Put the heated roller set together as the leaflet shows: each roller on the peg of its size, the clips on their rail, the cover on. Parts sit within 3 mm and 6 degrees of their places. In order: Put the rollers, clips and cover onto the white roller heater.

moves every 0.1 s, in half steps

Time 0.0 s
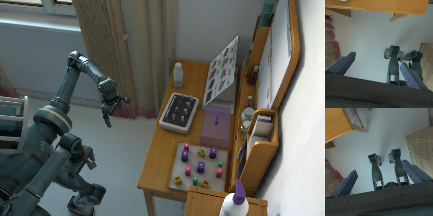C550 R410774385500600500461500408110e370734323 L432788467500600500462500408110e384743524

hold
B501501502
B504504506
B509509512
B514514518
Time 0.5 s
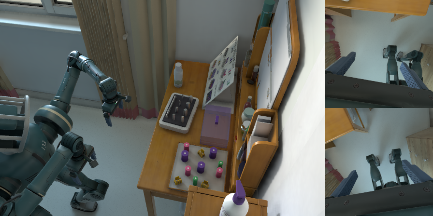C550 R412774388500600500463500407110e374734325 L432787469501600500463500407110e384743526

B519518524
B523522530
B526526536
B529530540
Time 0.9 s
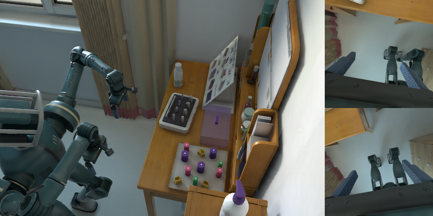C550 R426774400500600500471500404110e392734334 L439787483501600500471500404110e386743535

B532533544
B535536548
B537538551
B539540554
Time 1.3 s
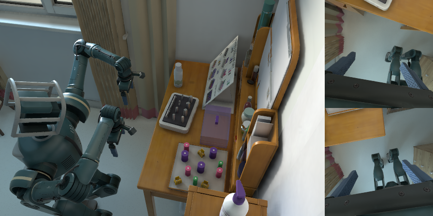C550 R445774422500600500484500401110e421734353 L447787506501600500485500401110e387743551

B540541555
B540541555
B540542556
B540542555
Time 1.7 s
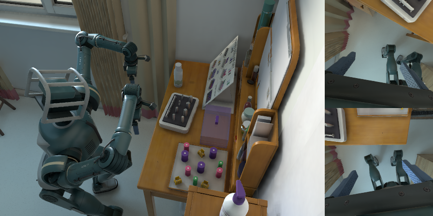C550 R463774451500600500500500400110e451734379 L452788535501600500501500400110e386743569

B539541554
B538539552
B535536549
B533534546
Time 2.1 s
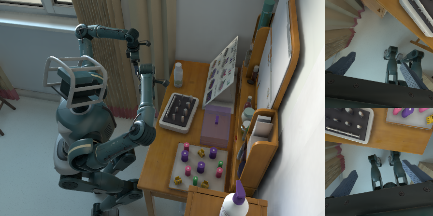C550 R476774482500600500515500401110e475734408 L453788562501600500516500401110e382743586

B531531542
B528528538
B524523532
B519519527
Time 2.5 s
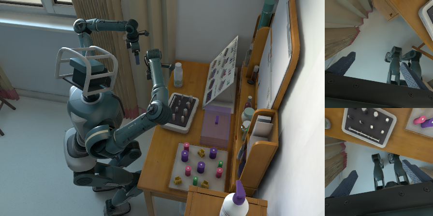C550 R483774505500600500526500403110e489734432 L450788582501600500527500404110e377743598

B515515521
B511511515
B507506509
hold
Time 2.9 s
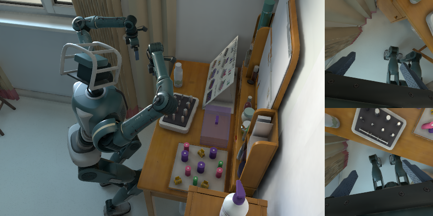C550 R484774515500600500531500405110e495734442 L448788590501600500531500405110e375743603

hold
hold
hold
hold
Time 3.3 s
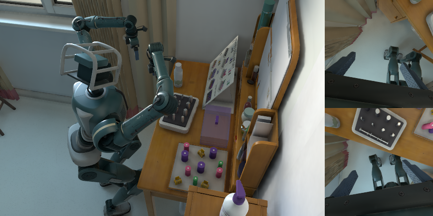C550 R485774515500600500531500405110e495734442 L448788590501600500531500405110e375743603

R507508481500498500460
R517518462500498500460
R529530438500496500460
R535538421500496500460
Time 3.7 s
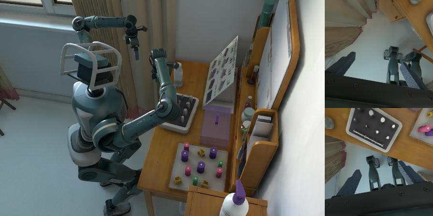C550 R489779506500600500533500406086e498736435 L448788591501600500531500405110e375743603

R537542413500494500464e519530409
R539542410499494502500e513534408
R539542410499494502500e506536409
R539542410500494500500
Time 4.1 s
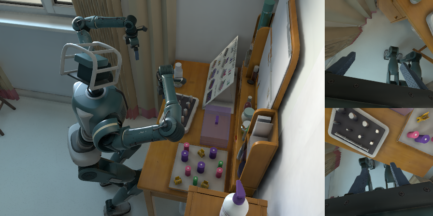C550 R497788487500600501537501407054e501743415 L448788591501600500531500405110e375743603

R538542412498494499500
R538542412498494499500
R538542412498494499500
R539542410500494500500
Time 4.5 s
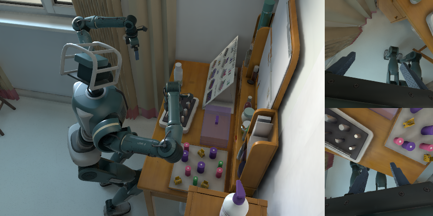C550 R505796468500600500541500409054e499753397 L448787591501600500531500405110e375743603

R540542413499494502500e470542422
R540542413500494500500e463538427
R537544413498494499500e461540431
R536550415498494499500e461540440
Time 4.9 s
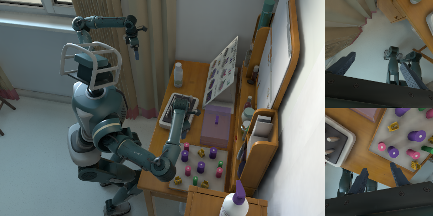C550 R513806450500600500545500411054e492762381 L448787591501600500531500405110e375743603

R532562429500494500500
R526572444500496500500
R515566465
R506550483
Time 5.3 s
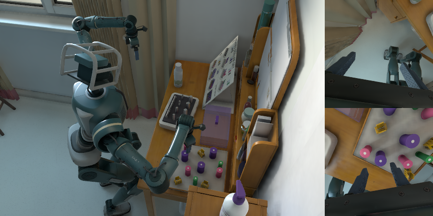C550 R517819440500600500547500412054e485770373 L448787590501600500531500405110e375743603

R502526496
R500510500
hold
hold
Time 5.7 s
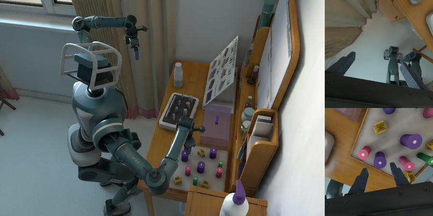C550 R517822440500600500547500412054e485771372 L448788591501600500531500405110e375743603

R501514498
R502532496
R502550496
R502554496
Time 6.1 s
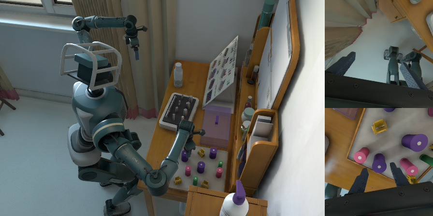C550 R518829439500600500547500412054e485773372 L448788591501600500531500405110e375743603

R501550498
R500538500
R500520500
R500506500
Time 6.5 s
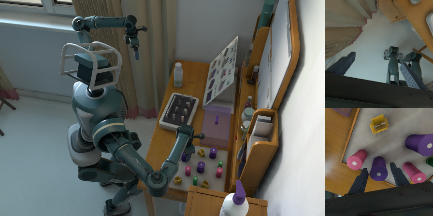C550 R518836439500600500547500412054e485775372 L448788591501600500531500405110e375743603

hold
hold
R500500500500500500460
R500500500500500500460
R500500500500500500460
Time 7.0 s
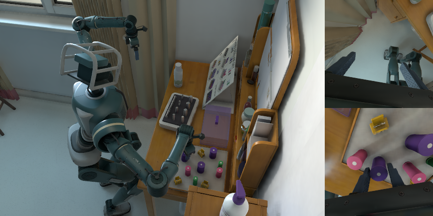C550 R518836439500600500547500412041e485775372 L448788591501600500531500405110e375743603

R500500500500500500460
hold
hold
R500488500
R500464500
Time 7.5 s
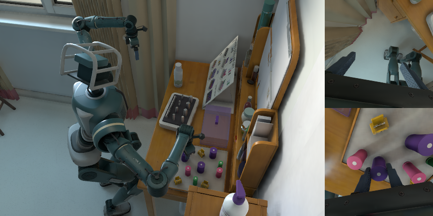C550 R518835439500600500547500412037e485775372 L448788591501600500531500405110e375743603

R501436503e499476502
R502410505
R505402521
R508410547
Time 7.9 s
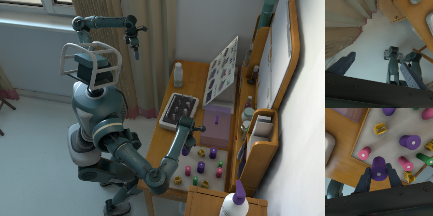C550 R518818440500600500547500412037e486770373 L448787590501600500531500405110e375743603

R510436574
R514464597
R516488607e558468590
R516498611e552472596
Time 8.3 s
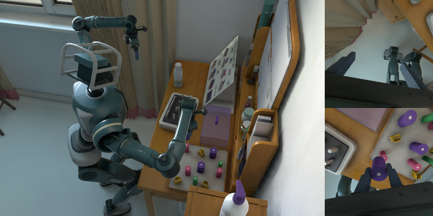C550 R521809459499600500547500412037e497763389 L448788591501600500531500405110e375743603

R516500611e545478597
R516502611501500498500
R517502609
R516500611
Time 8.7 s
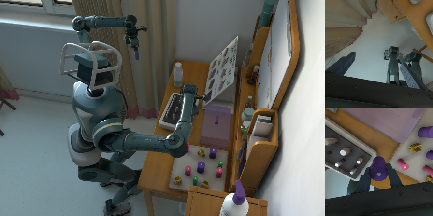C550 R524809479500600499547500412037e506759410 L448787591501600500531500405110e375743603

R516500611
R516500611
R518500610
R518500610
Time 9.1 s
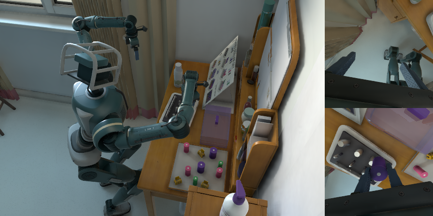C550 R527809505499600499547500412037e509759433 L448788591501600500531500405110e375743603

R518500610
R517500609
R515500595
R512500573
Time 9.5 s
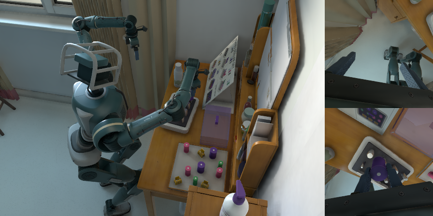C550 R530809527499600499547500412037e504761458 L448788591501600500531500405110e375743603

R511500544
R506500519
R504500502501500498500
hold
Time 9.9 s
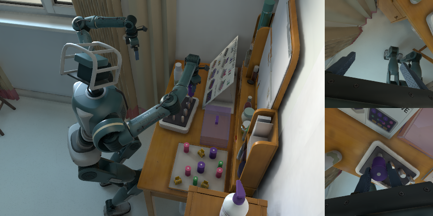C550 R531809533500600500547500412037e501762465 L448788591501600500531500405110e375743603

hold
R501512498
R502526496
R502532496
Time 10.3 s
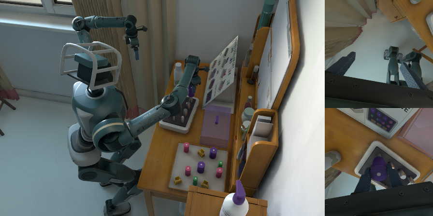C550 R531811533500600500547500412037e501763464 L448788591501600500531500405110e375743603

R501528498
R500530500
R500536500
R500542500
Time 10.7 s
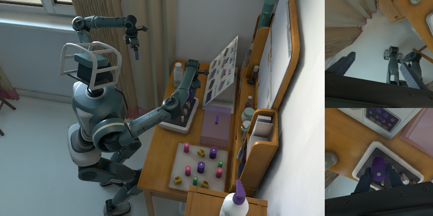C550 R531819532500600500547500412037e502767463 L448788591501600500531500405110e375743603

R500542500
R500536500e502510501
R500524500
R500510500
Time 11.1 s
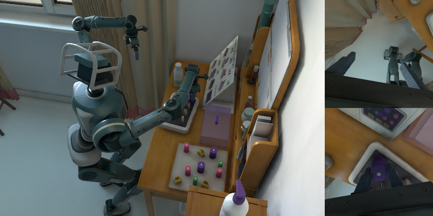C550 R531825532500600500547500412037e503769463 L448788591501600500531500405110e375743603

hold
hold
R500506500500500500510
hold
hold
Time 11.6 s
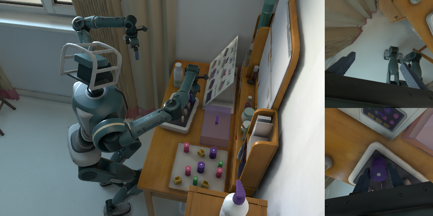C550 R531826532500600500547501412041e503770463 L448788590501600500531500405110e375743603

R500500500
R500486500
R500466500
R501440498
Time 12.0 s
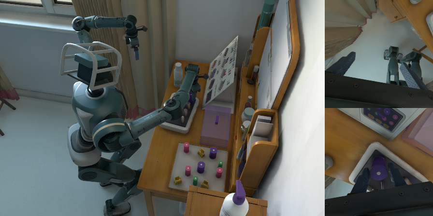C550 R531825532500600500547500412047e503768463 L448788591501600500531500405110e375743603

R500416496
R507422472498502499507
R516460437498506499500
R526494408500508500500
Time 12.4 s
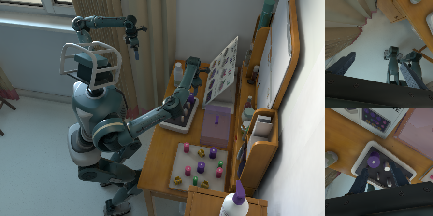C550 R533810526501600500545499411054e504761457 L448788591501600500531500405110e375743603

R530512396501508503500
R527518397499508502500
R526522399499508502500
R527520397500510500500
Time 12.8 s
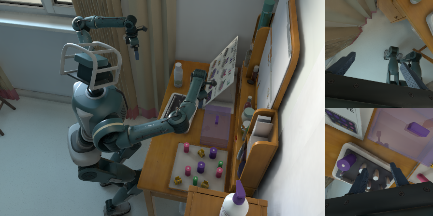C550 R538812508500600500541500409054e509762436 L448788591501600500531500405110e375743603

R527520397500510500500
R527520397500508500500e497504413
R527520397499508502500
R528518400499508502500
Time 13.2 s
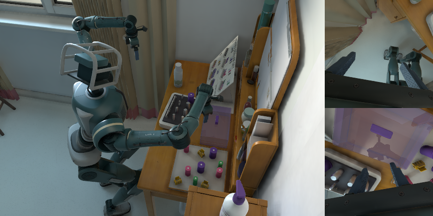C550 R544817484500600501534501406054e509764417 L448788591501600500531500405110e375743603

R526520399497508501500
R527520397498508499500
R527520397500510500500
R528520400500510500500
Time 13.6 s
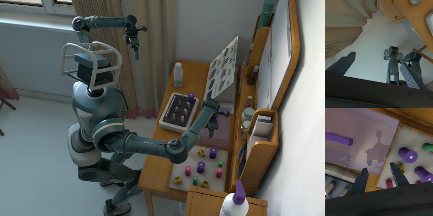C550 R550821462500600500528500404054e505767402 L448787591501600500531500405110e375743603

R528520400500508500500
R524516413500506500500
R517512435500506500500e486502470
R511506461
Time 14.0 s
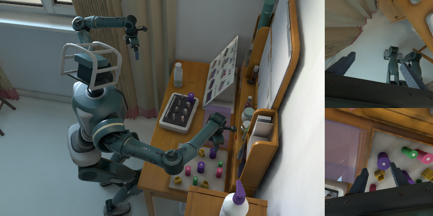C550 R555825444500600501523501403054e501769392 L448787590501600500531500405110e375743603

R505502485
hold
hold
R500500500
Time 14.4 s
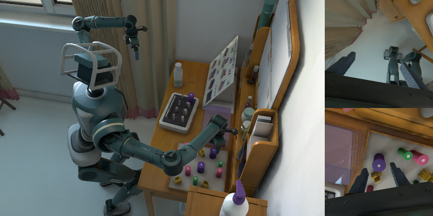C550 R555825442500600500523500403054e500769391 L448788591501600500531500405110e375743603

R498512499
R498532499
R498548499
R500550500
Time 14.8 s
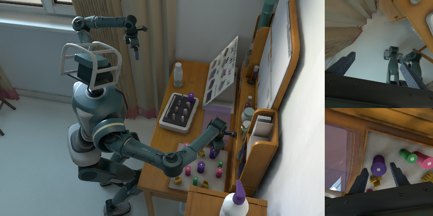C550 R555832442500600500523500403054e500771391 L448788591501600500531500405110e375743603

R500538500
R500520500
hold
hold
hold
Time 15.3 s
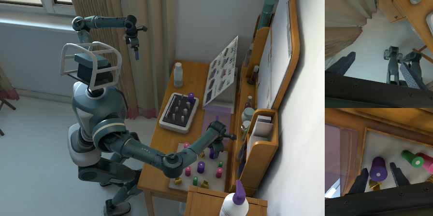C550 R555836442500600500523500403054e501774391 L448788591501600500531500405110e375743603

R500498500498500499460
R500498500498500499460
R499500502500500500460
R500500500500500500460
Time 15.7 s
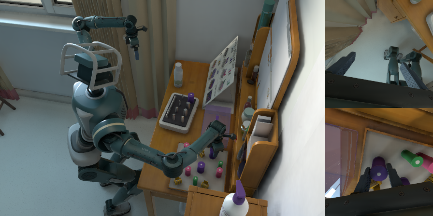C550 R555836442500600500523500403037e501773391 L448788591501600500531500405110e375743603

R500500500500500500490
R500500500500500500490
R499488502500500500490
R499468502
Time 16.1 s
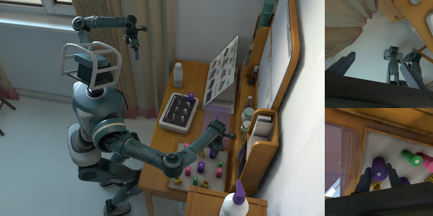C550 R555834442500600500523499403037e501773391 L448788591501600500531500405110e375743603

R498440508
R495418515
R489410535
R481416555500498500500e509458531
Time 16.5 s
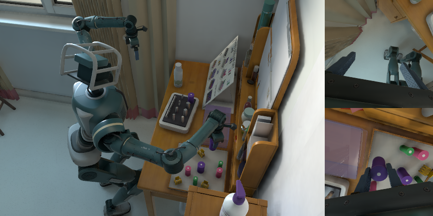C550 R553818447501600500523500403037e501768393 L448787590501600500531500405110e375743603

R472434573499494502500
R467454587499492502500
R463476596500492500500
R463490600502494501500
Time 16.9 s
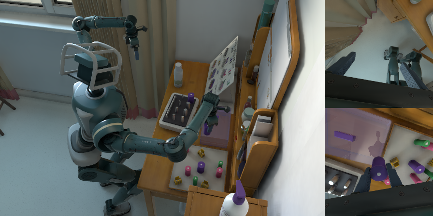C550 R546809466501600499528499404037e504762403 L448788591501600500531500405110e375743603

R461498599502494501500
R463500600500494500500
R462500602500494500500e512488573
R462500602500494500500e509488576
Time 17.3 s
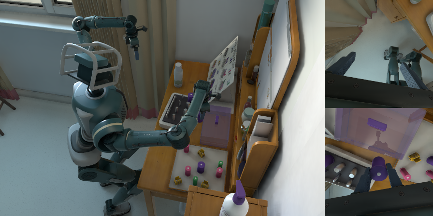C550 R540809484500600499531499405037e508760417 L448788591501600500531500405110e375743603

R463500600503494499500e507492580
R463500600503492499500e503496582
R463500600500492500500e496496583
R464500598500494500500
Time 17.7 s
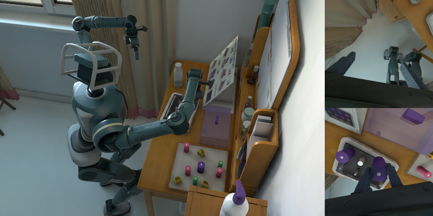C550 R531809508500600499537499407037e508759434 L448787591501600500531500405110e375743603

R467502587500496500500
R474502565500496500500
R485500539
R494498517503498499500
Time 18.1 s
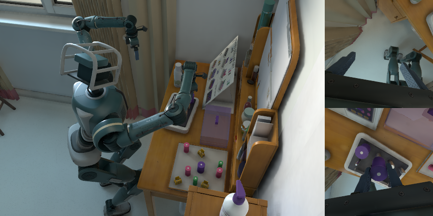C550 R526809520500600499539499408037e506759448 L448788591501600500531500405110e375743603

hold
hold
hold
hold
R501512498
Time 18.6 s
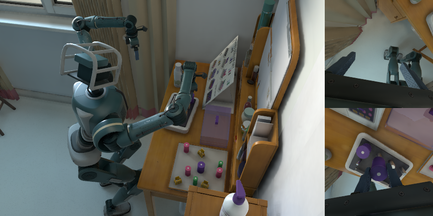C550 R526809520500600500539500408037e506759448 L448788591501600500531500405110e375743603

R503526499
R503532499
R501528498
R500530500
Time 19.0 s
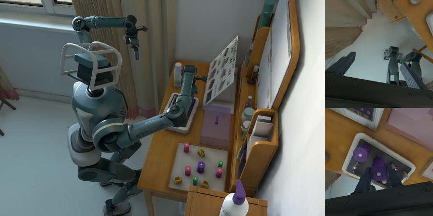C550 R527815520500600500539500408037e507762447 L448788591501600500531500405110e375743603

R500534500
R500542500
R500542500
R500534500
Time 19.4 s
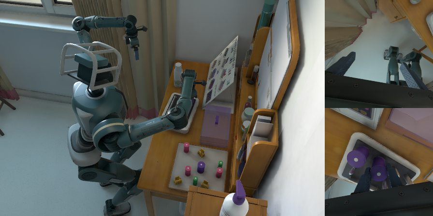C550 R527824520500600500539500408037e508766447 L448788591501600500531500405110e375743603

R500522500
R500512500
hold
hold
R500504500500500500510
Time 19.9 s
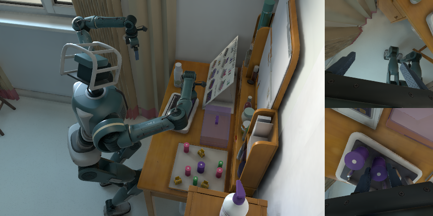C550 R527825520500600500539500408037e508767447 L448787591501600500531500405110e375743603

hold
hold
hold
R500496500
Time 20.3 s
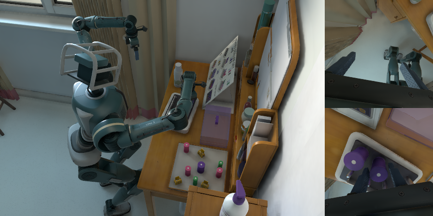C550 R527826520500600500539500408047e508767447 L448788591501600500531500405110e375743603

R500476500
R501450498500500500507
R501422494
R502412483
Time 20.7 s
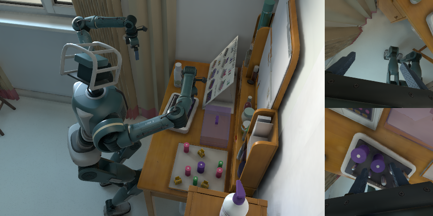C550 R527814519500600500539500408054e507763447 L448788591501600500531500405110e375743603

R506442447500502500500e500464451
R509484411499506502500
R513512390499506502500
R513518390499506502500
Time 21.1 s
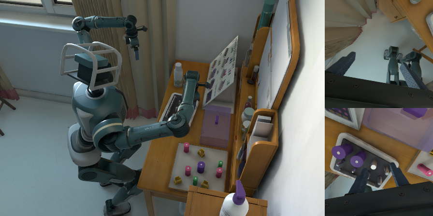C550 R529811501500600500536500407054e508759431 L448788590501600500531500405110e375743603

R511520389500506500500
R511522389500506500500
R512522392499506502500
R513520390499506502500e477512408
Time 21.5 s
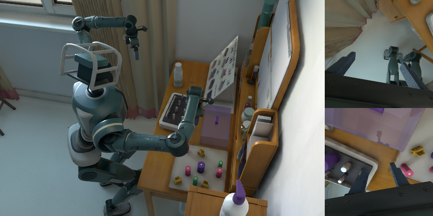C550 R531815478500600500532500405054e507762410 L448788591501600500531500405110e375743603

R512518392497506501500e470510409
R512518392498506499500e466514413
R512520392e460520415
R513520390500504500500e456520419
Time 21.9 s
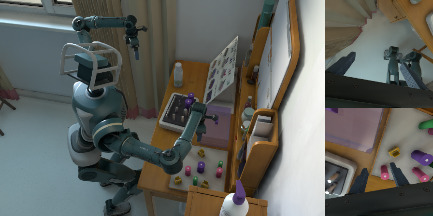C550 R534819455501600500529500404054e499765391 L448788591501600500531500405110e375743603

R513518390499506502500
R513518390499506502500
R512520392500506500500
R512520396500506500500
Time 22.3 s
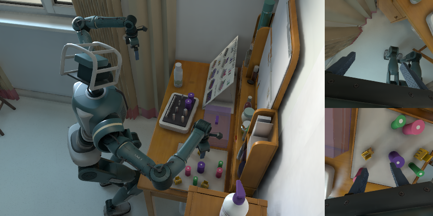C550 R536823432500600500524500403054e489770376 L448787591501600500531500405110e375743603

R510514418
R507510443498502499500
R504506470498502499500
R501502489
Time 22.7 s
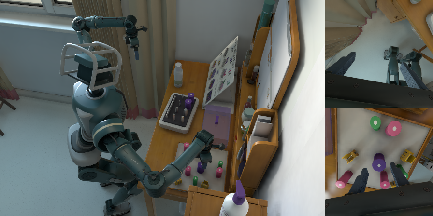C550 R537825422500600500523500403054e483773370 L448787590501600500531500405110e375743603

hold
hold
R500520500
R500542500
R500554500
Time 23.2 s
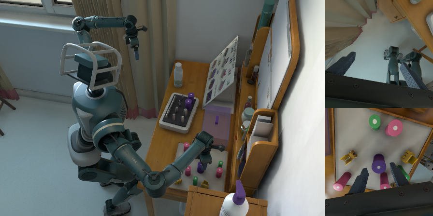C550 R537828422500600500522500403054e483774370 L448788591501600500531500405110e375743603

R500546500
R500528500
R500510500
hold
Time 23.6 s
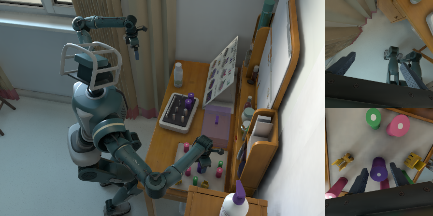C550 R538836422500600500522500403054e483776370 L448788591501600500531500405110e375743603

hold
R500500500500500500460
R500500500500500500460
R500500500500500500460
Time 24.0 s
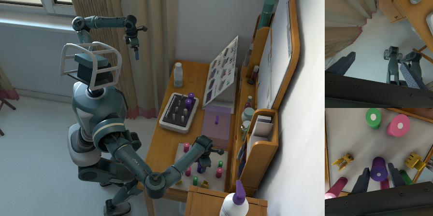C550 R537836422500600500522500403040e483776370 L448788591501600500531500405110e375743603

R500500500500500500460
R500500500500500500462
hold
R500488500
R499464502e501484503
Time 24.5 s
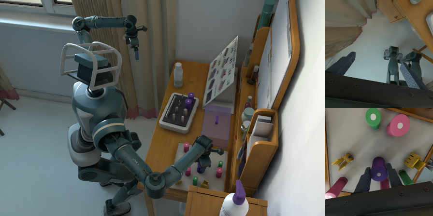C550 R537835422500600500522500403037e483776370 L448788591501600500531500405110e375743603

R500436509
R498412521
R494408539
R487414561500498500500
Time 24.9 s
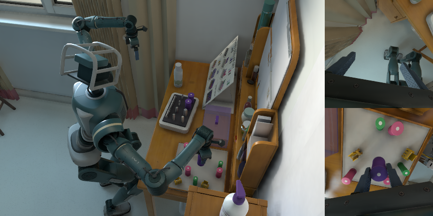C550 R537819426500600500522500403037e485771372 L448787590501600500531500405110e375743603

R483436583499494502500
R482458598499492502500
R481478605500492500500e545472561
R479492608500494500500e542472564
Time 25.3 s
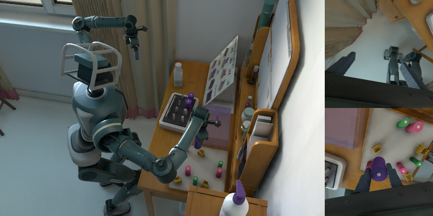C550 R533809445500600499527499404037e494765383 L448787591501600500531500405110e375743603

R478500610502494501500e541476570
R480502611502494501500
R480500611500494500500
R479500608501494498500
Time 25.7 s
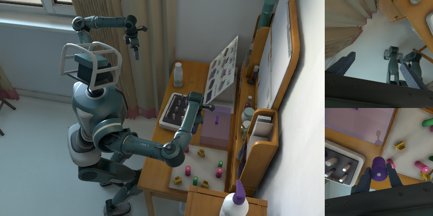C550 R529809468500600499531499405037e502760399 L448788591501600500531500405110e375743603

R479500608503492499500
R479500608502492501500e523486592
R481500609500494500500e517486598
R479500608501494498500e510488599
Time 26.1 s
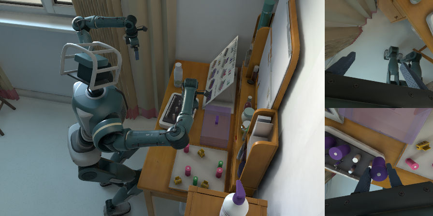C550 R525809491500600499536499407037e507758419 L448787591501600500531500405110e375743603

R482502594501494498500
R486500571
R492500543
R497500519
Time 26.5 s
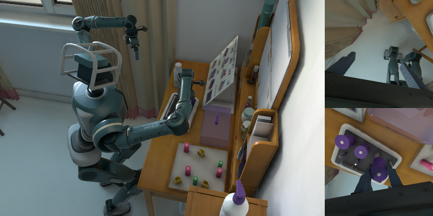C550 R522809507500600499538499408037e508757433 L448788591501600500531500405110e375743603

hold
hold
hold
hold
R502512501500498500500
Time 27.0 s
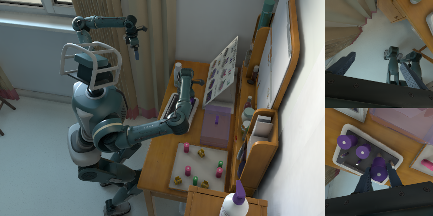C550 R522809507500600500539500408037e508757434 L448788591501600500531500405110e375743603

R502526501
R502530501
R501528498
R501530498
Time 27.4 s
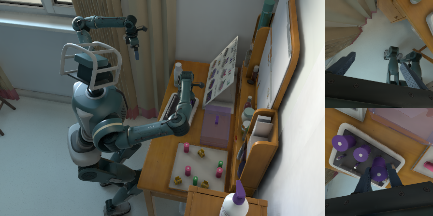C550 R522815507500600500539500408037e509760434 L448788591501600500531500405110e375743603

R500536500
R500540500
R500542500
R500534500
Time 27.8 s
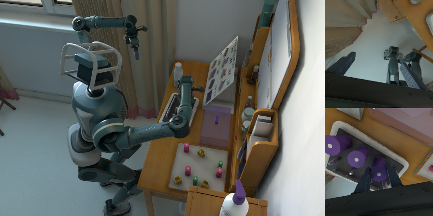C550 R522823507500600500539500408037e509764434 L448788591501600500531500405110e375743603

R500524500
R500512500
hold
hold
R500502500500500500510
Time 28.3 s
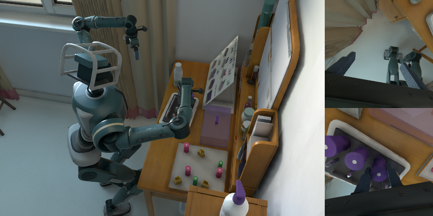C550 R522825507500600500539500408037e510765434 L448788591501600500531500405110e375743603

hold
R500502500
hold
R500488500
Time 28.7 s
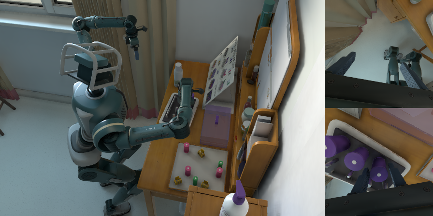C550 R522826507500600500539500408047e510766434 L448788591501600500531500405110e375743603

R500468500
R500442500
R502420496
R501428476e491462478
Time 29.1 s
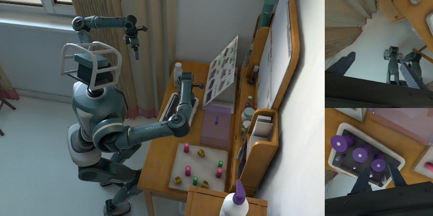C550 R522813507501600500539500408047e509761433 L448788591501600500531500405110e375743603

R498462441e493474443
R498500411
R499522401
R497530400499500502500
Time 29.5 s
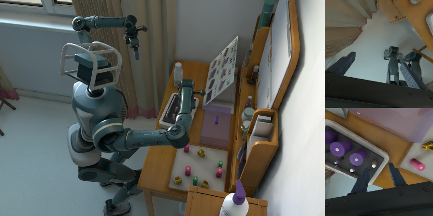C550 R522813489501600500539500408047e507759418 L448788590501600500531500405110e375743603

R496532402
R498532402
R499532401
R498530402
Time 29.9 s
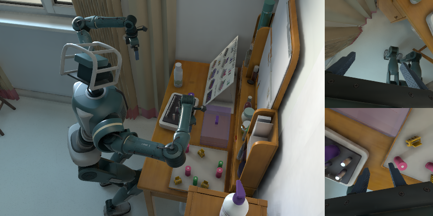C550 R521820468500600500539500408047e503764398 L448788591501600500531500405110e375743603

R497530404e459522417
R497526418e461518431
R500520437e467510450
R499512462
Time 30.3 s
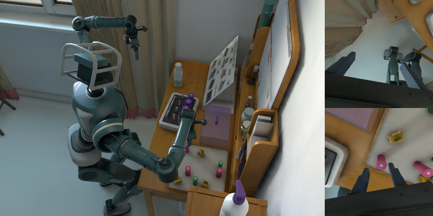C550 R521825453500600500539500408047e495768383 L448788590501600500531500405110e375743603

hold
hold
R500500500
hold
R500512500
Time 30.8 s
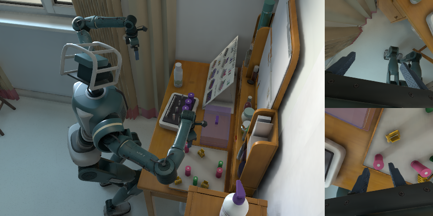C550 R521825452500600500539500408047e494768382 L448788591501600500531500405110e375743603

R499532502
R499548502
R499550502502500501500
R500538500
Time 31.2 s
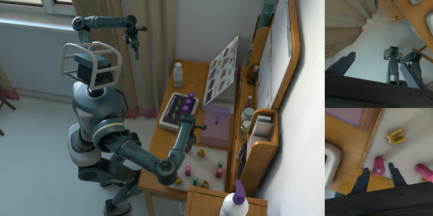C550 R521832452500600499539499408047e494771382 L448788591501600500531500405110e375743603

R501520498
hold
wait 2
R499500502500500500460
R499500502500500500460
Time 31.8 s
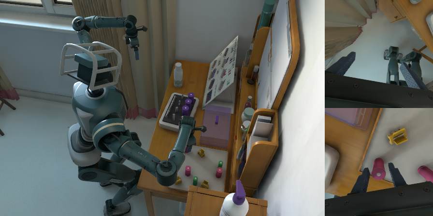C550 R521836452500600500539500408047e494772382 L448788591501600500531500405110e375743603

R500500500500500500460
hold
R500500500500500500460
R500500500500500500467
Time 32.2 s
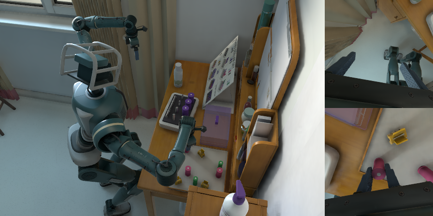C550 R521836452500600500539500408029e494772382 L448788591501600500531500405110e375743603

hold
hold
R500488500
R500466500
R498438508
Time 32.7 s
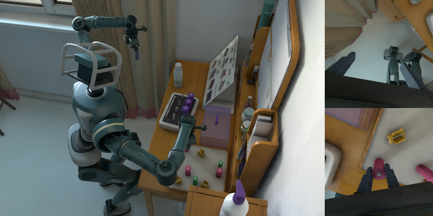C550 R521831452500600500539500408029e494772382 L448788591501600500531500405110e375743603

R497416519
R494408538e515458532
R491414558e524452550
R485434578
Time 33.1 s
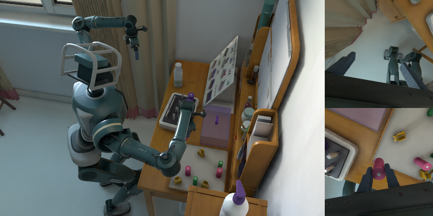C550 R519813461500600500539500408029e497764388 L448787591501600500531500405110e375743603

R483458592
R483478601
R480490606500500500500
R479498608e526480599
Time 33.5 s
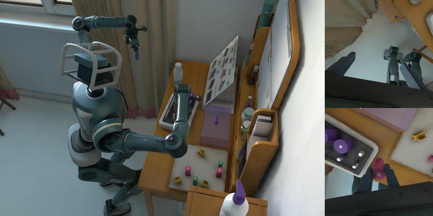C550 R515809482500600499539500408029e504758406 L448788591501600500531500405110e375743603

R480500606e518480601
R481500605
R481500605
R483500592
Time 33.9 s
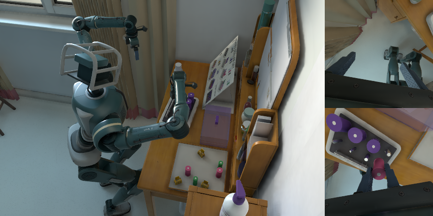C550 R511809504499600499539500408029e507755427 L448788591501600500531500405110e375743603

R487500570
R493500541
R497500519
hold
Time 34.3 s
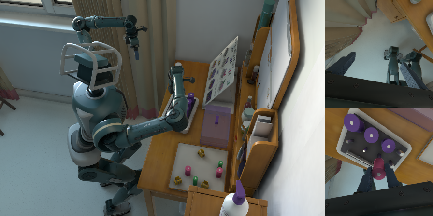C550 R510809512500600500539500408029e507756437 L448788591501600500531500405110e375743603

hold
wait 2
R501514498
R501528498
R500532500
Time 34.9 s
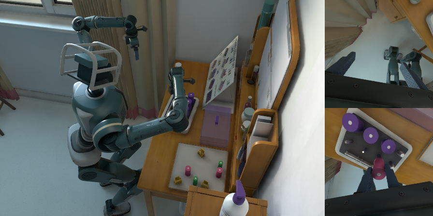C550 R510811512500600500539500408029e507757437 L448788591501600500531500405110e375743603

R502528501
R500530500
R500536500
R500542500e504512502
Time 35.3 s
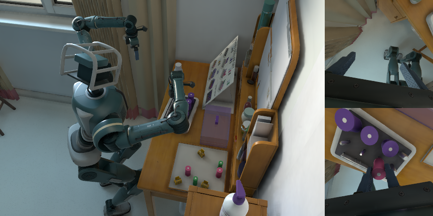C550 R510818512500600500539500408029e508760437 L448788591501600500531500405110e375743603

R500542500
R498534499
R498526499
R500512500
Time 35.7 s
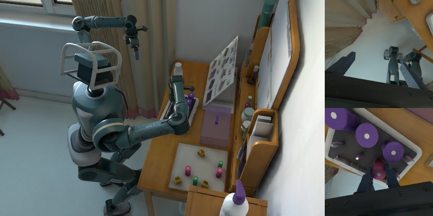C550 R510825512500600500539500408029e509763437 L448788591501600500531500405110e375743603

hold
hold
R500504500500500500510
hold
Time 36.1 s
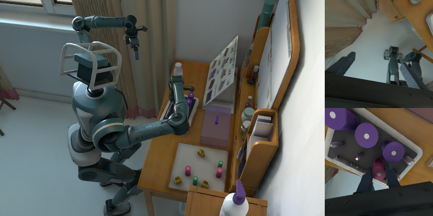C550 R510826512500600500539500408030e509763437 L448788590501600500531500405110e375743603

hold
hold
R500486500
R500466500
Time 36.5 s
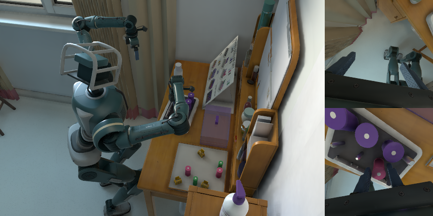C550 R510825512500600500539500408039e509763437 L448788591501600500531500405110e375743603

R501438498
R503414495
R504422470500502500507
R507462432500504500500
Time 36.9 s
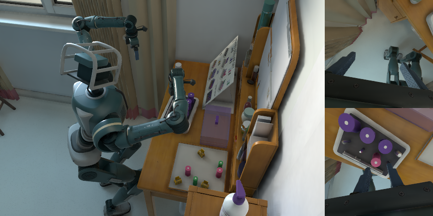C550 R510810510500600500539500408039e508756434 L448788591501600500531500405110e375743603

R511498403499506502500
R514514393499506502500e492506395
R512518392498506499500
R511520394498506499500
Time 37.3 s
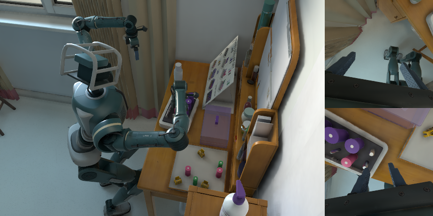C550 R513812486501600500534500406046e506757413 L448788591501600500531500405110e375743603

R512520392499506502500
R512520392499506502500
R511520394500506500500e459522403
R513520395e454524409
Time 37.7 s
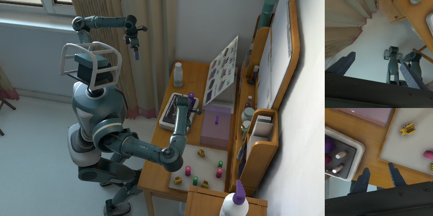C550 R515816463500600501530501405046e499762392 L448787591501600500531500405110e375743603

R513520395500506500500e446522412
R513520395497506501500e444528420
R511518394497506501500e440532425
R513518395500506500500e436532432
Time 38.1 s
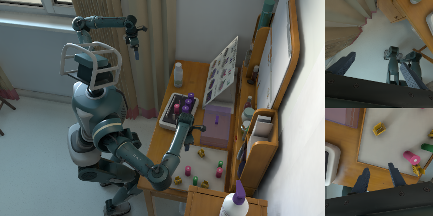C550 R518820441500600500526500404046e488768375 L448787591501600500531500405110e375743603

R513520395500506500500
R513520395498506499500
R511518407
R508512430500504500500
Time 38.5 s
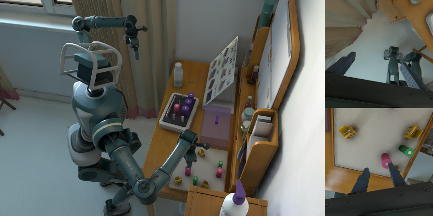C550 R520824421500600500523500403046e474775363 L448788590501600500531500405110e375743603

R506508458
hold
hold
hold
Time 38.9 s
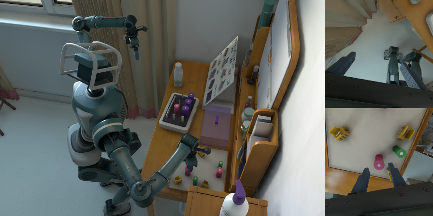C550 R521825417500600501522501402046e470776361 L448788591501600500531500405110e375743603

R500522500
R500542500498500499500
R501554498
R500546500
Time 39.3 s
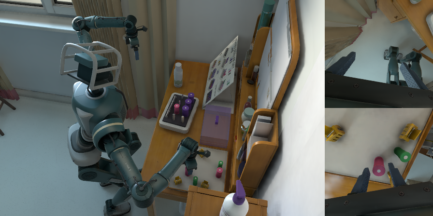C550 R521833417500600500522499402046e471777361 L448788591501600500531500405110e375743603

R500528500
hold
R500502500
hold
R500500500500500500460
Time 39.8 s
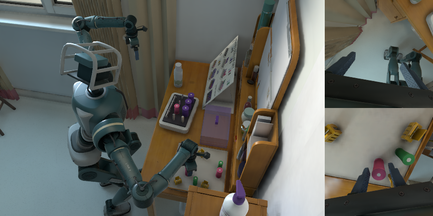C550 R521836417500600500522499402046e471778361 L448788591501600500531500405110e375743603

R500500500500500500460
R500500500500500500460
R500500500500500500465
hold
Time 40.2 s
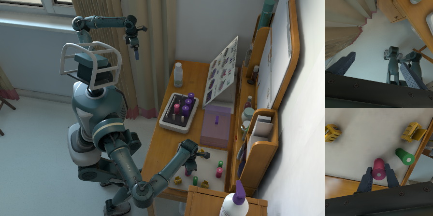C550 R521836417500600500522499402029e471778361 L448788591501600500531500405110e375743603

hold
R500496500
R499478502
R500454504
R498426513
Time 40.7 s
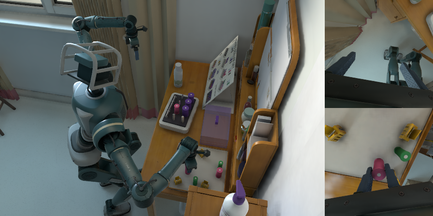C550 R521829418500600500522500402029e471777361 L448788591501600500531500405110e375743603

R496408525
R492408547
R486422567e545460534
R484446586
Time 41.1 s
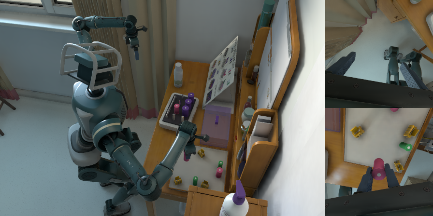C550 R518812428501600499522499402029e477772366 L448788591501600500531500405110e375743603

R481466596
R479486604
R478496605
R479500608e557466574
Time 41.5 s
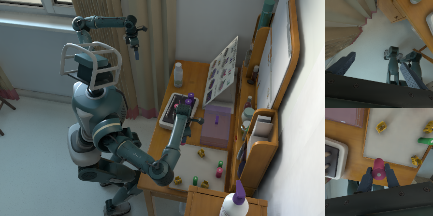C550 R515809447500600499522499402029e489764378 L448787591501600500531500405110e375743603

R479500608e553464581
R479500608e551470586
R480500606502500501500e544474590
R478502605
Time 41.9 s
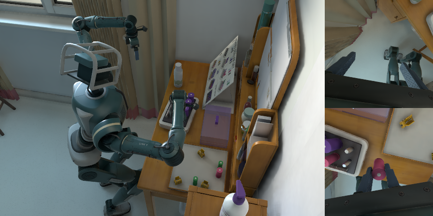C550 R510809473500600499522499402029e500758396 L448788591501600500531500405110e375743603

R478500605
R481500605
R481500600
R484502581
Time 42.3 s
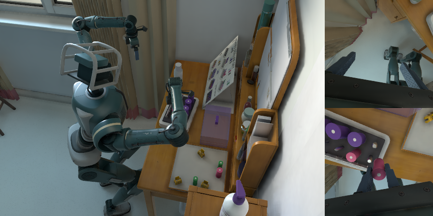C550 R506809494500600499522499403029e506755417 L448788591501600500531500405110e375743603

R489500557e503490555
R495500529
hold
R500500500
hold
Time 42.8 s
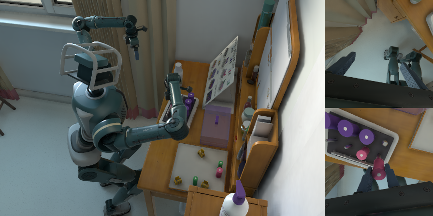C550 R505809499500600500522500403029e507754424 L448787591501600500531500405110e375743603

R500502500
R503512499
R505524498
R505530498
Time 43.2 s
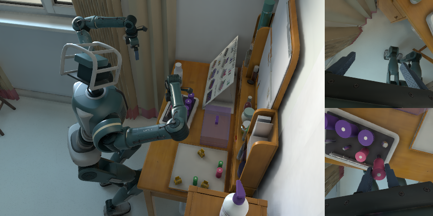C550 R505812499500600500522500403029e507755424 L448788591501600500531500405110e375743603

R503528499
R500530500
R500536500
R501542498
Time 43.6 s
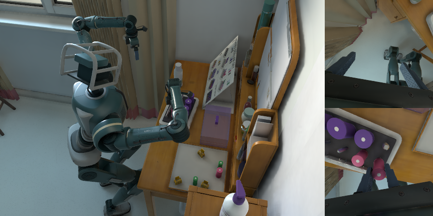C550 R505819499500600500522500403029e508758424 L448788591501600500531500405110e375743603

R501544498
R501534498
R501524498
R501512498
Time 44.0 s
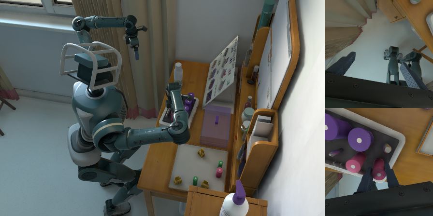C550 R505826499500600500522500402029e509762425 L448788591501600500531500405110e375743603

hold
hold
R501502498498500499510
hold
hold
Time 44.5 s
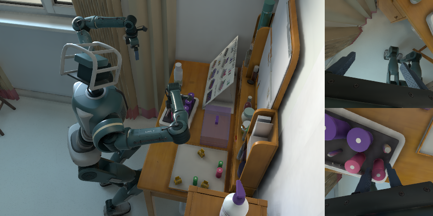C550 R506826499500600500522500402039e509762425 L448788591501600500531500405110e375743603

hold
R499488502
R500466500
R503438499e491466495
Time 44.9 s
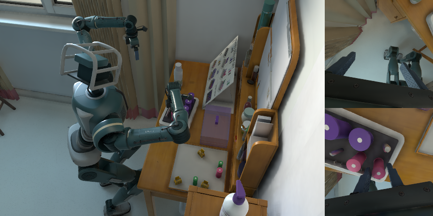C550 R506823499500600499522499403039e509761425 L448788591501600500531500405110e375743603

R504416496e487456491
R512424481500508500507
R527458455499520502500
R545492433499532502500
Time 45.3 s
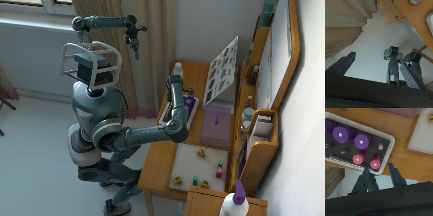C550 R508809495500600500516500401046e506754420 L448788591501600500531500405110e375743603

R552510419500536500500
R555516413500538500500
R555518413500538500500e482514426
R556520412500540500500
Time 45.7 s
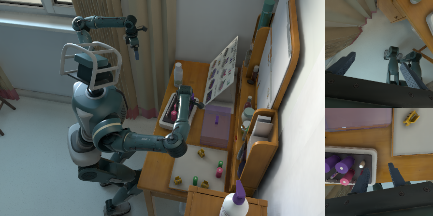C550 R518811479499600500492500400046e503758404 L448787591501600500531500405110e375743603

R555518413498538499500
R555518413498538499500
R557518414498538499500
R558518413500540500500
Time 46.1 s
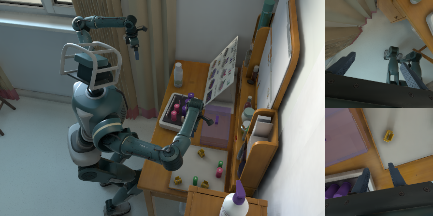C550 R531816459500600500462500408046e499762392 L448788591501600500531500405110e375743603

R556518412500538500500e475512456
R556518412498538499500
R555516413499538497500
R557516414498538499500
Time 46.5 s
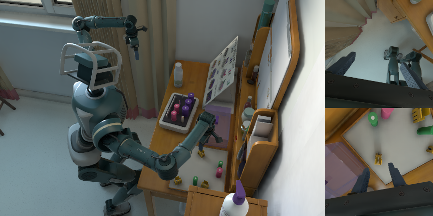C550 R543819441500600500438500422046e494765383 L448788591501600500531500405110e375743603

R557516414500538500500
R555518413500538500500
R556518412499538497500
R550516422499534497500
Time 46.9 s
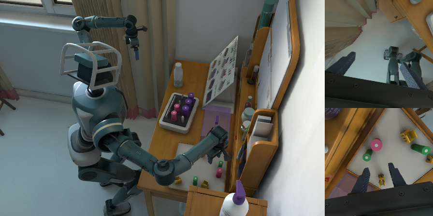C550 R553823425499600500421500439046e492768380 L448788591501600500531500405110e375743603

R539512441498526499500
R523506464498516499500
R510502485
R504502497500502500500
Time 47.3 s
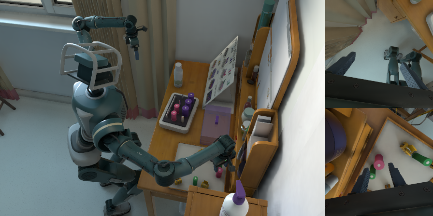C550 R559825414500600500412500453046e493769380 L448788591501600500531500405110e375743603

hold
hold
R497520501e498498499
R496540503
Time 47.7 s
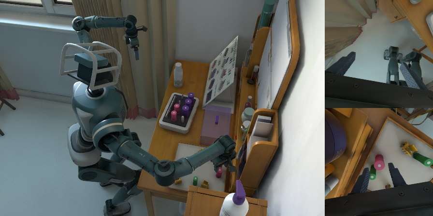C550 R560826414500600500412500453046e493769380 L448788591501600500531500405110e375743603

R496550503
R499546502
R500530500
hold
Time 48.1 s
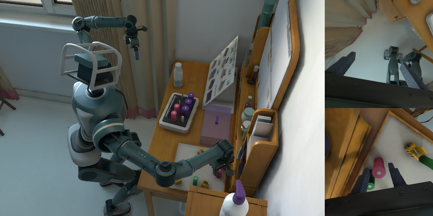C550 R559835414499600500412499453046e493772381 L448787591501600500531500405110e375743603

hold
hold
hold
R500500500501500498460
R500500500501500498460
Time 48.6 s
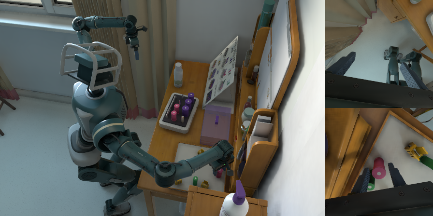C550 R559835414500600500412500453041e493772380 L448788591501600500531500405110e375743603

R500500500500500500460
R500500500500500500464
hold
hold
R500496500
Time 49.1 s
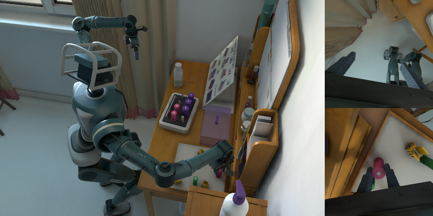C550 R559835414500600500412500453029e493772380 L448788591501600500531500405110e375743603

R500476500
R498448504
R493420514
R486404529
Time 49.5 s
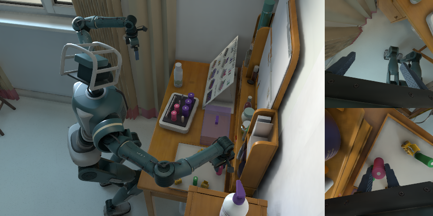C550 R559828415501600500412500453029e492769380 L448788591501600500531500405110e375743603

R475408550
R464424571499500502500
R454450587e510470521
R449472595e511474523
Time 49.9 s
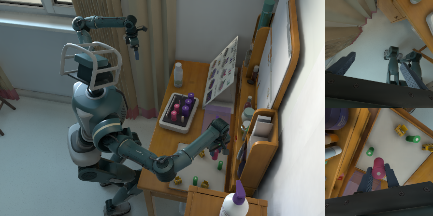C550 R553811426500600500412500453029e493763383 L448787591501600500531500405110e375743603

R447490601e515480528
R446498603e520486535
R446500603e520484537
R445502600
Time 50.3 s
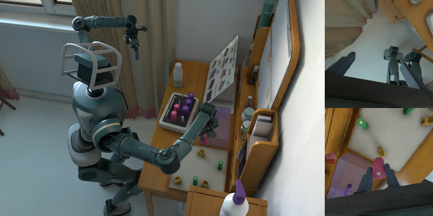C550 R541809450500600499412500453029e497759390 L448788591501600500531500405110e375743603

R446500603
R446500603
R446500603
R445500600e520480571
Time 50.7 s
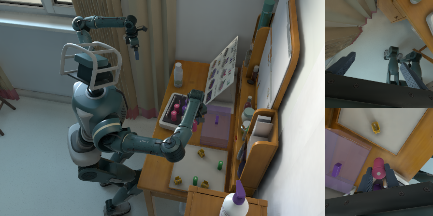C550 R529809471500600499412500453029e502756402 L448788591501600500531500405110e375743603

R447500601e518478576
R449500595e515482577
R458500579e510488565
R469500556
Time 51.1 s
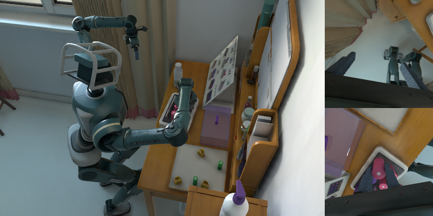C550 R519809491500600499412500453029e505752417 L448788591501600500531500405110e375743603

R486500529
hold
hold
hold
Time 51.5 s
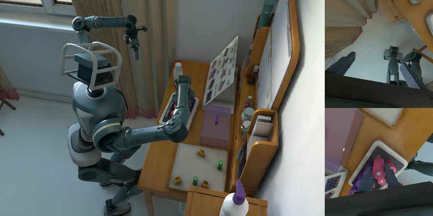C550 R517809494500600500412500453029e505752420 L448787591501600500531500405110e375743603

R500500500
hold
R499506502
R501518503
R503528504
R501528503
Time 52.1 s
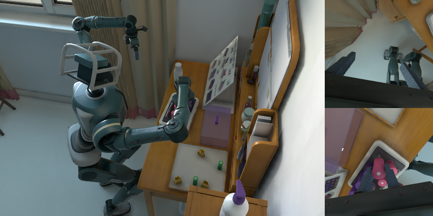C550 R517812495500600500412500453029e506753421 L448788591501600500531500405110e375743603

R499528502
R500532500
R500540500
R500544500
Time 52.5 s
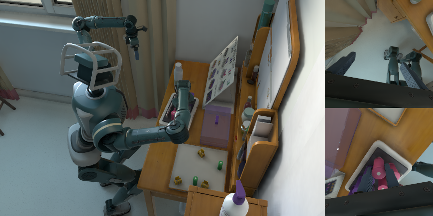C550 R517818495500600500412500453029e507757421 L448788591501600500531500405110e375743603

R500540500
R500528500
R500516500
hold
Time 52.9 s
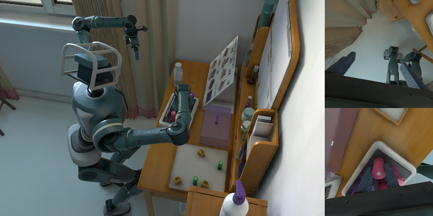C550 R517825495500600500412500453029e508760422 L448788591501600500531500405110e375743603

hold
R500502500500500500510
hold
hold
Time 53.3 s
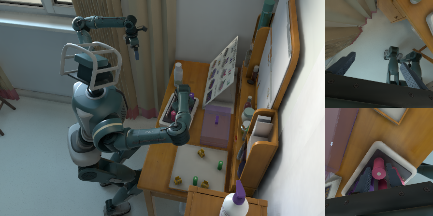C550 R517825495500600500412500453037e508760422 L448788591501600500531500405110e375743603

hold
R501496498
R504478493
R510462485
R528462458
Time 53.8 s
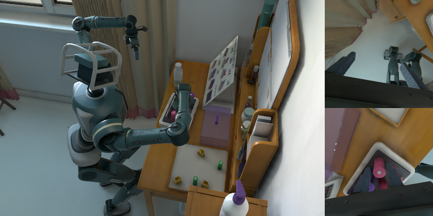C550 R518821494500600500412500453039e508758420 L448788591501600500531500405110e375743603

R544476430e488494440
R555492413e485504427
R557504410e483508431
R559510411
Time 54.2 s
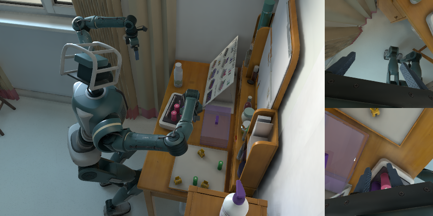C550 R528819477500600500412500453039e505759406 L448788591501600500531500405110e375743603

R559510411
R558510408
R557512410
R559512411
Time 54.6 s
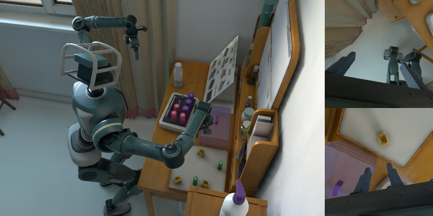C550 R539821461500600500412500453039e501763395 L448788591501600500531500405110e375743603

R559510411
R559510409e484508470
R557510410
R556510412
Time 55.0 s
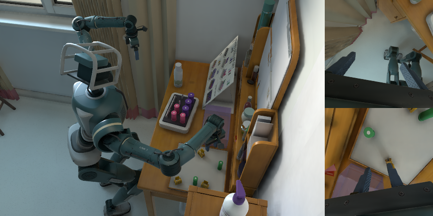C550 R551823442500600500412500453039e498765388 L448787591501600500531500405110e375743603

R554510415
R545508433
R531504453
R516502477
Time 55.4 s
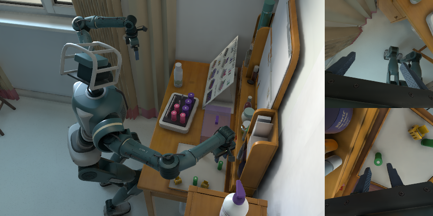C550 R561825425500600500412500453039e497768387 L448788591501600500531500405110e375743603

R506500492
hold
hold
R498522499
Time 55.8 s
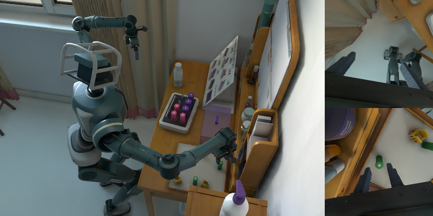C550 R562825424500600500412500453039e497768387 L448788591501600500531500405110e375743603

R498544499
R498554499
R500546500
R498528499
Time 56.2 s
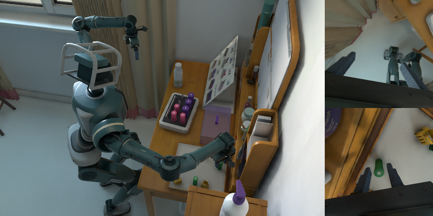C550 R562834424500600500412500453039e498771387 L448788591501600500531500405110e375743603

hold
hold
hold
R500500500500500500461
hold
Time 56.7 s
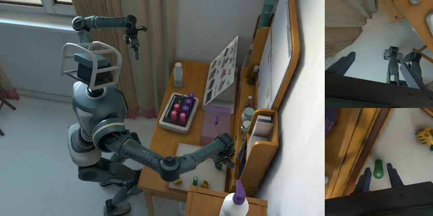C550 R562836424500600500412500453035e498772386 L448788591501600500531500405110e375743603

hold
hold
hold
hold
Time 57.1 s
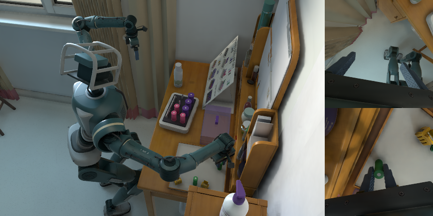C550 R562836424500600500412500453022e498772386 L448788591501600500531500405110e375743603

R500488500
R502466501
R499434506e496470503
R495408513
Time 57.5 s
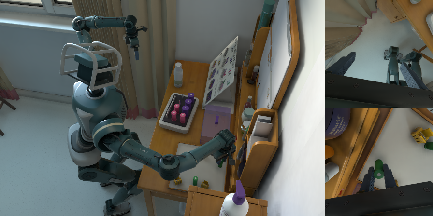C550 R562826425500600500412500453022e497769387 L448788590501600500531500405110e375743603

R489400530
R481406551
R473426571
R466448590
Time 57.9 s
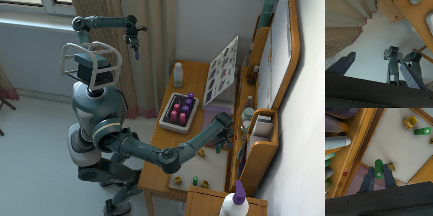C550 R557809436500600500412500453022e498761390 L448787591501600500531500405110e375743603

R463472600
R461488604e518480545
R460498605e518480549
R459500607
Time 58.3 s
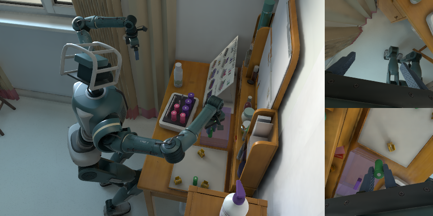C550 R549806458500600499412500453022e501757399 L448787591501600500531500405110e375743603

R459502607
R459502607
R460500605
R460498605
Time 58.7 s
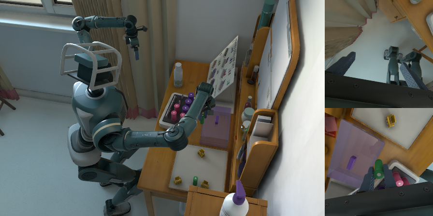C550 R541806480500600499412500453022e505755413 L448788591501600500531500405110e375743603

R460500605e508486578
R460500605
R462500606
R461500608
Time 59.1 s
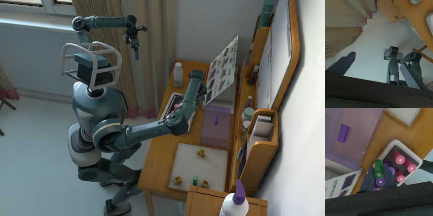C550 R534806500500600499412500453022e507753430 L448787591501600500531500405110e375743603

R460500605
R460500605
R460500605
R460500605
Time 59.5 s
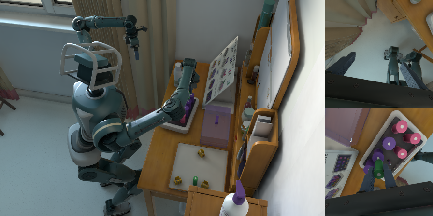C550 R524806524500600499412499453022e504754450 L448788591501600500531500405110e375743603

R465500592
R474500570
R486500542
R495500518
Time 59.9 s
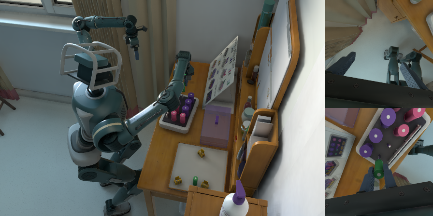C550 R520806537500600499412499453022e498756466 L448788591501600500531500405110e375743603

R500500504
hold
hold
R496518498
R496536496
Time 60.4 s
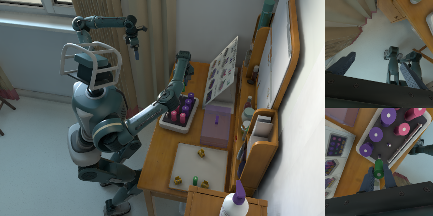C550 R519807537500600500412500453022e498756466 L448788591501600500531500405110e375743603

R496542496e508510493
R498536499
R498532499
R500536500
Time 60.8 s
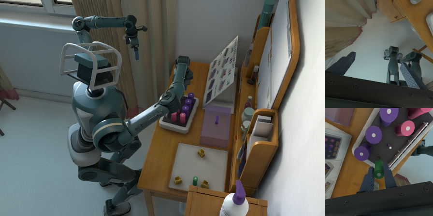C550 R519815537500600500412500453022e500759465 L448787591501600500531500405110e375743603

R500544500
R500548500
R498540499
R498528499
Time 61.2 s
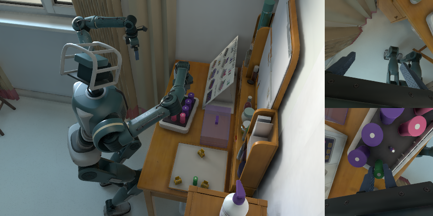C550 R519824537500600500412500453022e501763465 L448788591501600500531500405110e375743603

R498514499
hold
hold
R500504500500500500510
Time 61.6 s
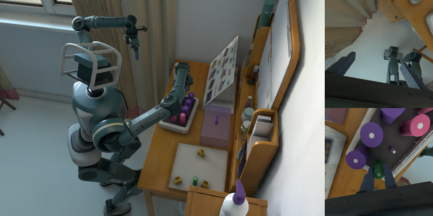C550 R519826537500600500412500453022e501764465 L448788591501600500531500405110e375743603

hold
R500502500
hold
R500488500
R500466500
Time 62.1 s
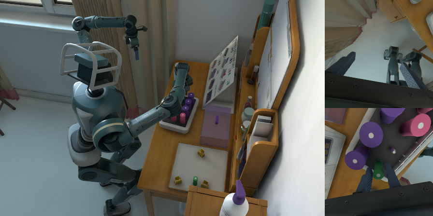C550 R519826537500600500412500453032e501764464 L448788591501600500531500405110e375743603

R501438494500500500507
R502418479
R504426453
R507458420
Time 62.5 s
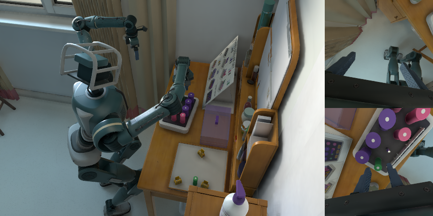C550 R519813534500600500412500453039e501756459 L448788591501600500531500405110e375743603

R507490398
R509508390e523486388
R509514390e515492391
R509514390e509500393
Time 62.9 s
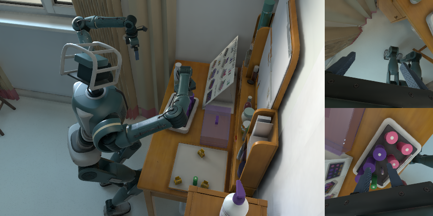C550 R521811511501600500412501453039e506753437 L448788591501600500531500405110e375743603

R509516390499500502500e502504394
R509516390
R509516390
R509514390
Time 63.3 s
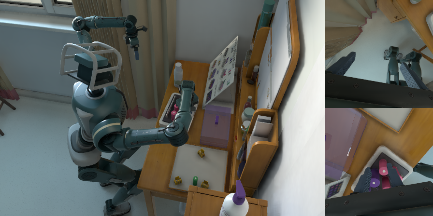C550 R523814488500600501412501453039e505755415 L448788591501600500531500405110e375743603

R509514390
R508514392
R508514392e463516409
R509514390
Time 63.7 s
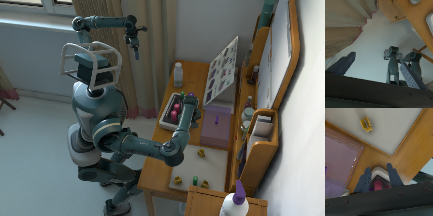C550 R524817465500600500412501453039e499759394 L448788591501600500531500405110e375743603

R509514393
R509514390
R509514390
R509514393
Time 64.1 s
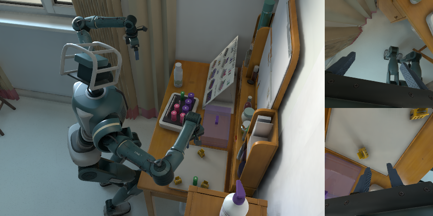C550 R526820445500600500412500453039e488765377 L448788591501600500531500405110e375743603

R509514393
R510514391
R509514390
R509514393
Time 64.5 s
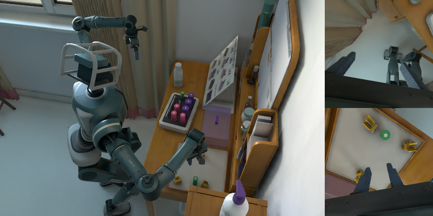C550 R528823422500600500412500453039e476772365 L448788591501600500531500405110e375743603

R508512408
R507510429
R504506457
R501502480
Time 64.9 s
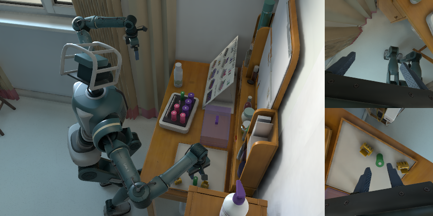C550 R529825404500600500412500453039e468777360 L448787590501600500531500405110e375743603

hold
hold
hold
R500522500
R498544499
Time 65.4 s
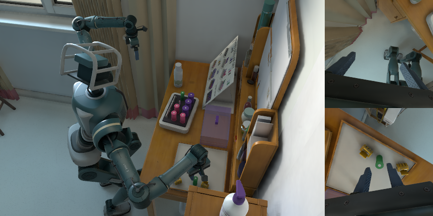C550 R529826403500600500412500453039e468777360 L448788591501600500531500405110e375743603

R496554498
R498546499
R500528500
hold
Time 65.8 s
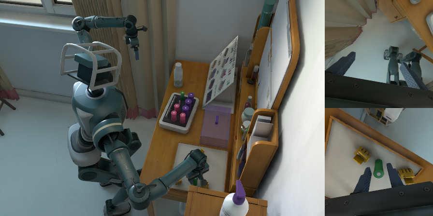C550 R529836403500600500412500453039e468778360 L448788591501600500531500405110e375743603

R500502500
hold
R500500500500500500461
hold
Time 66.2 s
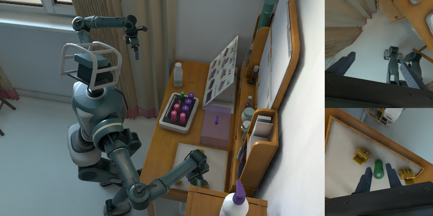C550 R529836403500600500412500453034e467778360 L448788591501600500531500405110e375743603

hold
hold
hold
hold
R500496500
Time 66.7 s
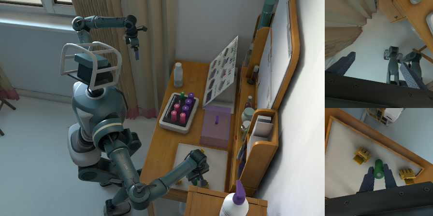C550 R529836403500600500412500453022e468778360 L448788591501600500531500405110e375743603

R500476500
R501450503
R499422511
R497404523e512476511
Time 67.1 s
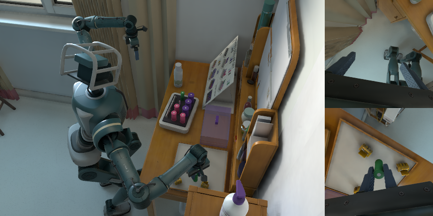C550 R529824404500600500412500453022e468777360 L448787590501600500531500405110e375743603

R495402545
R493414566
R489440589
R486464603
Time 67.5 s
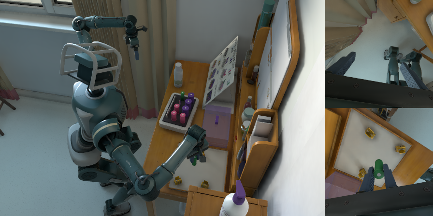C550 R527808420500600499412500453022e475770365 L448788591501600500531500405110e375743603

R484484611e551456546
R486494612
R486498612
R485502614
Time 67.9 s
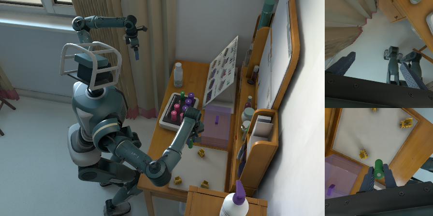C550 R524807443500600499412500453022e487761376 L448788591501600500531500405110e375743603

R485502614
R485500614e549466581
R485500614e543466587
R486500612
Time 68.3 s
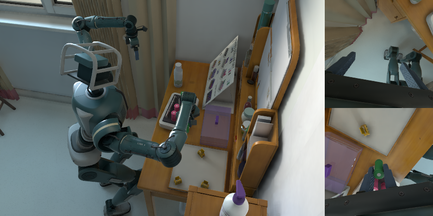C550 R521807467500600499412500453022e497754393 L448788591501600500531500405110e375743603

R488500613
R488500613
R486500612
R485500614e517486605
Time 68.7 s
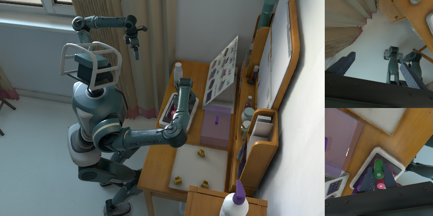C550 R518807490500600500412500453022e504751414 L448787591501600500531500405110e375743603

R485500614e508488607
R488500613e501494608
R488500613e495500607
R489500606
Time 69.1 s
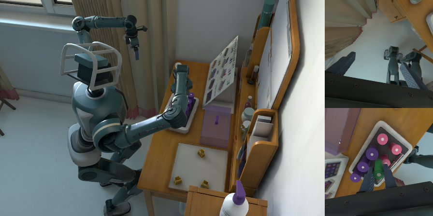C550 R515807514500600499412499453022e505750437 L448787591501600500531500405110e375743603

R490500587
R493500562
R497498532
hold
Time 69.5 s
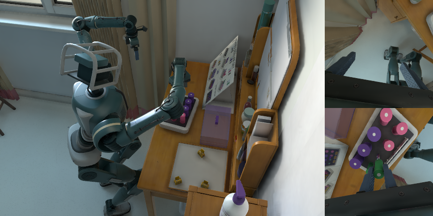C550 R514807525500600500412500453022e503751451 L448788591501600500531500405110e375743603

hold
hold
hold
hold
R501518498
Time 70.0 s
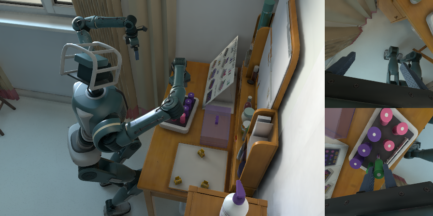C550 R514807525500600500412500453022e503751451 L448788591501600500531500405110e375743603

R504536497
R504542497
R501534498
R500532500
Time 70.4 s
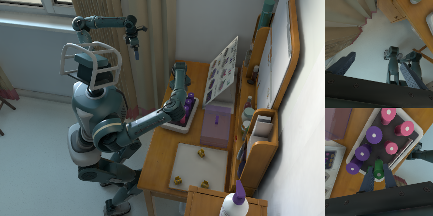C550 R514815524500600500412500453022e504754450 L448787591501600500531500405110e375743603

R500536500
R500542500
R500546500
R500540500
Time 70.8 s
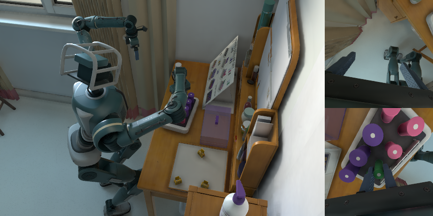C550 R514824524500600500412500453022e505759451 L448788591501600500531500405110e375743603

R500528500
hold
R500504500
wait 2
R500504500500500500510
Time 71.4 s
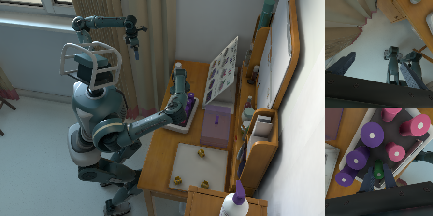C550 R514826524500600500412500453022e506760451 L448788591501600500531500405110e375743603

hold
R500502500
hold
R500486500
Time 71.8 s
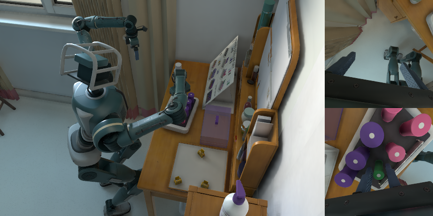C550 R514826524500600500412500453032e506760451 L448788591501600500531500405110e375743603

R500462500
R503436490500502500506
R506418474500504500500
R511428447500510500500e498456447
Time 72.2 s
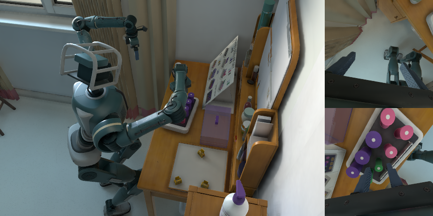C550 R515812521500600500411500455038e505755448 L448788591501600500531500405110e375743603

R517462417500520500500e503468419
R522496395500526500500e508486401
R525514389499528502500e504500394
R523516388499526502500
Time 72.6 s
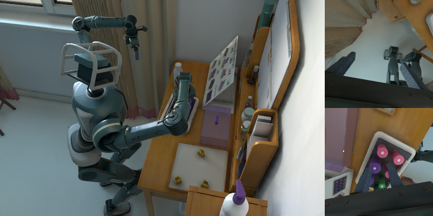C550 R520812500500600501404500472038e506751429 L448788590501600500531500405110e375743603

R522518390499526502500
R525516389498526499500
R525516389498526499500
R522516390500526500500
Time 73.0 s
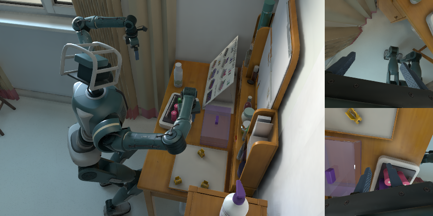C550 R525815476501600500400501490038e503754407 L448788591501600500531500405110e375743603

R522518390499526502500e470518409
R524516391499524502500e465516415
R525516389498524499500e460520419
R525516389498526499500e457526422
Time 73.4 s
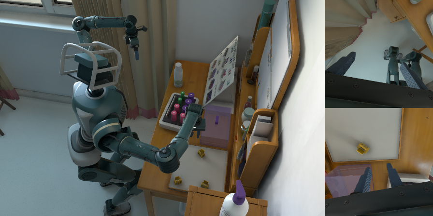C550 R529818453501600500400501509038e496758389 L448788591501600500531500405110e375743603

R524516391500526500500e456528431
R524516391500526500500
R523518388498526499500
R525518389497526501500
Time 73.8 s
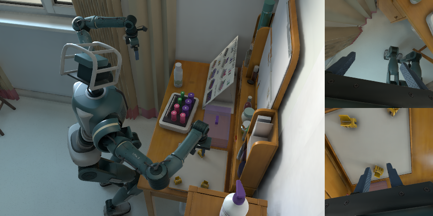C550 R534822430501600500404501527038e486764375 L448788591501600500531500405110e375743603

R525516389499526502500
R524516391500524500500
R523516393498524499500
R521514405498522499500
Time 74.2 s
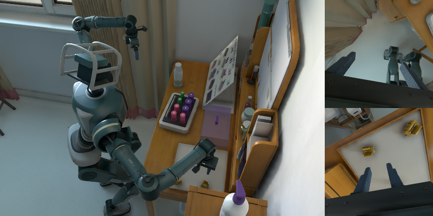C550 R539825408500600500410500544038e477771366 L448787590501600500531500405110e375743603

R517510426500518500500
R510506454500510500500
R504504479498504499500
hold
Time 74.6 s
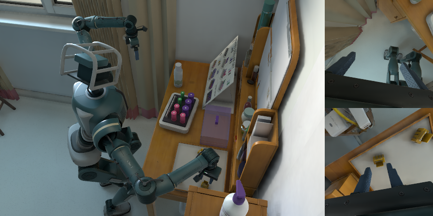C550 R541827399500600500413500550038e474773364 L448788591501600500531500405110e375743603

hold
hold
R499520502500498500500
R499540502500496500500e500502500
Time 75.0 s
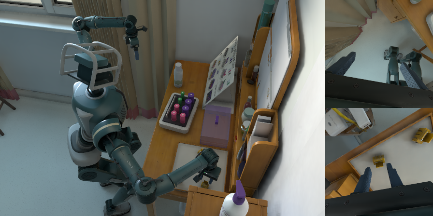C550 R541828399500600500413500549038e474773364 L448788591501600500531500405110e375743603

R498550499e502502501
R500544500e502502501
R500528500
hold
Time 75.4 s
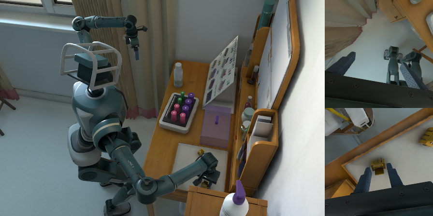C550 R540837399500600500412500548038e475774364 L448788591501600500531500405110e375743603

hold
hold
R500500500500500500462
hold
hold
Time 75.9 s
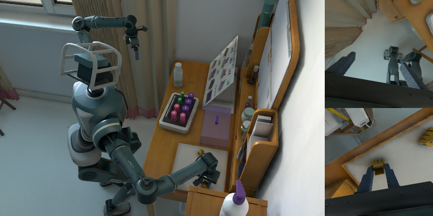C550 R540837399500600500412500548024e475774364 L448788591501600500531500405110e375743603

hold
hold
hold
R500488500
R500464500
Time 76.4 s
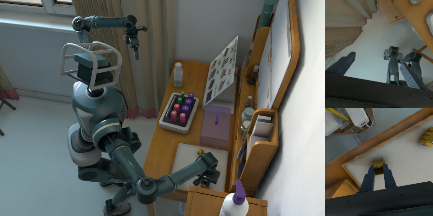C550 R540837399500600500412500548021e475774364 L448788591501600500531500405110e375743603

R502434501
R501408503
R498396513
R494394526
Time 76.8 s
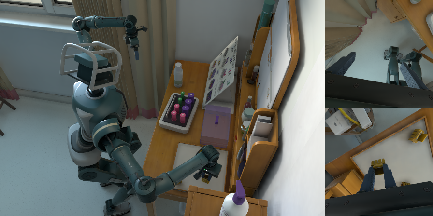C550 R540819400501600500412500548021e475771364 L448788590501600500531500405110e375743603

R489406544499506502500e516464517
R485422562499518502500e520460522
R479446577500528500500e523464525
R475466593500534500500e526466529
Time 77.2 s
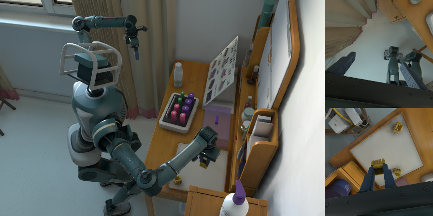C550 R538803410500600500417500555021e479764368 L448787591501600500531500405110e375743603

R473484603502536501500
R474492608502536501500
R472500609502534501500
R471502611500534500500
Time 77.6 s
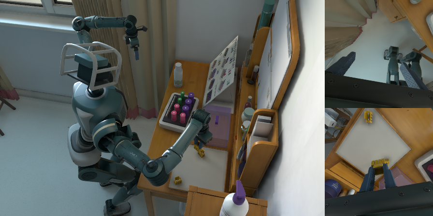C550 R533800431500600500433500574021e486757377 L448787591501600500531500405110e375743603

R472500609500534500500e536462558
R474500610502534501500e535460565
R474500610502534501500e534462571
R472500609500532500500e533466577
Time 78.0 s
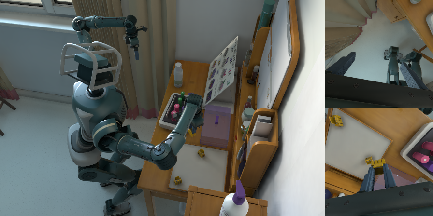C550 R526800457500600500456500590021e493749390 L448787591501600500531500405110e375743603

R472500609500532500500e528468582
R472500609503534499500
R474500610503534499500
R474500608500534500500
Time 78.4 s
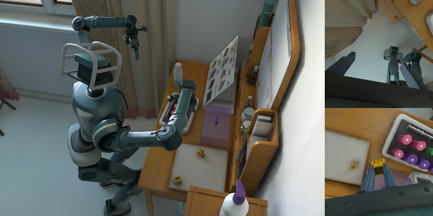C550 R521800477500600500475500597021e499743408 L448788591501600500531500405110e375743603

R474500610500534500500
R473500607500532500500
R473500607501532498500e496482601
R474500610503532499500e490486605
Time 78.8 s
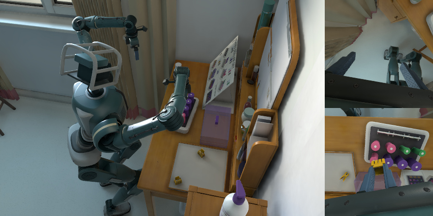C550 R515800503500600499502501600021e500740430 L448787590501600500531500405110e375743603

R474500610503534499500
R474500610500534500500
R474504605500532500500
R475514602501530498500
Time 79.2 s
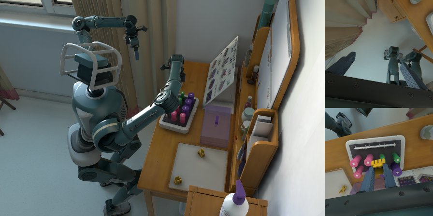C550 R509800526500600499525501597021e496740453 L448788591501600500531500405110e375743603

R481540578503524499500
R490576542
R498588513
R499574502500500500500
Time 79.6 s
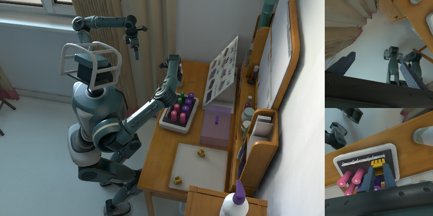C550 R506813537500600500536500593021e495747463 L448788591501600500531500405110e375743603

R500546500
R500520500
hold
hold
hold
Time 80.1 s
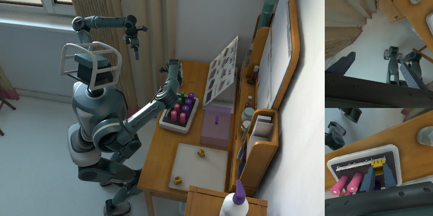C550 R506819537500600500536500593021e496749464 L448788591501600500531500405110e375743603

hold
R499510497
R500522496500498500500
R500528496
R500526500
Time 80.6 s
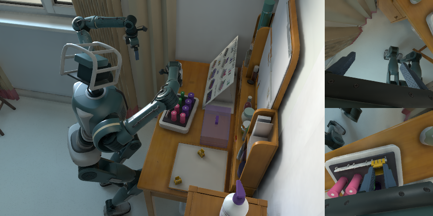C550 R506823536500600500535500594021e497751464 L448788591501600500531500405110e375743603

R499524502
R500520500
R501512498
hold
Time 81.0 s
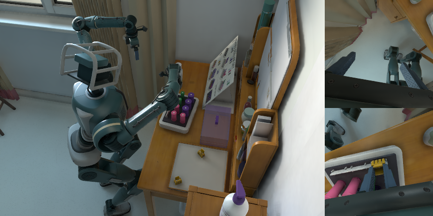C550 R506827536500600500535500594021e497752464 L448788591501600500531500405110e375743603

hold
R500502500500500500510
hold
hold
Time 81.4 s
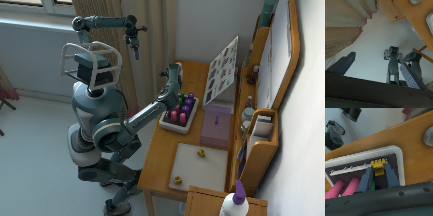C550 R506827536500600500535500594031e498753464 L448788591501600500531500405110e375743603

hold
R500494500
R500474500
R503454495500498500507
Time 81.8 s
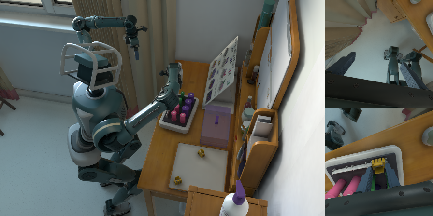C550 R506825536500600500535500594031e497752464 L448788591501600500531500405110e375743603

R513448471500490500500
R522454439500482500500
R533472412500474500500
R538490398500470500500e523482402
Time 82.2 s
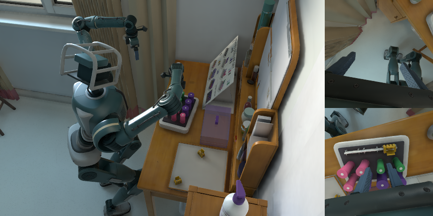C550 R512816522501600500521500598038e500746452 L448788591501600500531500405110e375743603

R539500392499468502500e520490398
R539500392499466502500
R539500392500466500500
R538500394500468500500
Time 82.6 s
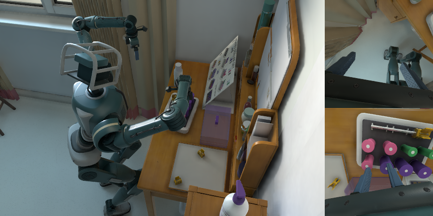C550 R520816500500600501497499600038e503745430 L448788591501600500531500405110e375743603

R541500393498468499500
R541500393497468501500
R539500392499468502500
R539500392500468500500e482516412
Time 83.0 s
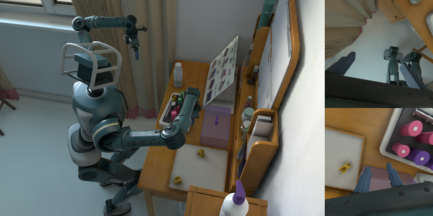C550 R528816477500600501474499597038e502749410 L448788591501600500531500405110e375743603

R540500395500466500500e476516419
R540500395498466499500
R540500395498468499500
R538500398500470500500
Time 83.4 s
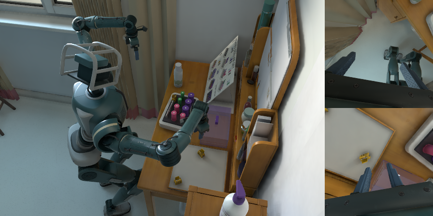C550 R536816455500600500452500588038e497753394 L448787591501600500531500405110e375743603

R531500417500474500500
R523500442498482499500
R511500470498490499500
hold
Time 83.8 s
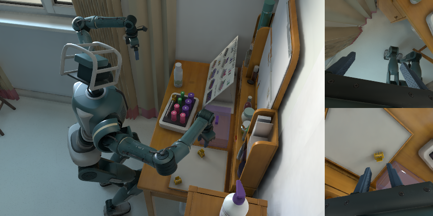C550 R540816444500600500443500582038e493757386 L448788591501600500531500405110e375743603

hold
hold
R501524503
R501550503e507510504
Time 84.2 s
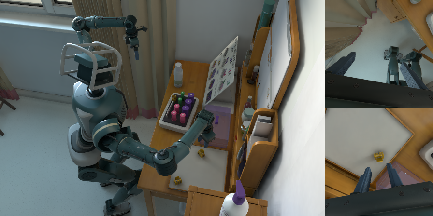C550 R540819445501600500443500582038e494757386 L448788591501600500531500405110e375743603

R499574502499500502500e511516505
R501580503
R499574502
R499556502
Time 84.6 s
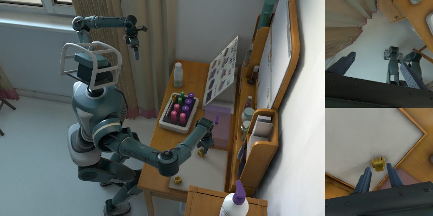C550 R540834445500600500443500582038e496762387 L448788591501600500531500405110e375743603

R500530500
hold
R500500500
hold
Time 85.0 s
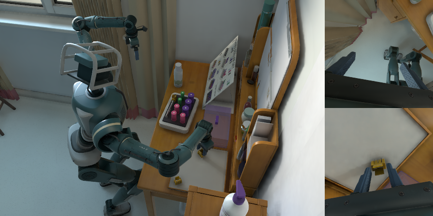C550 R540837445500600500443500582038e497763387 L448788591501600500531500405110e375743603

R500500500500500500462
hold
hold
hold
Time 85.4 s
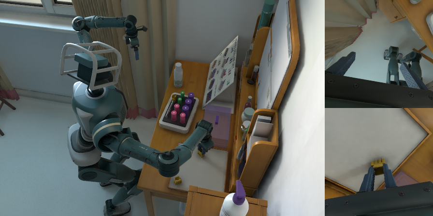C550 R540837445500600500443500582022e497763387 L448788591501600500531500405110e375743603

hold
hold
R500496500
R500476500
R500452500
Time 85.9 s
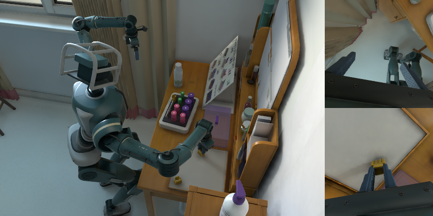C550 R540835445500600500443500582021e496763387 L448788591501600500531500405110e375743603

R499424502
R497404505e488464501
R495396515e491458509
R488400528500502500500e495458518
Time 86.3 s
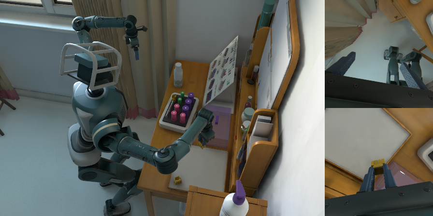C550 R539814447500600500443500582021e494756387 L448788590501600500531500405110e375743603

R478418543500510500500
R473436554500520500500
R467456566499528502500
R461470577499534502500
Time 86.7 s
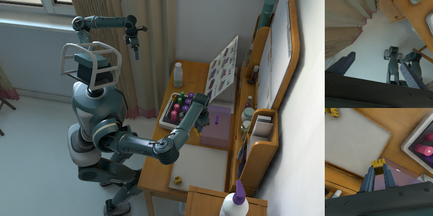C550 R534803457500600500453500588021e495749393 L448787590501600500531500405110e375743603

R456484587500538500500
R453494593500538500500e510466564
R449500595500536500500e510466570
R449500595500536500500e508470573
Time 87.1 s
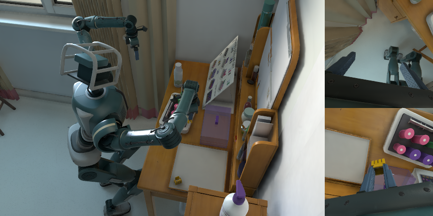C550 R523800479500600499481501598021e497742407 L448787591501600500531500405110e375743603

R450500598502536501500e506474577
R450500598502536501500
R451500596501536498500
R451500596501536498500
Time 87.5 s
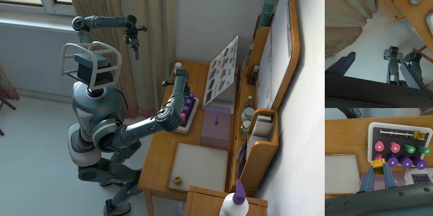C550 R513800499500600499507501600021e498737424 L448788591501600500531500405110e375743603

R450500598500536500500
R451502596502534501500
R456512587502532501500
R462528575501528498500
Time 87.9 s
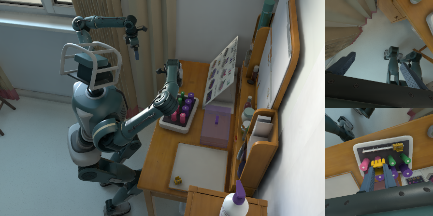C550 R504801516500600500528500596021e496735443 L448788591501600500531500405110e375743603

R477560546500518500500
R490584520e508524529
R499580502
R498558499
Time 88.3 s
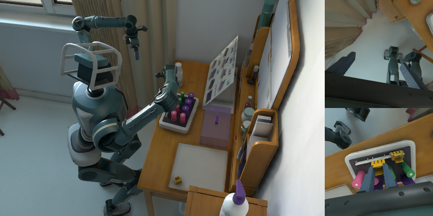C550 R501817523500600500536500593021e496739451 L448787591501600500531500405110e375743603

R498530499
hold
hold
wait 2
R503510499
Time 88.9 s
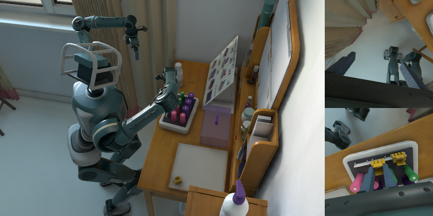C550 R501820522500600500536500593021e497740452 L448788591501600500531500405110e375743603

R504520500
R503526499
R500526500
R500524500
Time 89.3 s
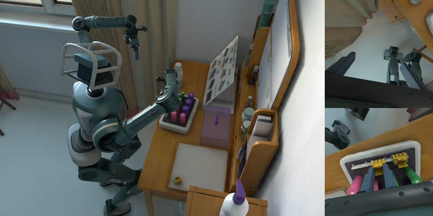C550 R501824522500600500536500593021e498743452 L448788591501600500531500405110e375743603

R500522500
R500512500
hold
hold
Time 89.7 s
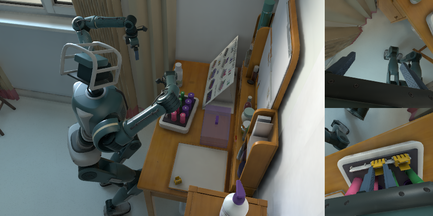C550 R501827522500600500536500593021e498744453 L448787591501600500531500405110e375743603

R500502500500498500510
hold
hold
R500500500
R500488500
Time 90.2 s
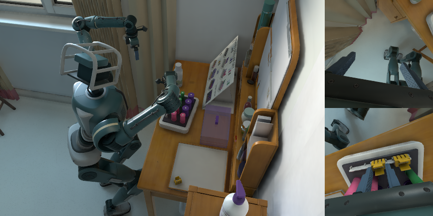C550 R501827522500600500535500594031e498744453 L448788591501600500531500405110e375743603

R500466500
R502450483500504500507
R504446453500510500500
R504460421500516500500
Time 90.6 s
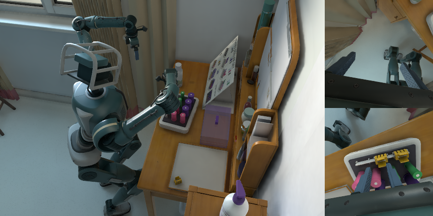C550 R502818518500600500538500592038e497739447 L448788591501600500531500405110e375743603

R505480402500520500500
R506496391500522500500
R507500389499522502500
R505500388499522502500
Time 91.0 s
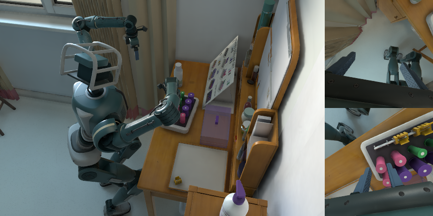C550 R503816497500600501551499586038e497734427 L448788591501600500531500405110e375743603

R505500388498522499500
R505500388498522499500
R506500391499522502500e485538383
R506500391499522502500e484562376
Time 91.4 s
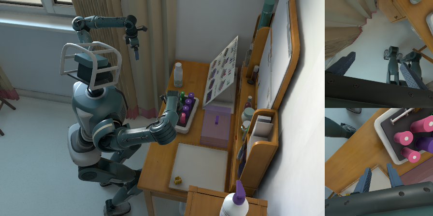C550 R504816477501600500563499578038e493736403 L448788591501600500531500405110e375743603

R507502389499522502500e476574378
R507500389498522499500e465578384
R507500389498522499500e452580391
R508502387497522501500e441576403
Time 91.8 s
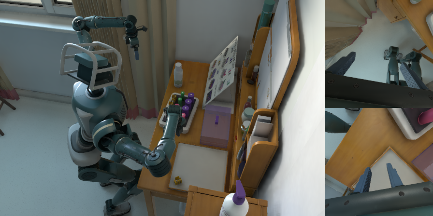C550 R505816451500600501576499565038e485753378 L448788591501600500531500405110e375743603

R509500390497522501500e436582414
R509500390498522499500
R508500387498522499500
R508500387498522499500
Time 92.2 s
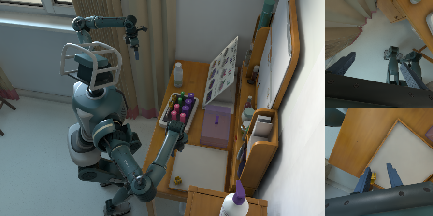C550 R506816431500600501584499554038e470770362 L448788591501600500531500405110e375744603

R509500390497522501500
R508500403497520501500
R507498425497516501500
R504498453
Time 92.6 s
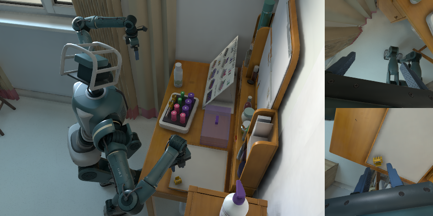C550 R507816408500600501592500540038e458783356 L448787590501600500531500405110e375743603

R502500479498504499500
hold
hold
hold
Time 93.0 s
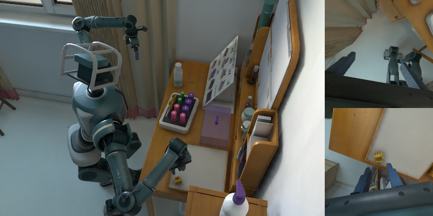C550 R507816406501600500592499538038e456785356 L448788591501600500531500405110e375743603

R501522498
R500548496
R500572496
R499582497
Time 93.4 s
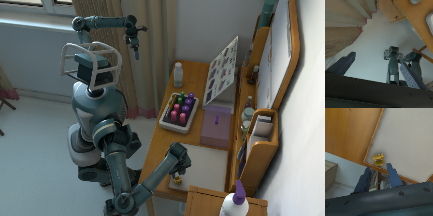C550 R507827405500600500592500538038e454787355 L448788591501600500531500405110e375743603

R498574499500498500500e487500498
R498554499
R500528500500500500500
hold
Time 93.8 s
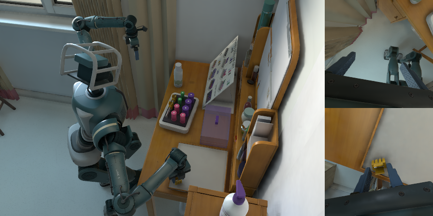C550 R507837405500600500592500539038e452787355 L448788591501600500531500405110e375743603

hold
R500500500
R500500500500500500462
hold
hold
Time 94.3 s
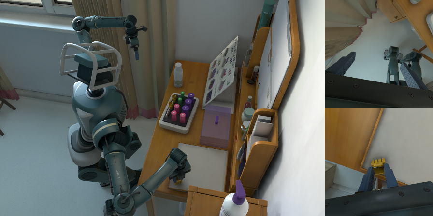C550 R507837405500600500592500539022e452787355 L448788591501600500531500405110e375743603

hold
hold
hold
R500496500
R500478500
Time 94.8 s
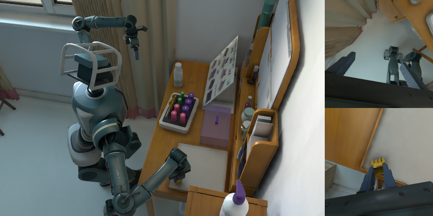C550 R507837405500600500592500539021e452787355 L448788591501600500531500405110e375743603

R500454500
R502424501
R500404504
R498396517
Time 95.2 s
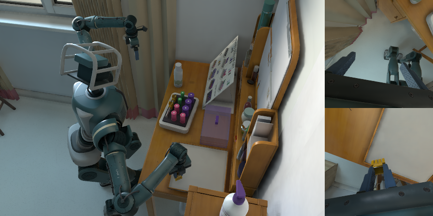C550 R507825405500600500592500539021e454785355 L448788591501600500531500405110e375743603

R496400534
R494414555499490502500
R491430576499480502500
R489454593500474500500
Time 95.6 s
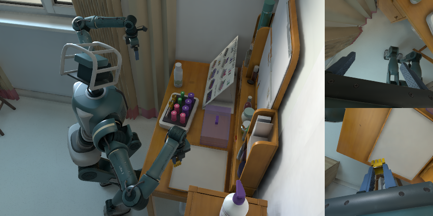C550 R506804416500600499589500545021e465775359 L448788590501600500531500405110e375743603

R488474604502474501500e562430542
R488490608502474501500
R488496608502476501500
R487502610502476501500
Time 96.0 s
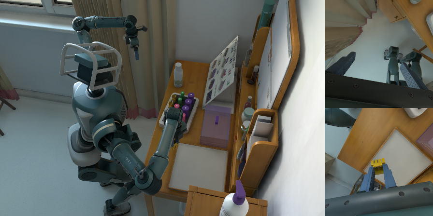C550 R504800438500600499579501561021e479761369 L448788591501600500531500405110e375743603

R487502610502476501500
R488502608503476499500e556446584
R490502609503476499500
R490502609503476499500
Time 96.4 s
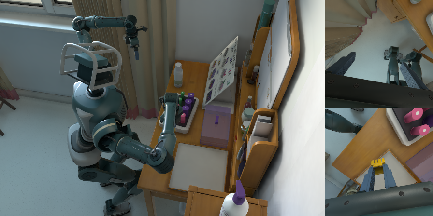C550 R501800461500600499568500574021e491749387 L448787591501600500531500405110e375743603

R489502611502476501500
R490500609502476501500
R490500609503474499500
R490502609501474498500e522480607
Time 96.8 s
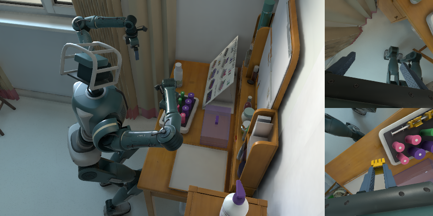C550 R498800483500600499553501585021e500744409 L448788591501600500531500405110e375743603

R490504609501476498500e515486608
R489512606500476500500e511498606
R491528594502478501500e509510594
R495558563503486499500e513524563
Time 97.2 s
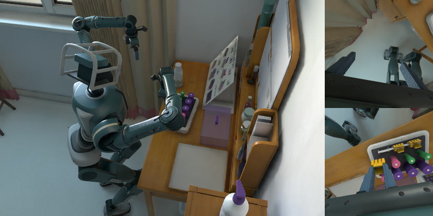C550 R496803505499600499538501593021e502743431 L448788591501600500531500405110e375743603

R500584527e516536530
R503582504e515536510
R501560498e511526505
R500530500
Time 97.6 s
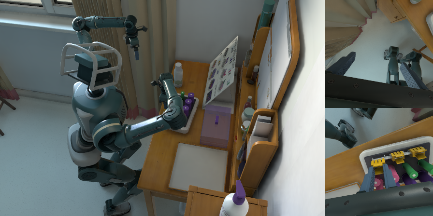C550 R496817508500600500536500593021e505750435 L448788590501600500531500405110e375743603

hold
hold
hold
R502510496500498500500
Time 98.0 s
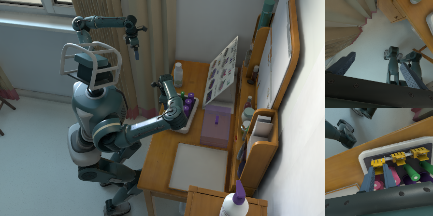C550 R496820509500600500536500593021e505750436 L448788591501600500531500405110e375743603

R504520496
R504526497499498502500
R500524500
R500522500
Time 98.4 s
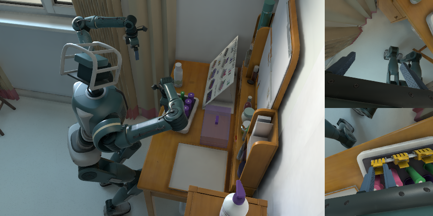C550 R496825508500600500535501594021e506753436 L448788591501600500531500405110e375743603

R500520500
R500514500
hold
hold
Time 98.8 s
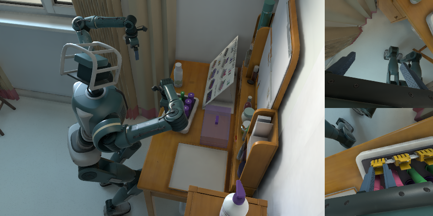C550 R496826508500600500535500594021e507754436 L448787590501600500531500405110e375743603

R500504500500500500510
hold
R500502500
hold
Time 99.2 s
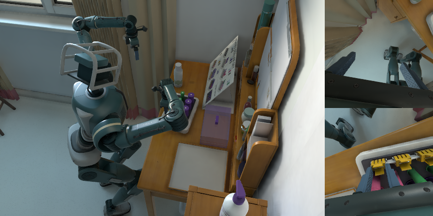C550 R496827508500600500535500594031e507754436 L448788591501600500531500405110e375743603

R500486500500496500500
R502464501500488500500
R510446498500478500509
R519442494500470500500
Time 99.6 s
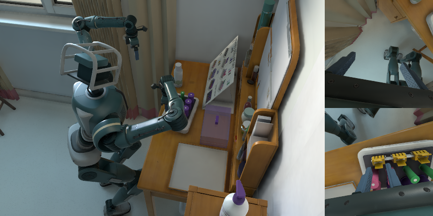C550 R498819508500600500524500597038e506752435 L448788591501600500531500405110e375743603

R530450490500466500500
R537464489500464500500
R545482487500462500500
R553492484500462500500
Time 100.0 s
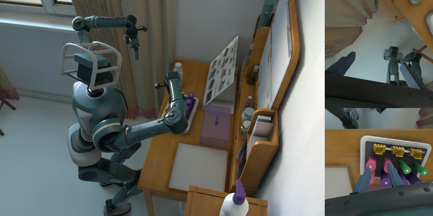C550 R506813505500600500498500600040e506751431 L448788591501600500531500405110e375743603

R557498484500462500500
R558500482500462500500
R558500482500462500500
R561500481500462500500
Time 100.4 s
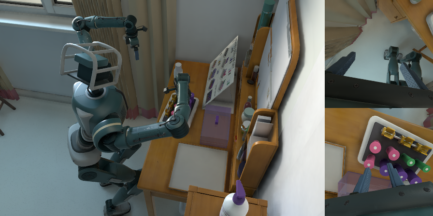C550 R516812502499600500474500597040e507755428 L448788591501600500531500405110e375743603

R561500481501460498500
R561502481501460498500
R560500483500462500500
R560500483500462500500
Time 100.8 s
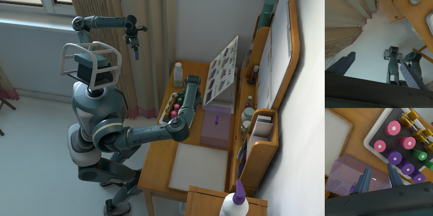C550 R531812498499600500446500584040e508758426 L448787591501600500531500405110e375743603

R560500483500460500500
R559500481499460497500
R561500481499462497500
R560500483500462500500
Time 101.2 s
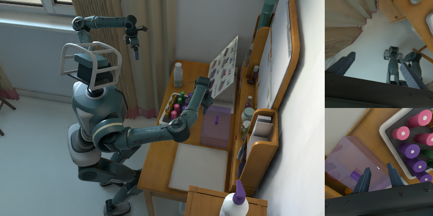C550 R543812494500600500425500566040e509761427 L448788591501600500531500405110e375743603

R560500483500462500500
R560500483500460500500
R561500481501460498500
R561500481501462498500
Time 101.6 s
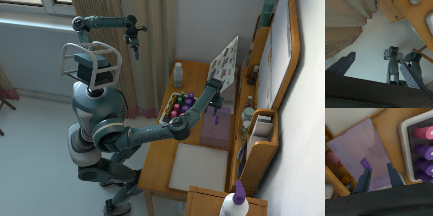C550 R556812490500600500409500542040e509763430 L448788591501600500531500405110e375743603

R556500483499464497500
R550500485498468499500
R537500489500476500500
hold
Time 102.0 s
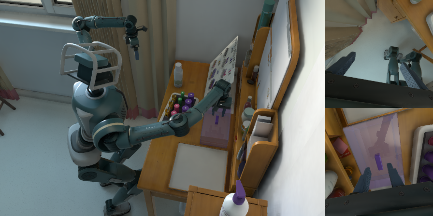C550 R564813487499600500403499523040e510765437 L448788591501600500531500405110e375743603

hold
R500498500
hold
R500508500
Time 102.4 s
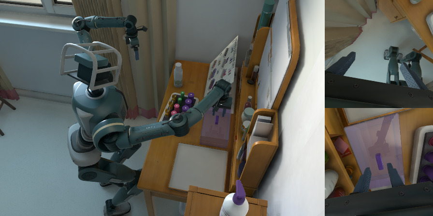C550 R565812487500600500403500523040e510765437 L448788591501600500531500405110e375743603

R499524502
R499540502
R499548502
R499548502
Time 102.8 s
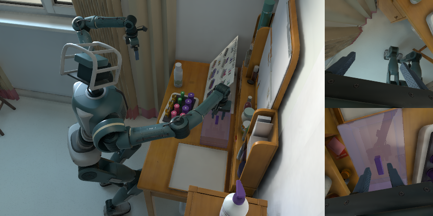C550 R564821487500600500403500523040e510768436 L448788591501600500531500405110e375743603

R499540502
R500528500
hold
hold
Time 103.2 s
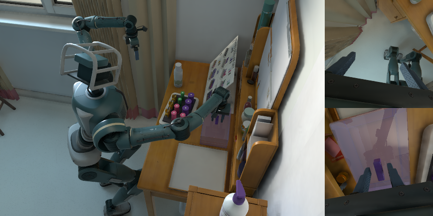C550 R564825487500600500403500523040e511771435 L448788591501600500531500405110e375743603

hold
R500500500500500500460
hold
R500500500
hold
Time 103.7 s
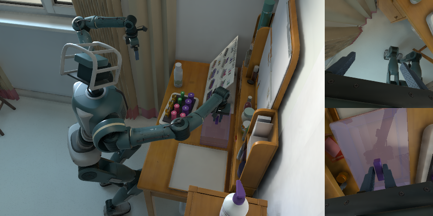C550 R564825487500600500403500523016e511771435 L448788591501600500531500405110e375743603

hold
hold
R500496500
R500478500
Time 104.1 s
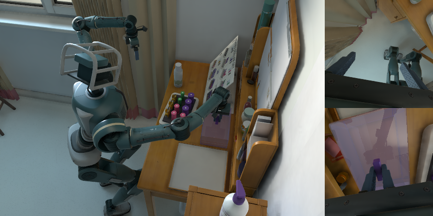C550 R564825487500600500403500523015e511771435 L448788591501600500531500405110e375743603

R500454500
R499424502
R495402502
R486394502
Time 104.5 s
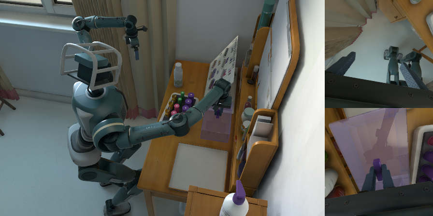C550 R564809488500600500403500523015e509765437 L448788591501600500531500405110e375743603

R471398503
R448416505500504500500e488448476
R425436507500506500500
R407468511500506500500
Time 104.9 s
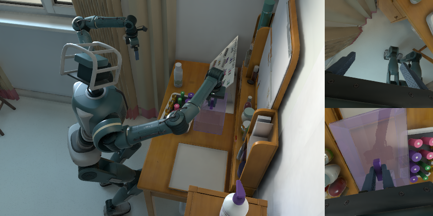C550 R552793489501600500403500526015e507754432 L448788591501600500531500405110e375743603

R398492520499506502500
R400504534499508502500
R406504549499508502500
R413504566502506501500
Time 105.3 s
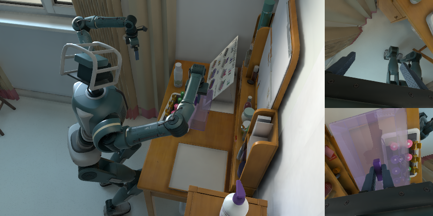C550 R532793497500600499405500531015e506752427 L448787590501600500531500405110e375743603

R422504575502506501500
R431504579500506500500
R436504578500506500500
R450504564500504500500
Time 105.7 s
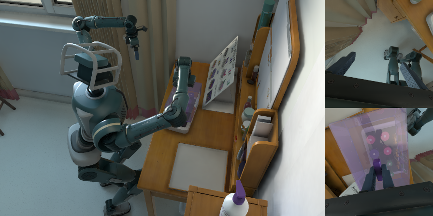C550 R517794513500600500406501535015e505750439 L448788591501600500531500405110e375743603

R467502544500504500500e490490538
R482500522
hold
hold
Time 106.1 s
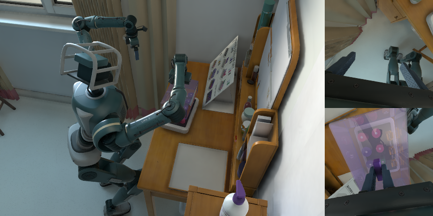C550 R514794517500600500407501536015e503749444 L448788591501600500531500405110e375743603

hold
hold
R499520502
R498540504500498500500
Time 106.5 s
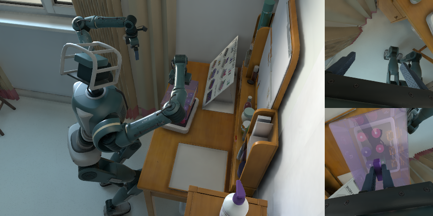C550 R514796517501600500407501536015e504749444 L448788591501600500531500405110e375743603

R498556504
R499556502
R498556499
R498548499
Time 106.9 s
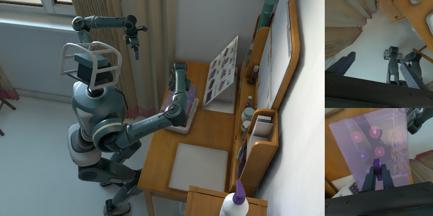C550 R514809518501600500406501535015e506755443 L448788591501600500531500405110e375743603

R500536500
R500524500
R500518500
R500516500
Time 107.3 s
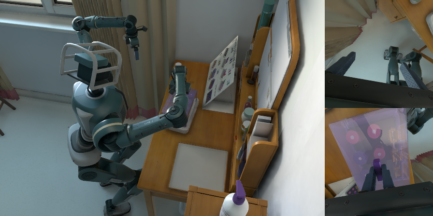C550 R514814518500600499406501535015e507758443 L448788591501600500531500405110e375743603

R500510500
hold
hold
R500502500500500500525
hold
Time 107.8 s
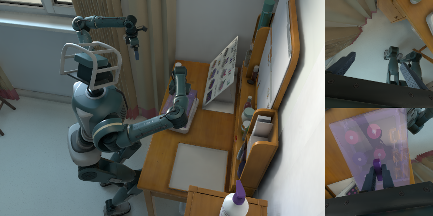C550 R514815518500600500406500535017e507759443 L448788591501600500531500405110e375743603

hold
hold
hold
hold
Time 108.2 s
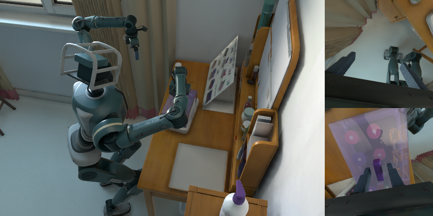C550 R514815518500600500406500535040e507759443 L448788591501600500531500405110e375743603

R500496500
R500478500
R501454498
R503426490
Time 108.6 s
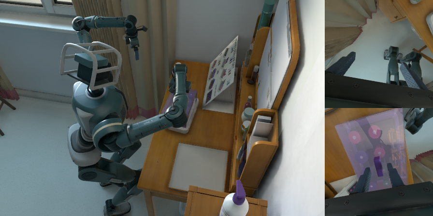C550 R514809517500600500406500535040e507757443 L448788591501600500531500405110e375743603

R508412475
R519422449
R525444428
R524466431
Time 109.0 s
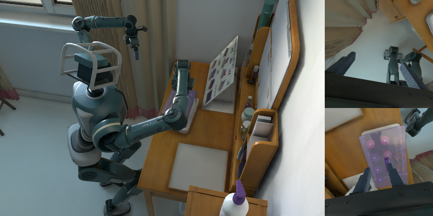C550 R517796508500600500406500535040e505750435 L448788591501600500531500405110e375743603

R517480448
R509492473
hold
hold
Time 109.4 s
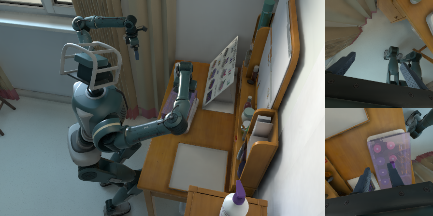C550 R520793501500600500406500535040e505750428 L448788591501600500531500405110e375743603

hold
hold
R500500500
hold
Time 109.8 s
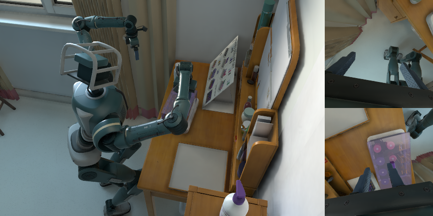C550 R520793501500600500406500535040e505750429 L448788591501600500531500405110e375743603

hold
hold
hold
hold
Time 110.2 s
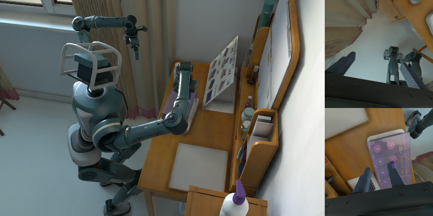C550 R520793501500600500406500535040e505750429 L448788591501600500531500405110e375743603

done
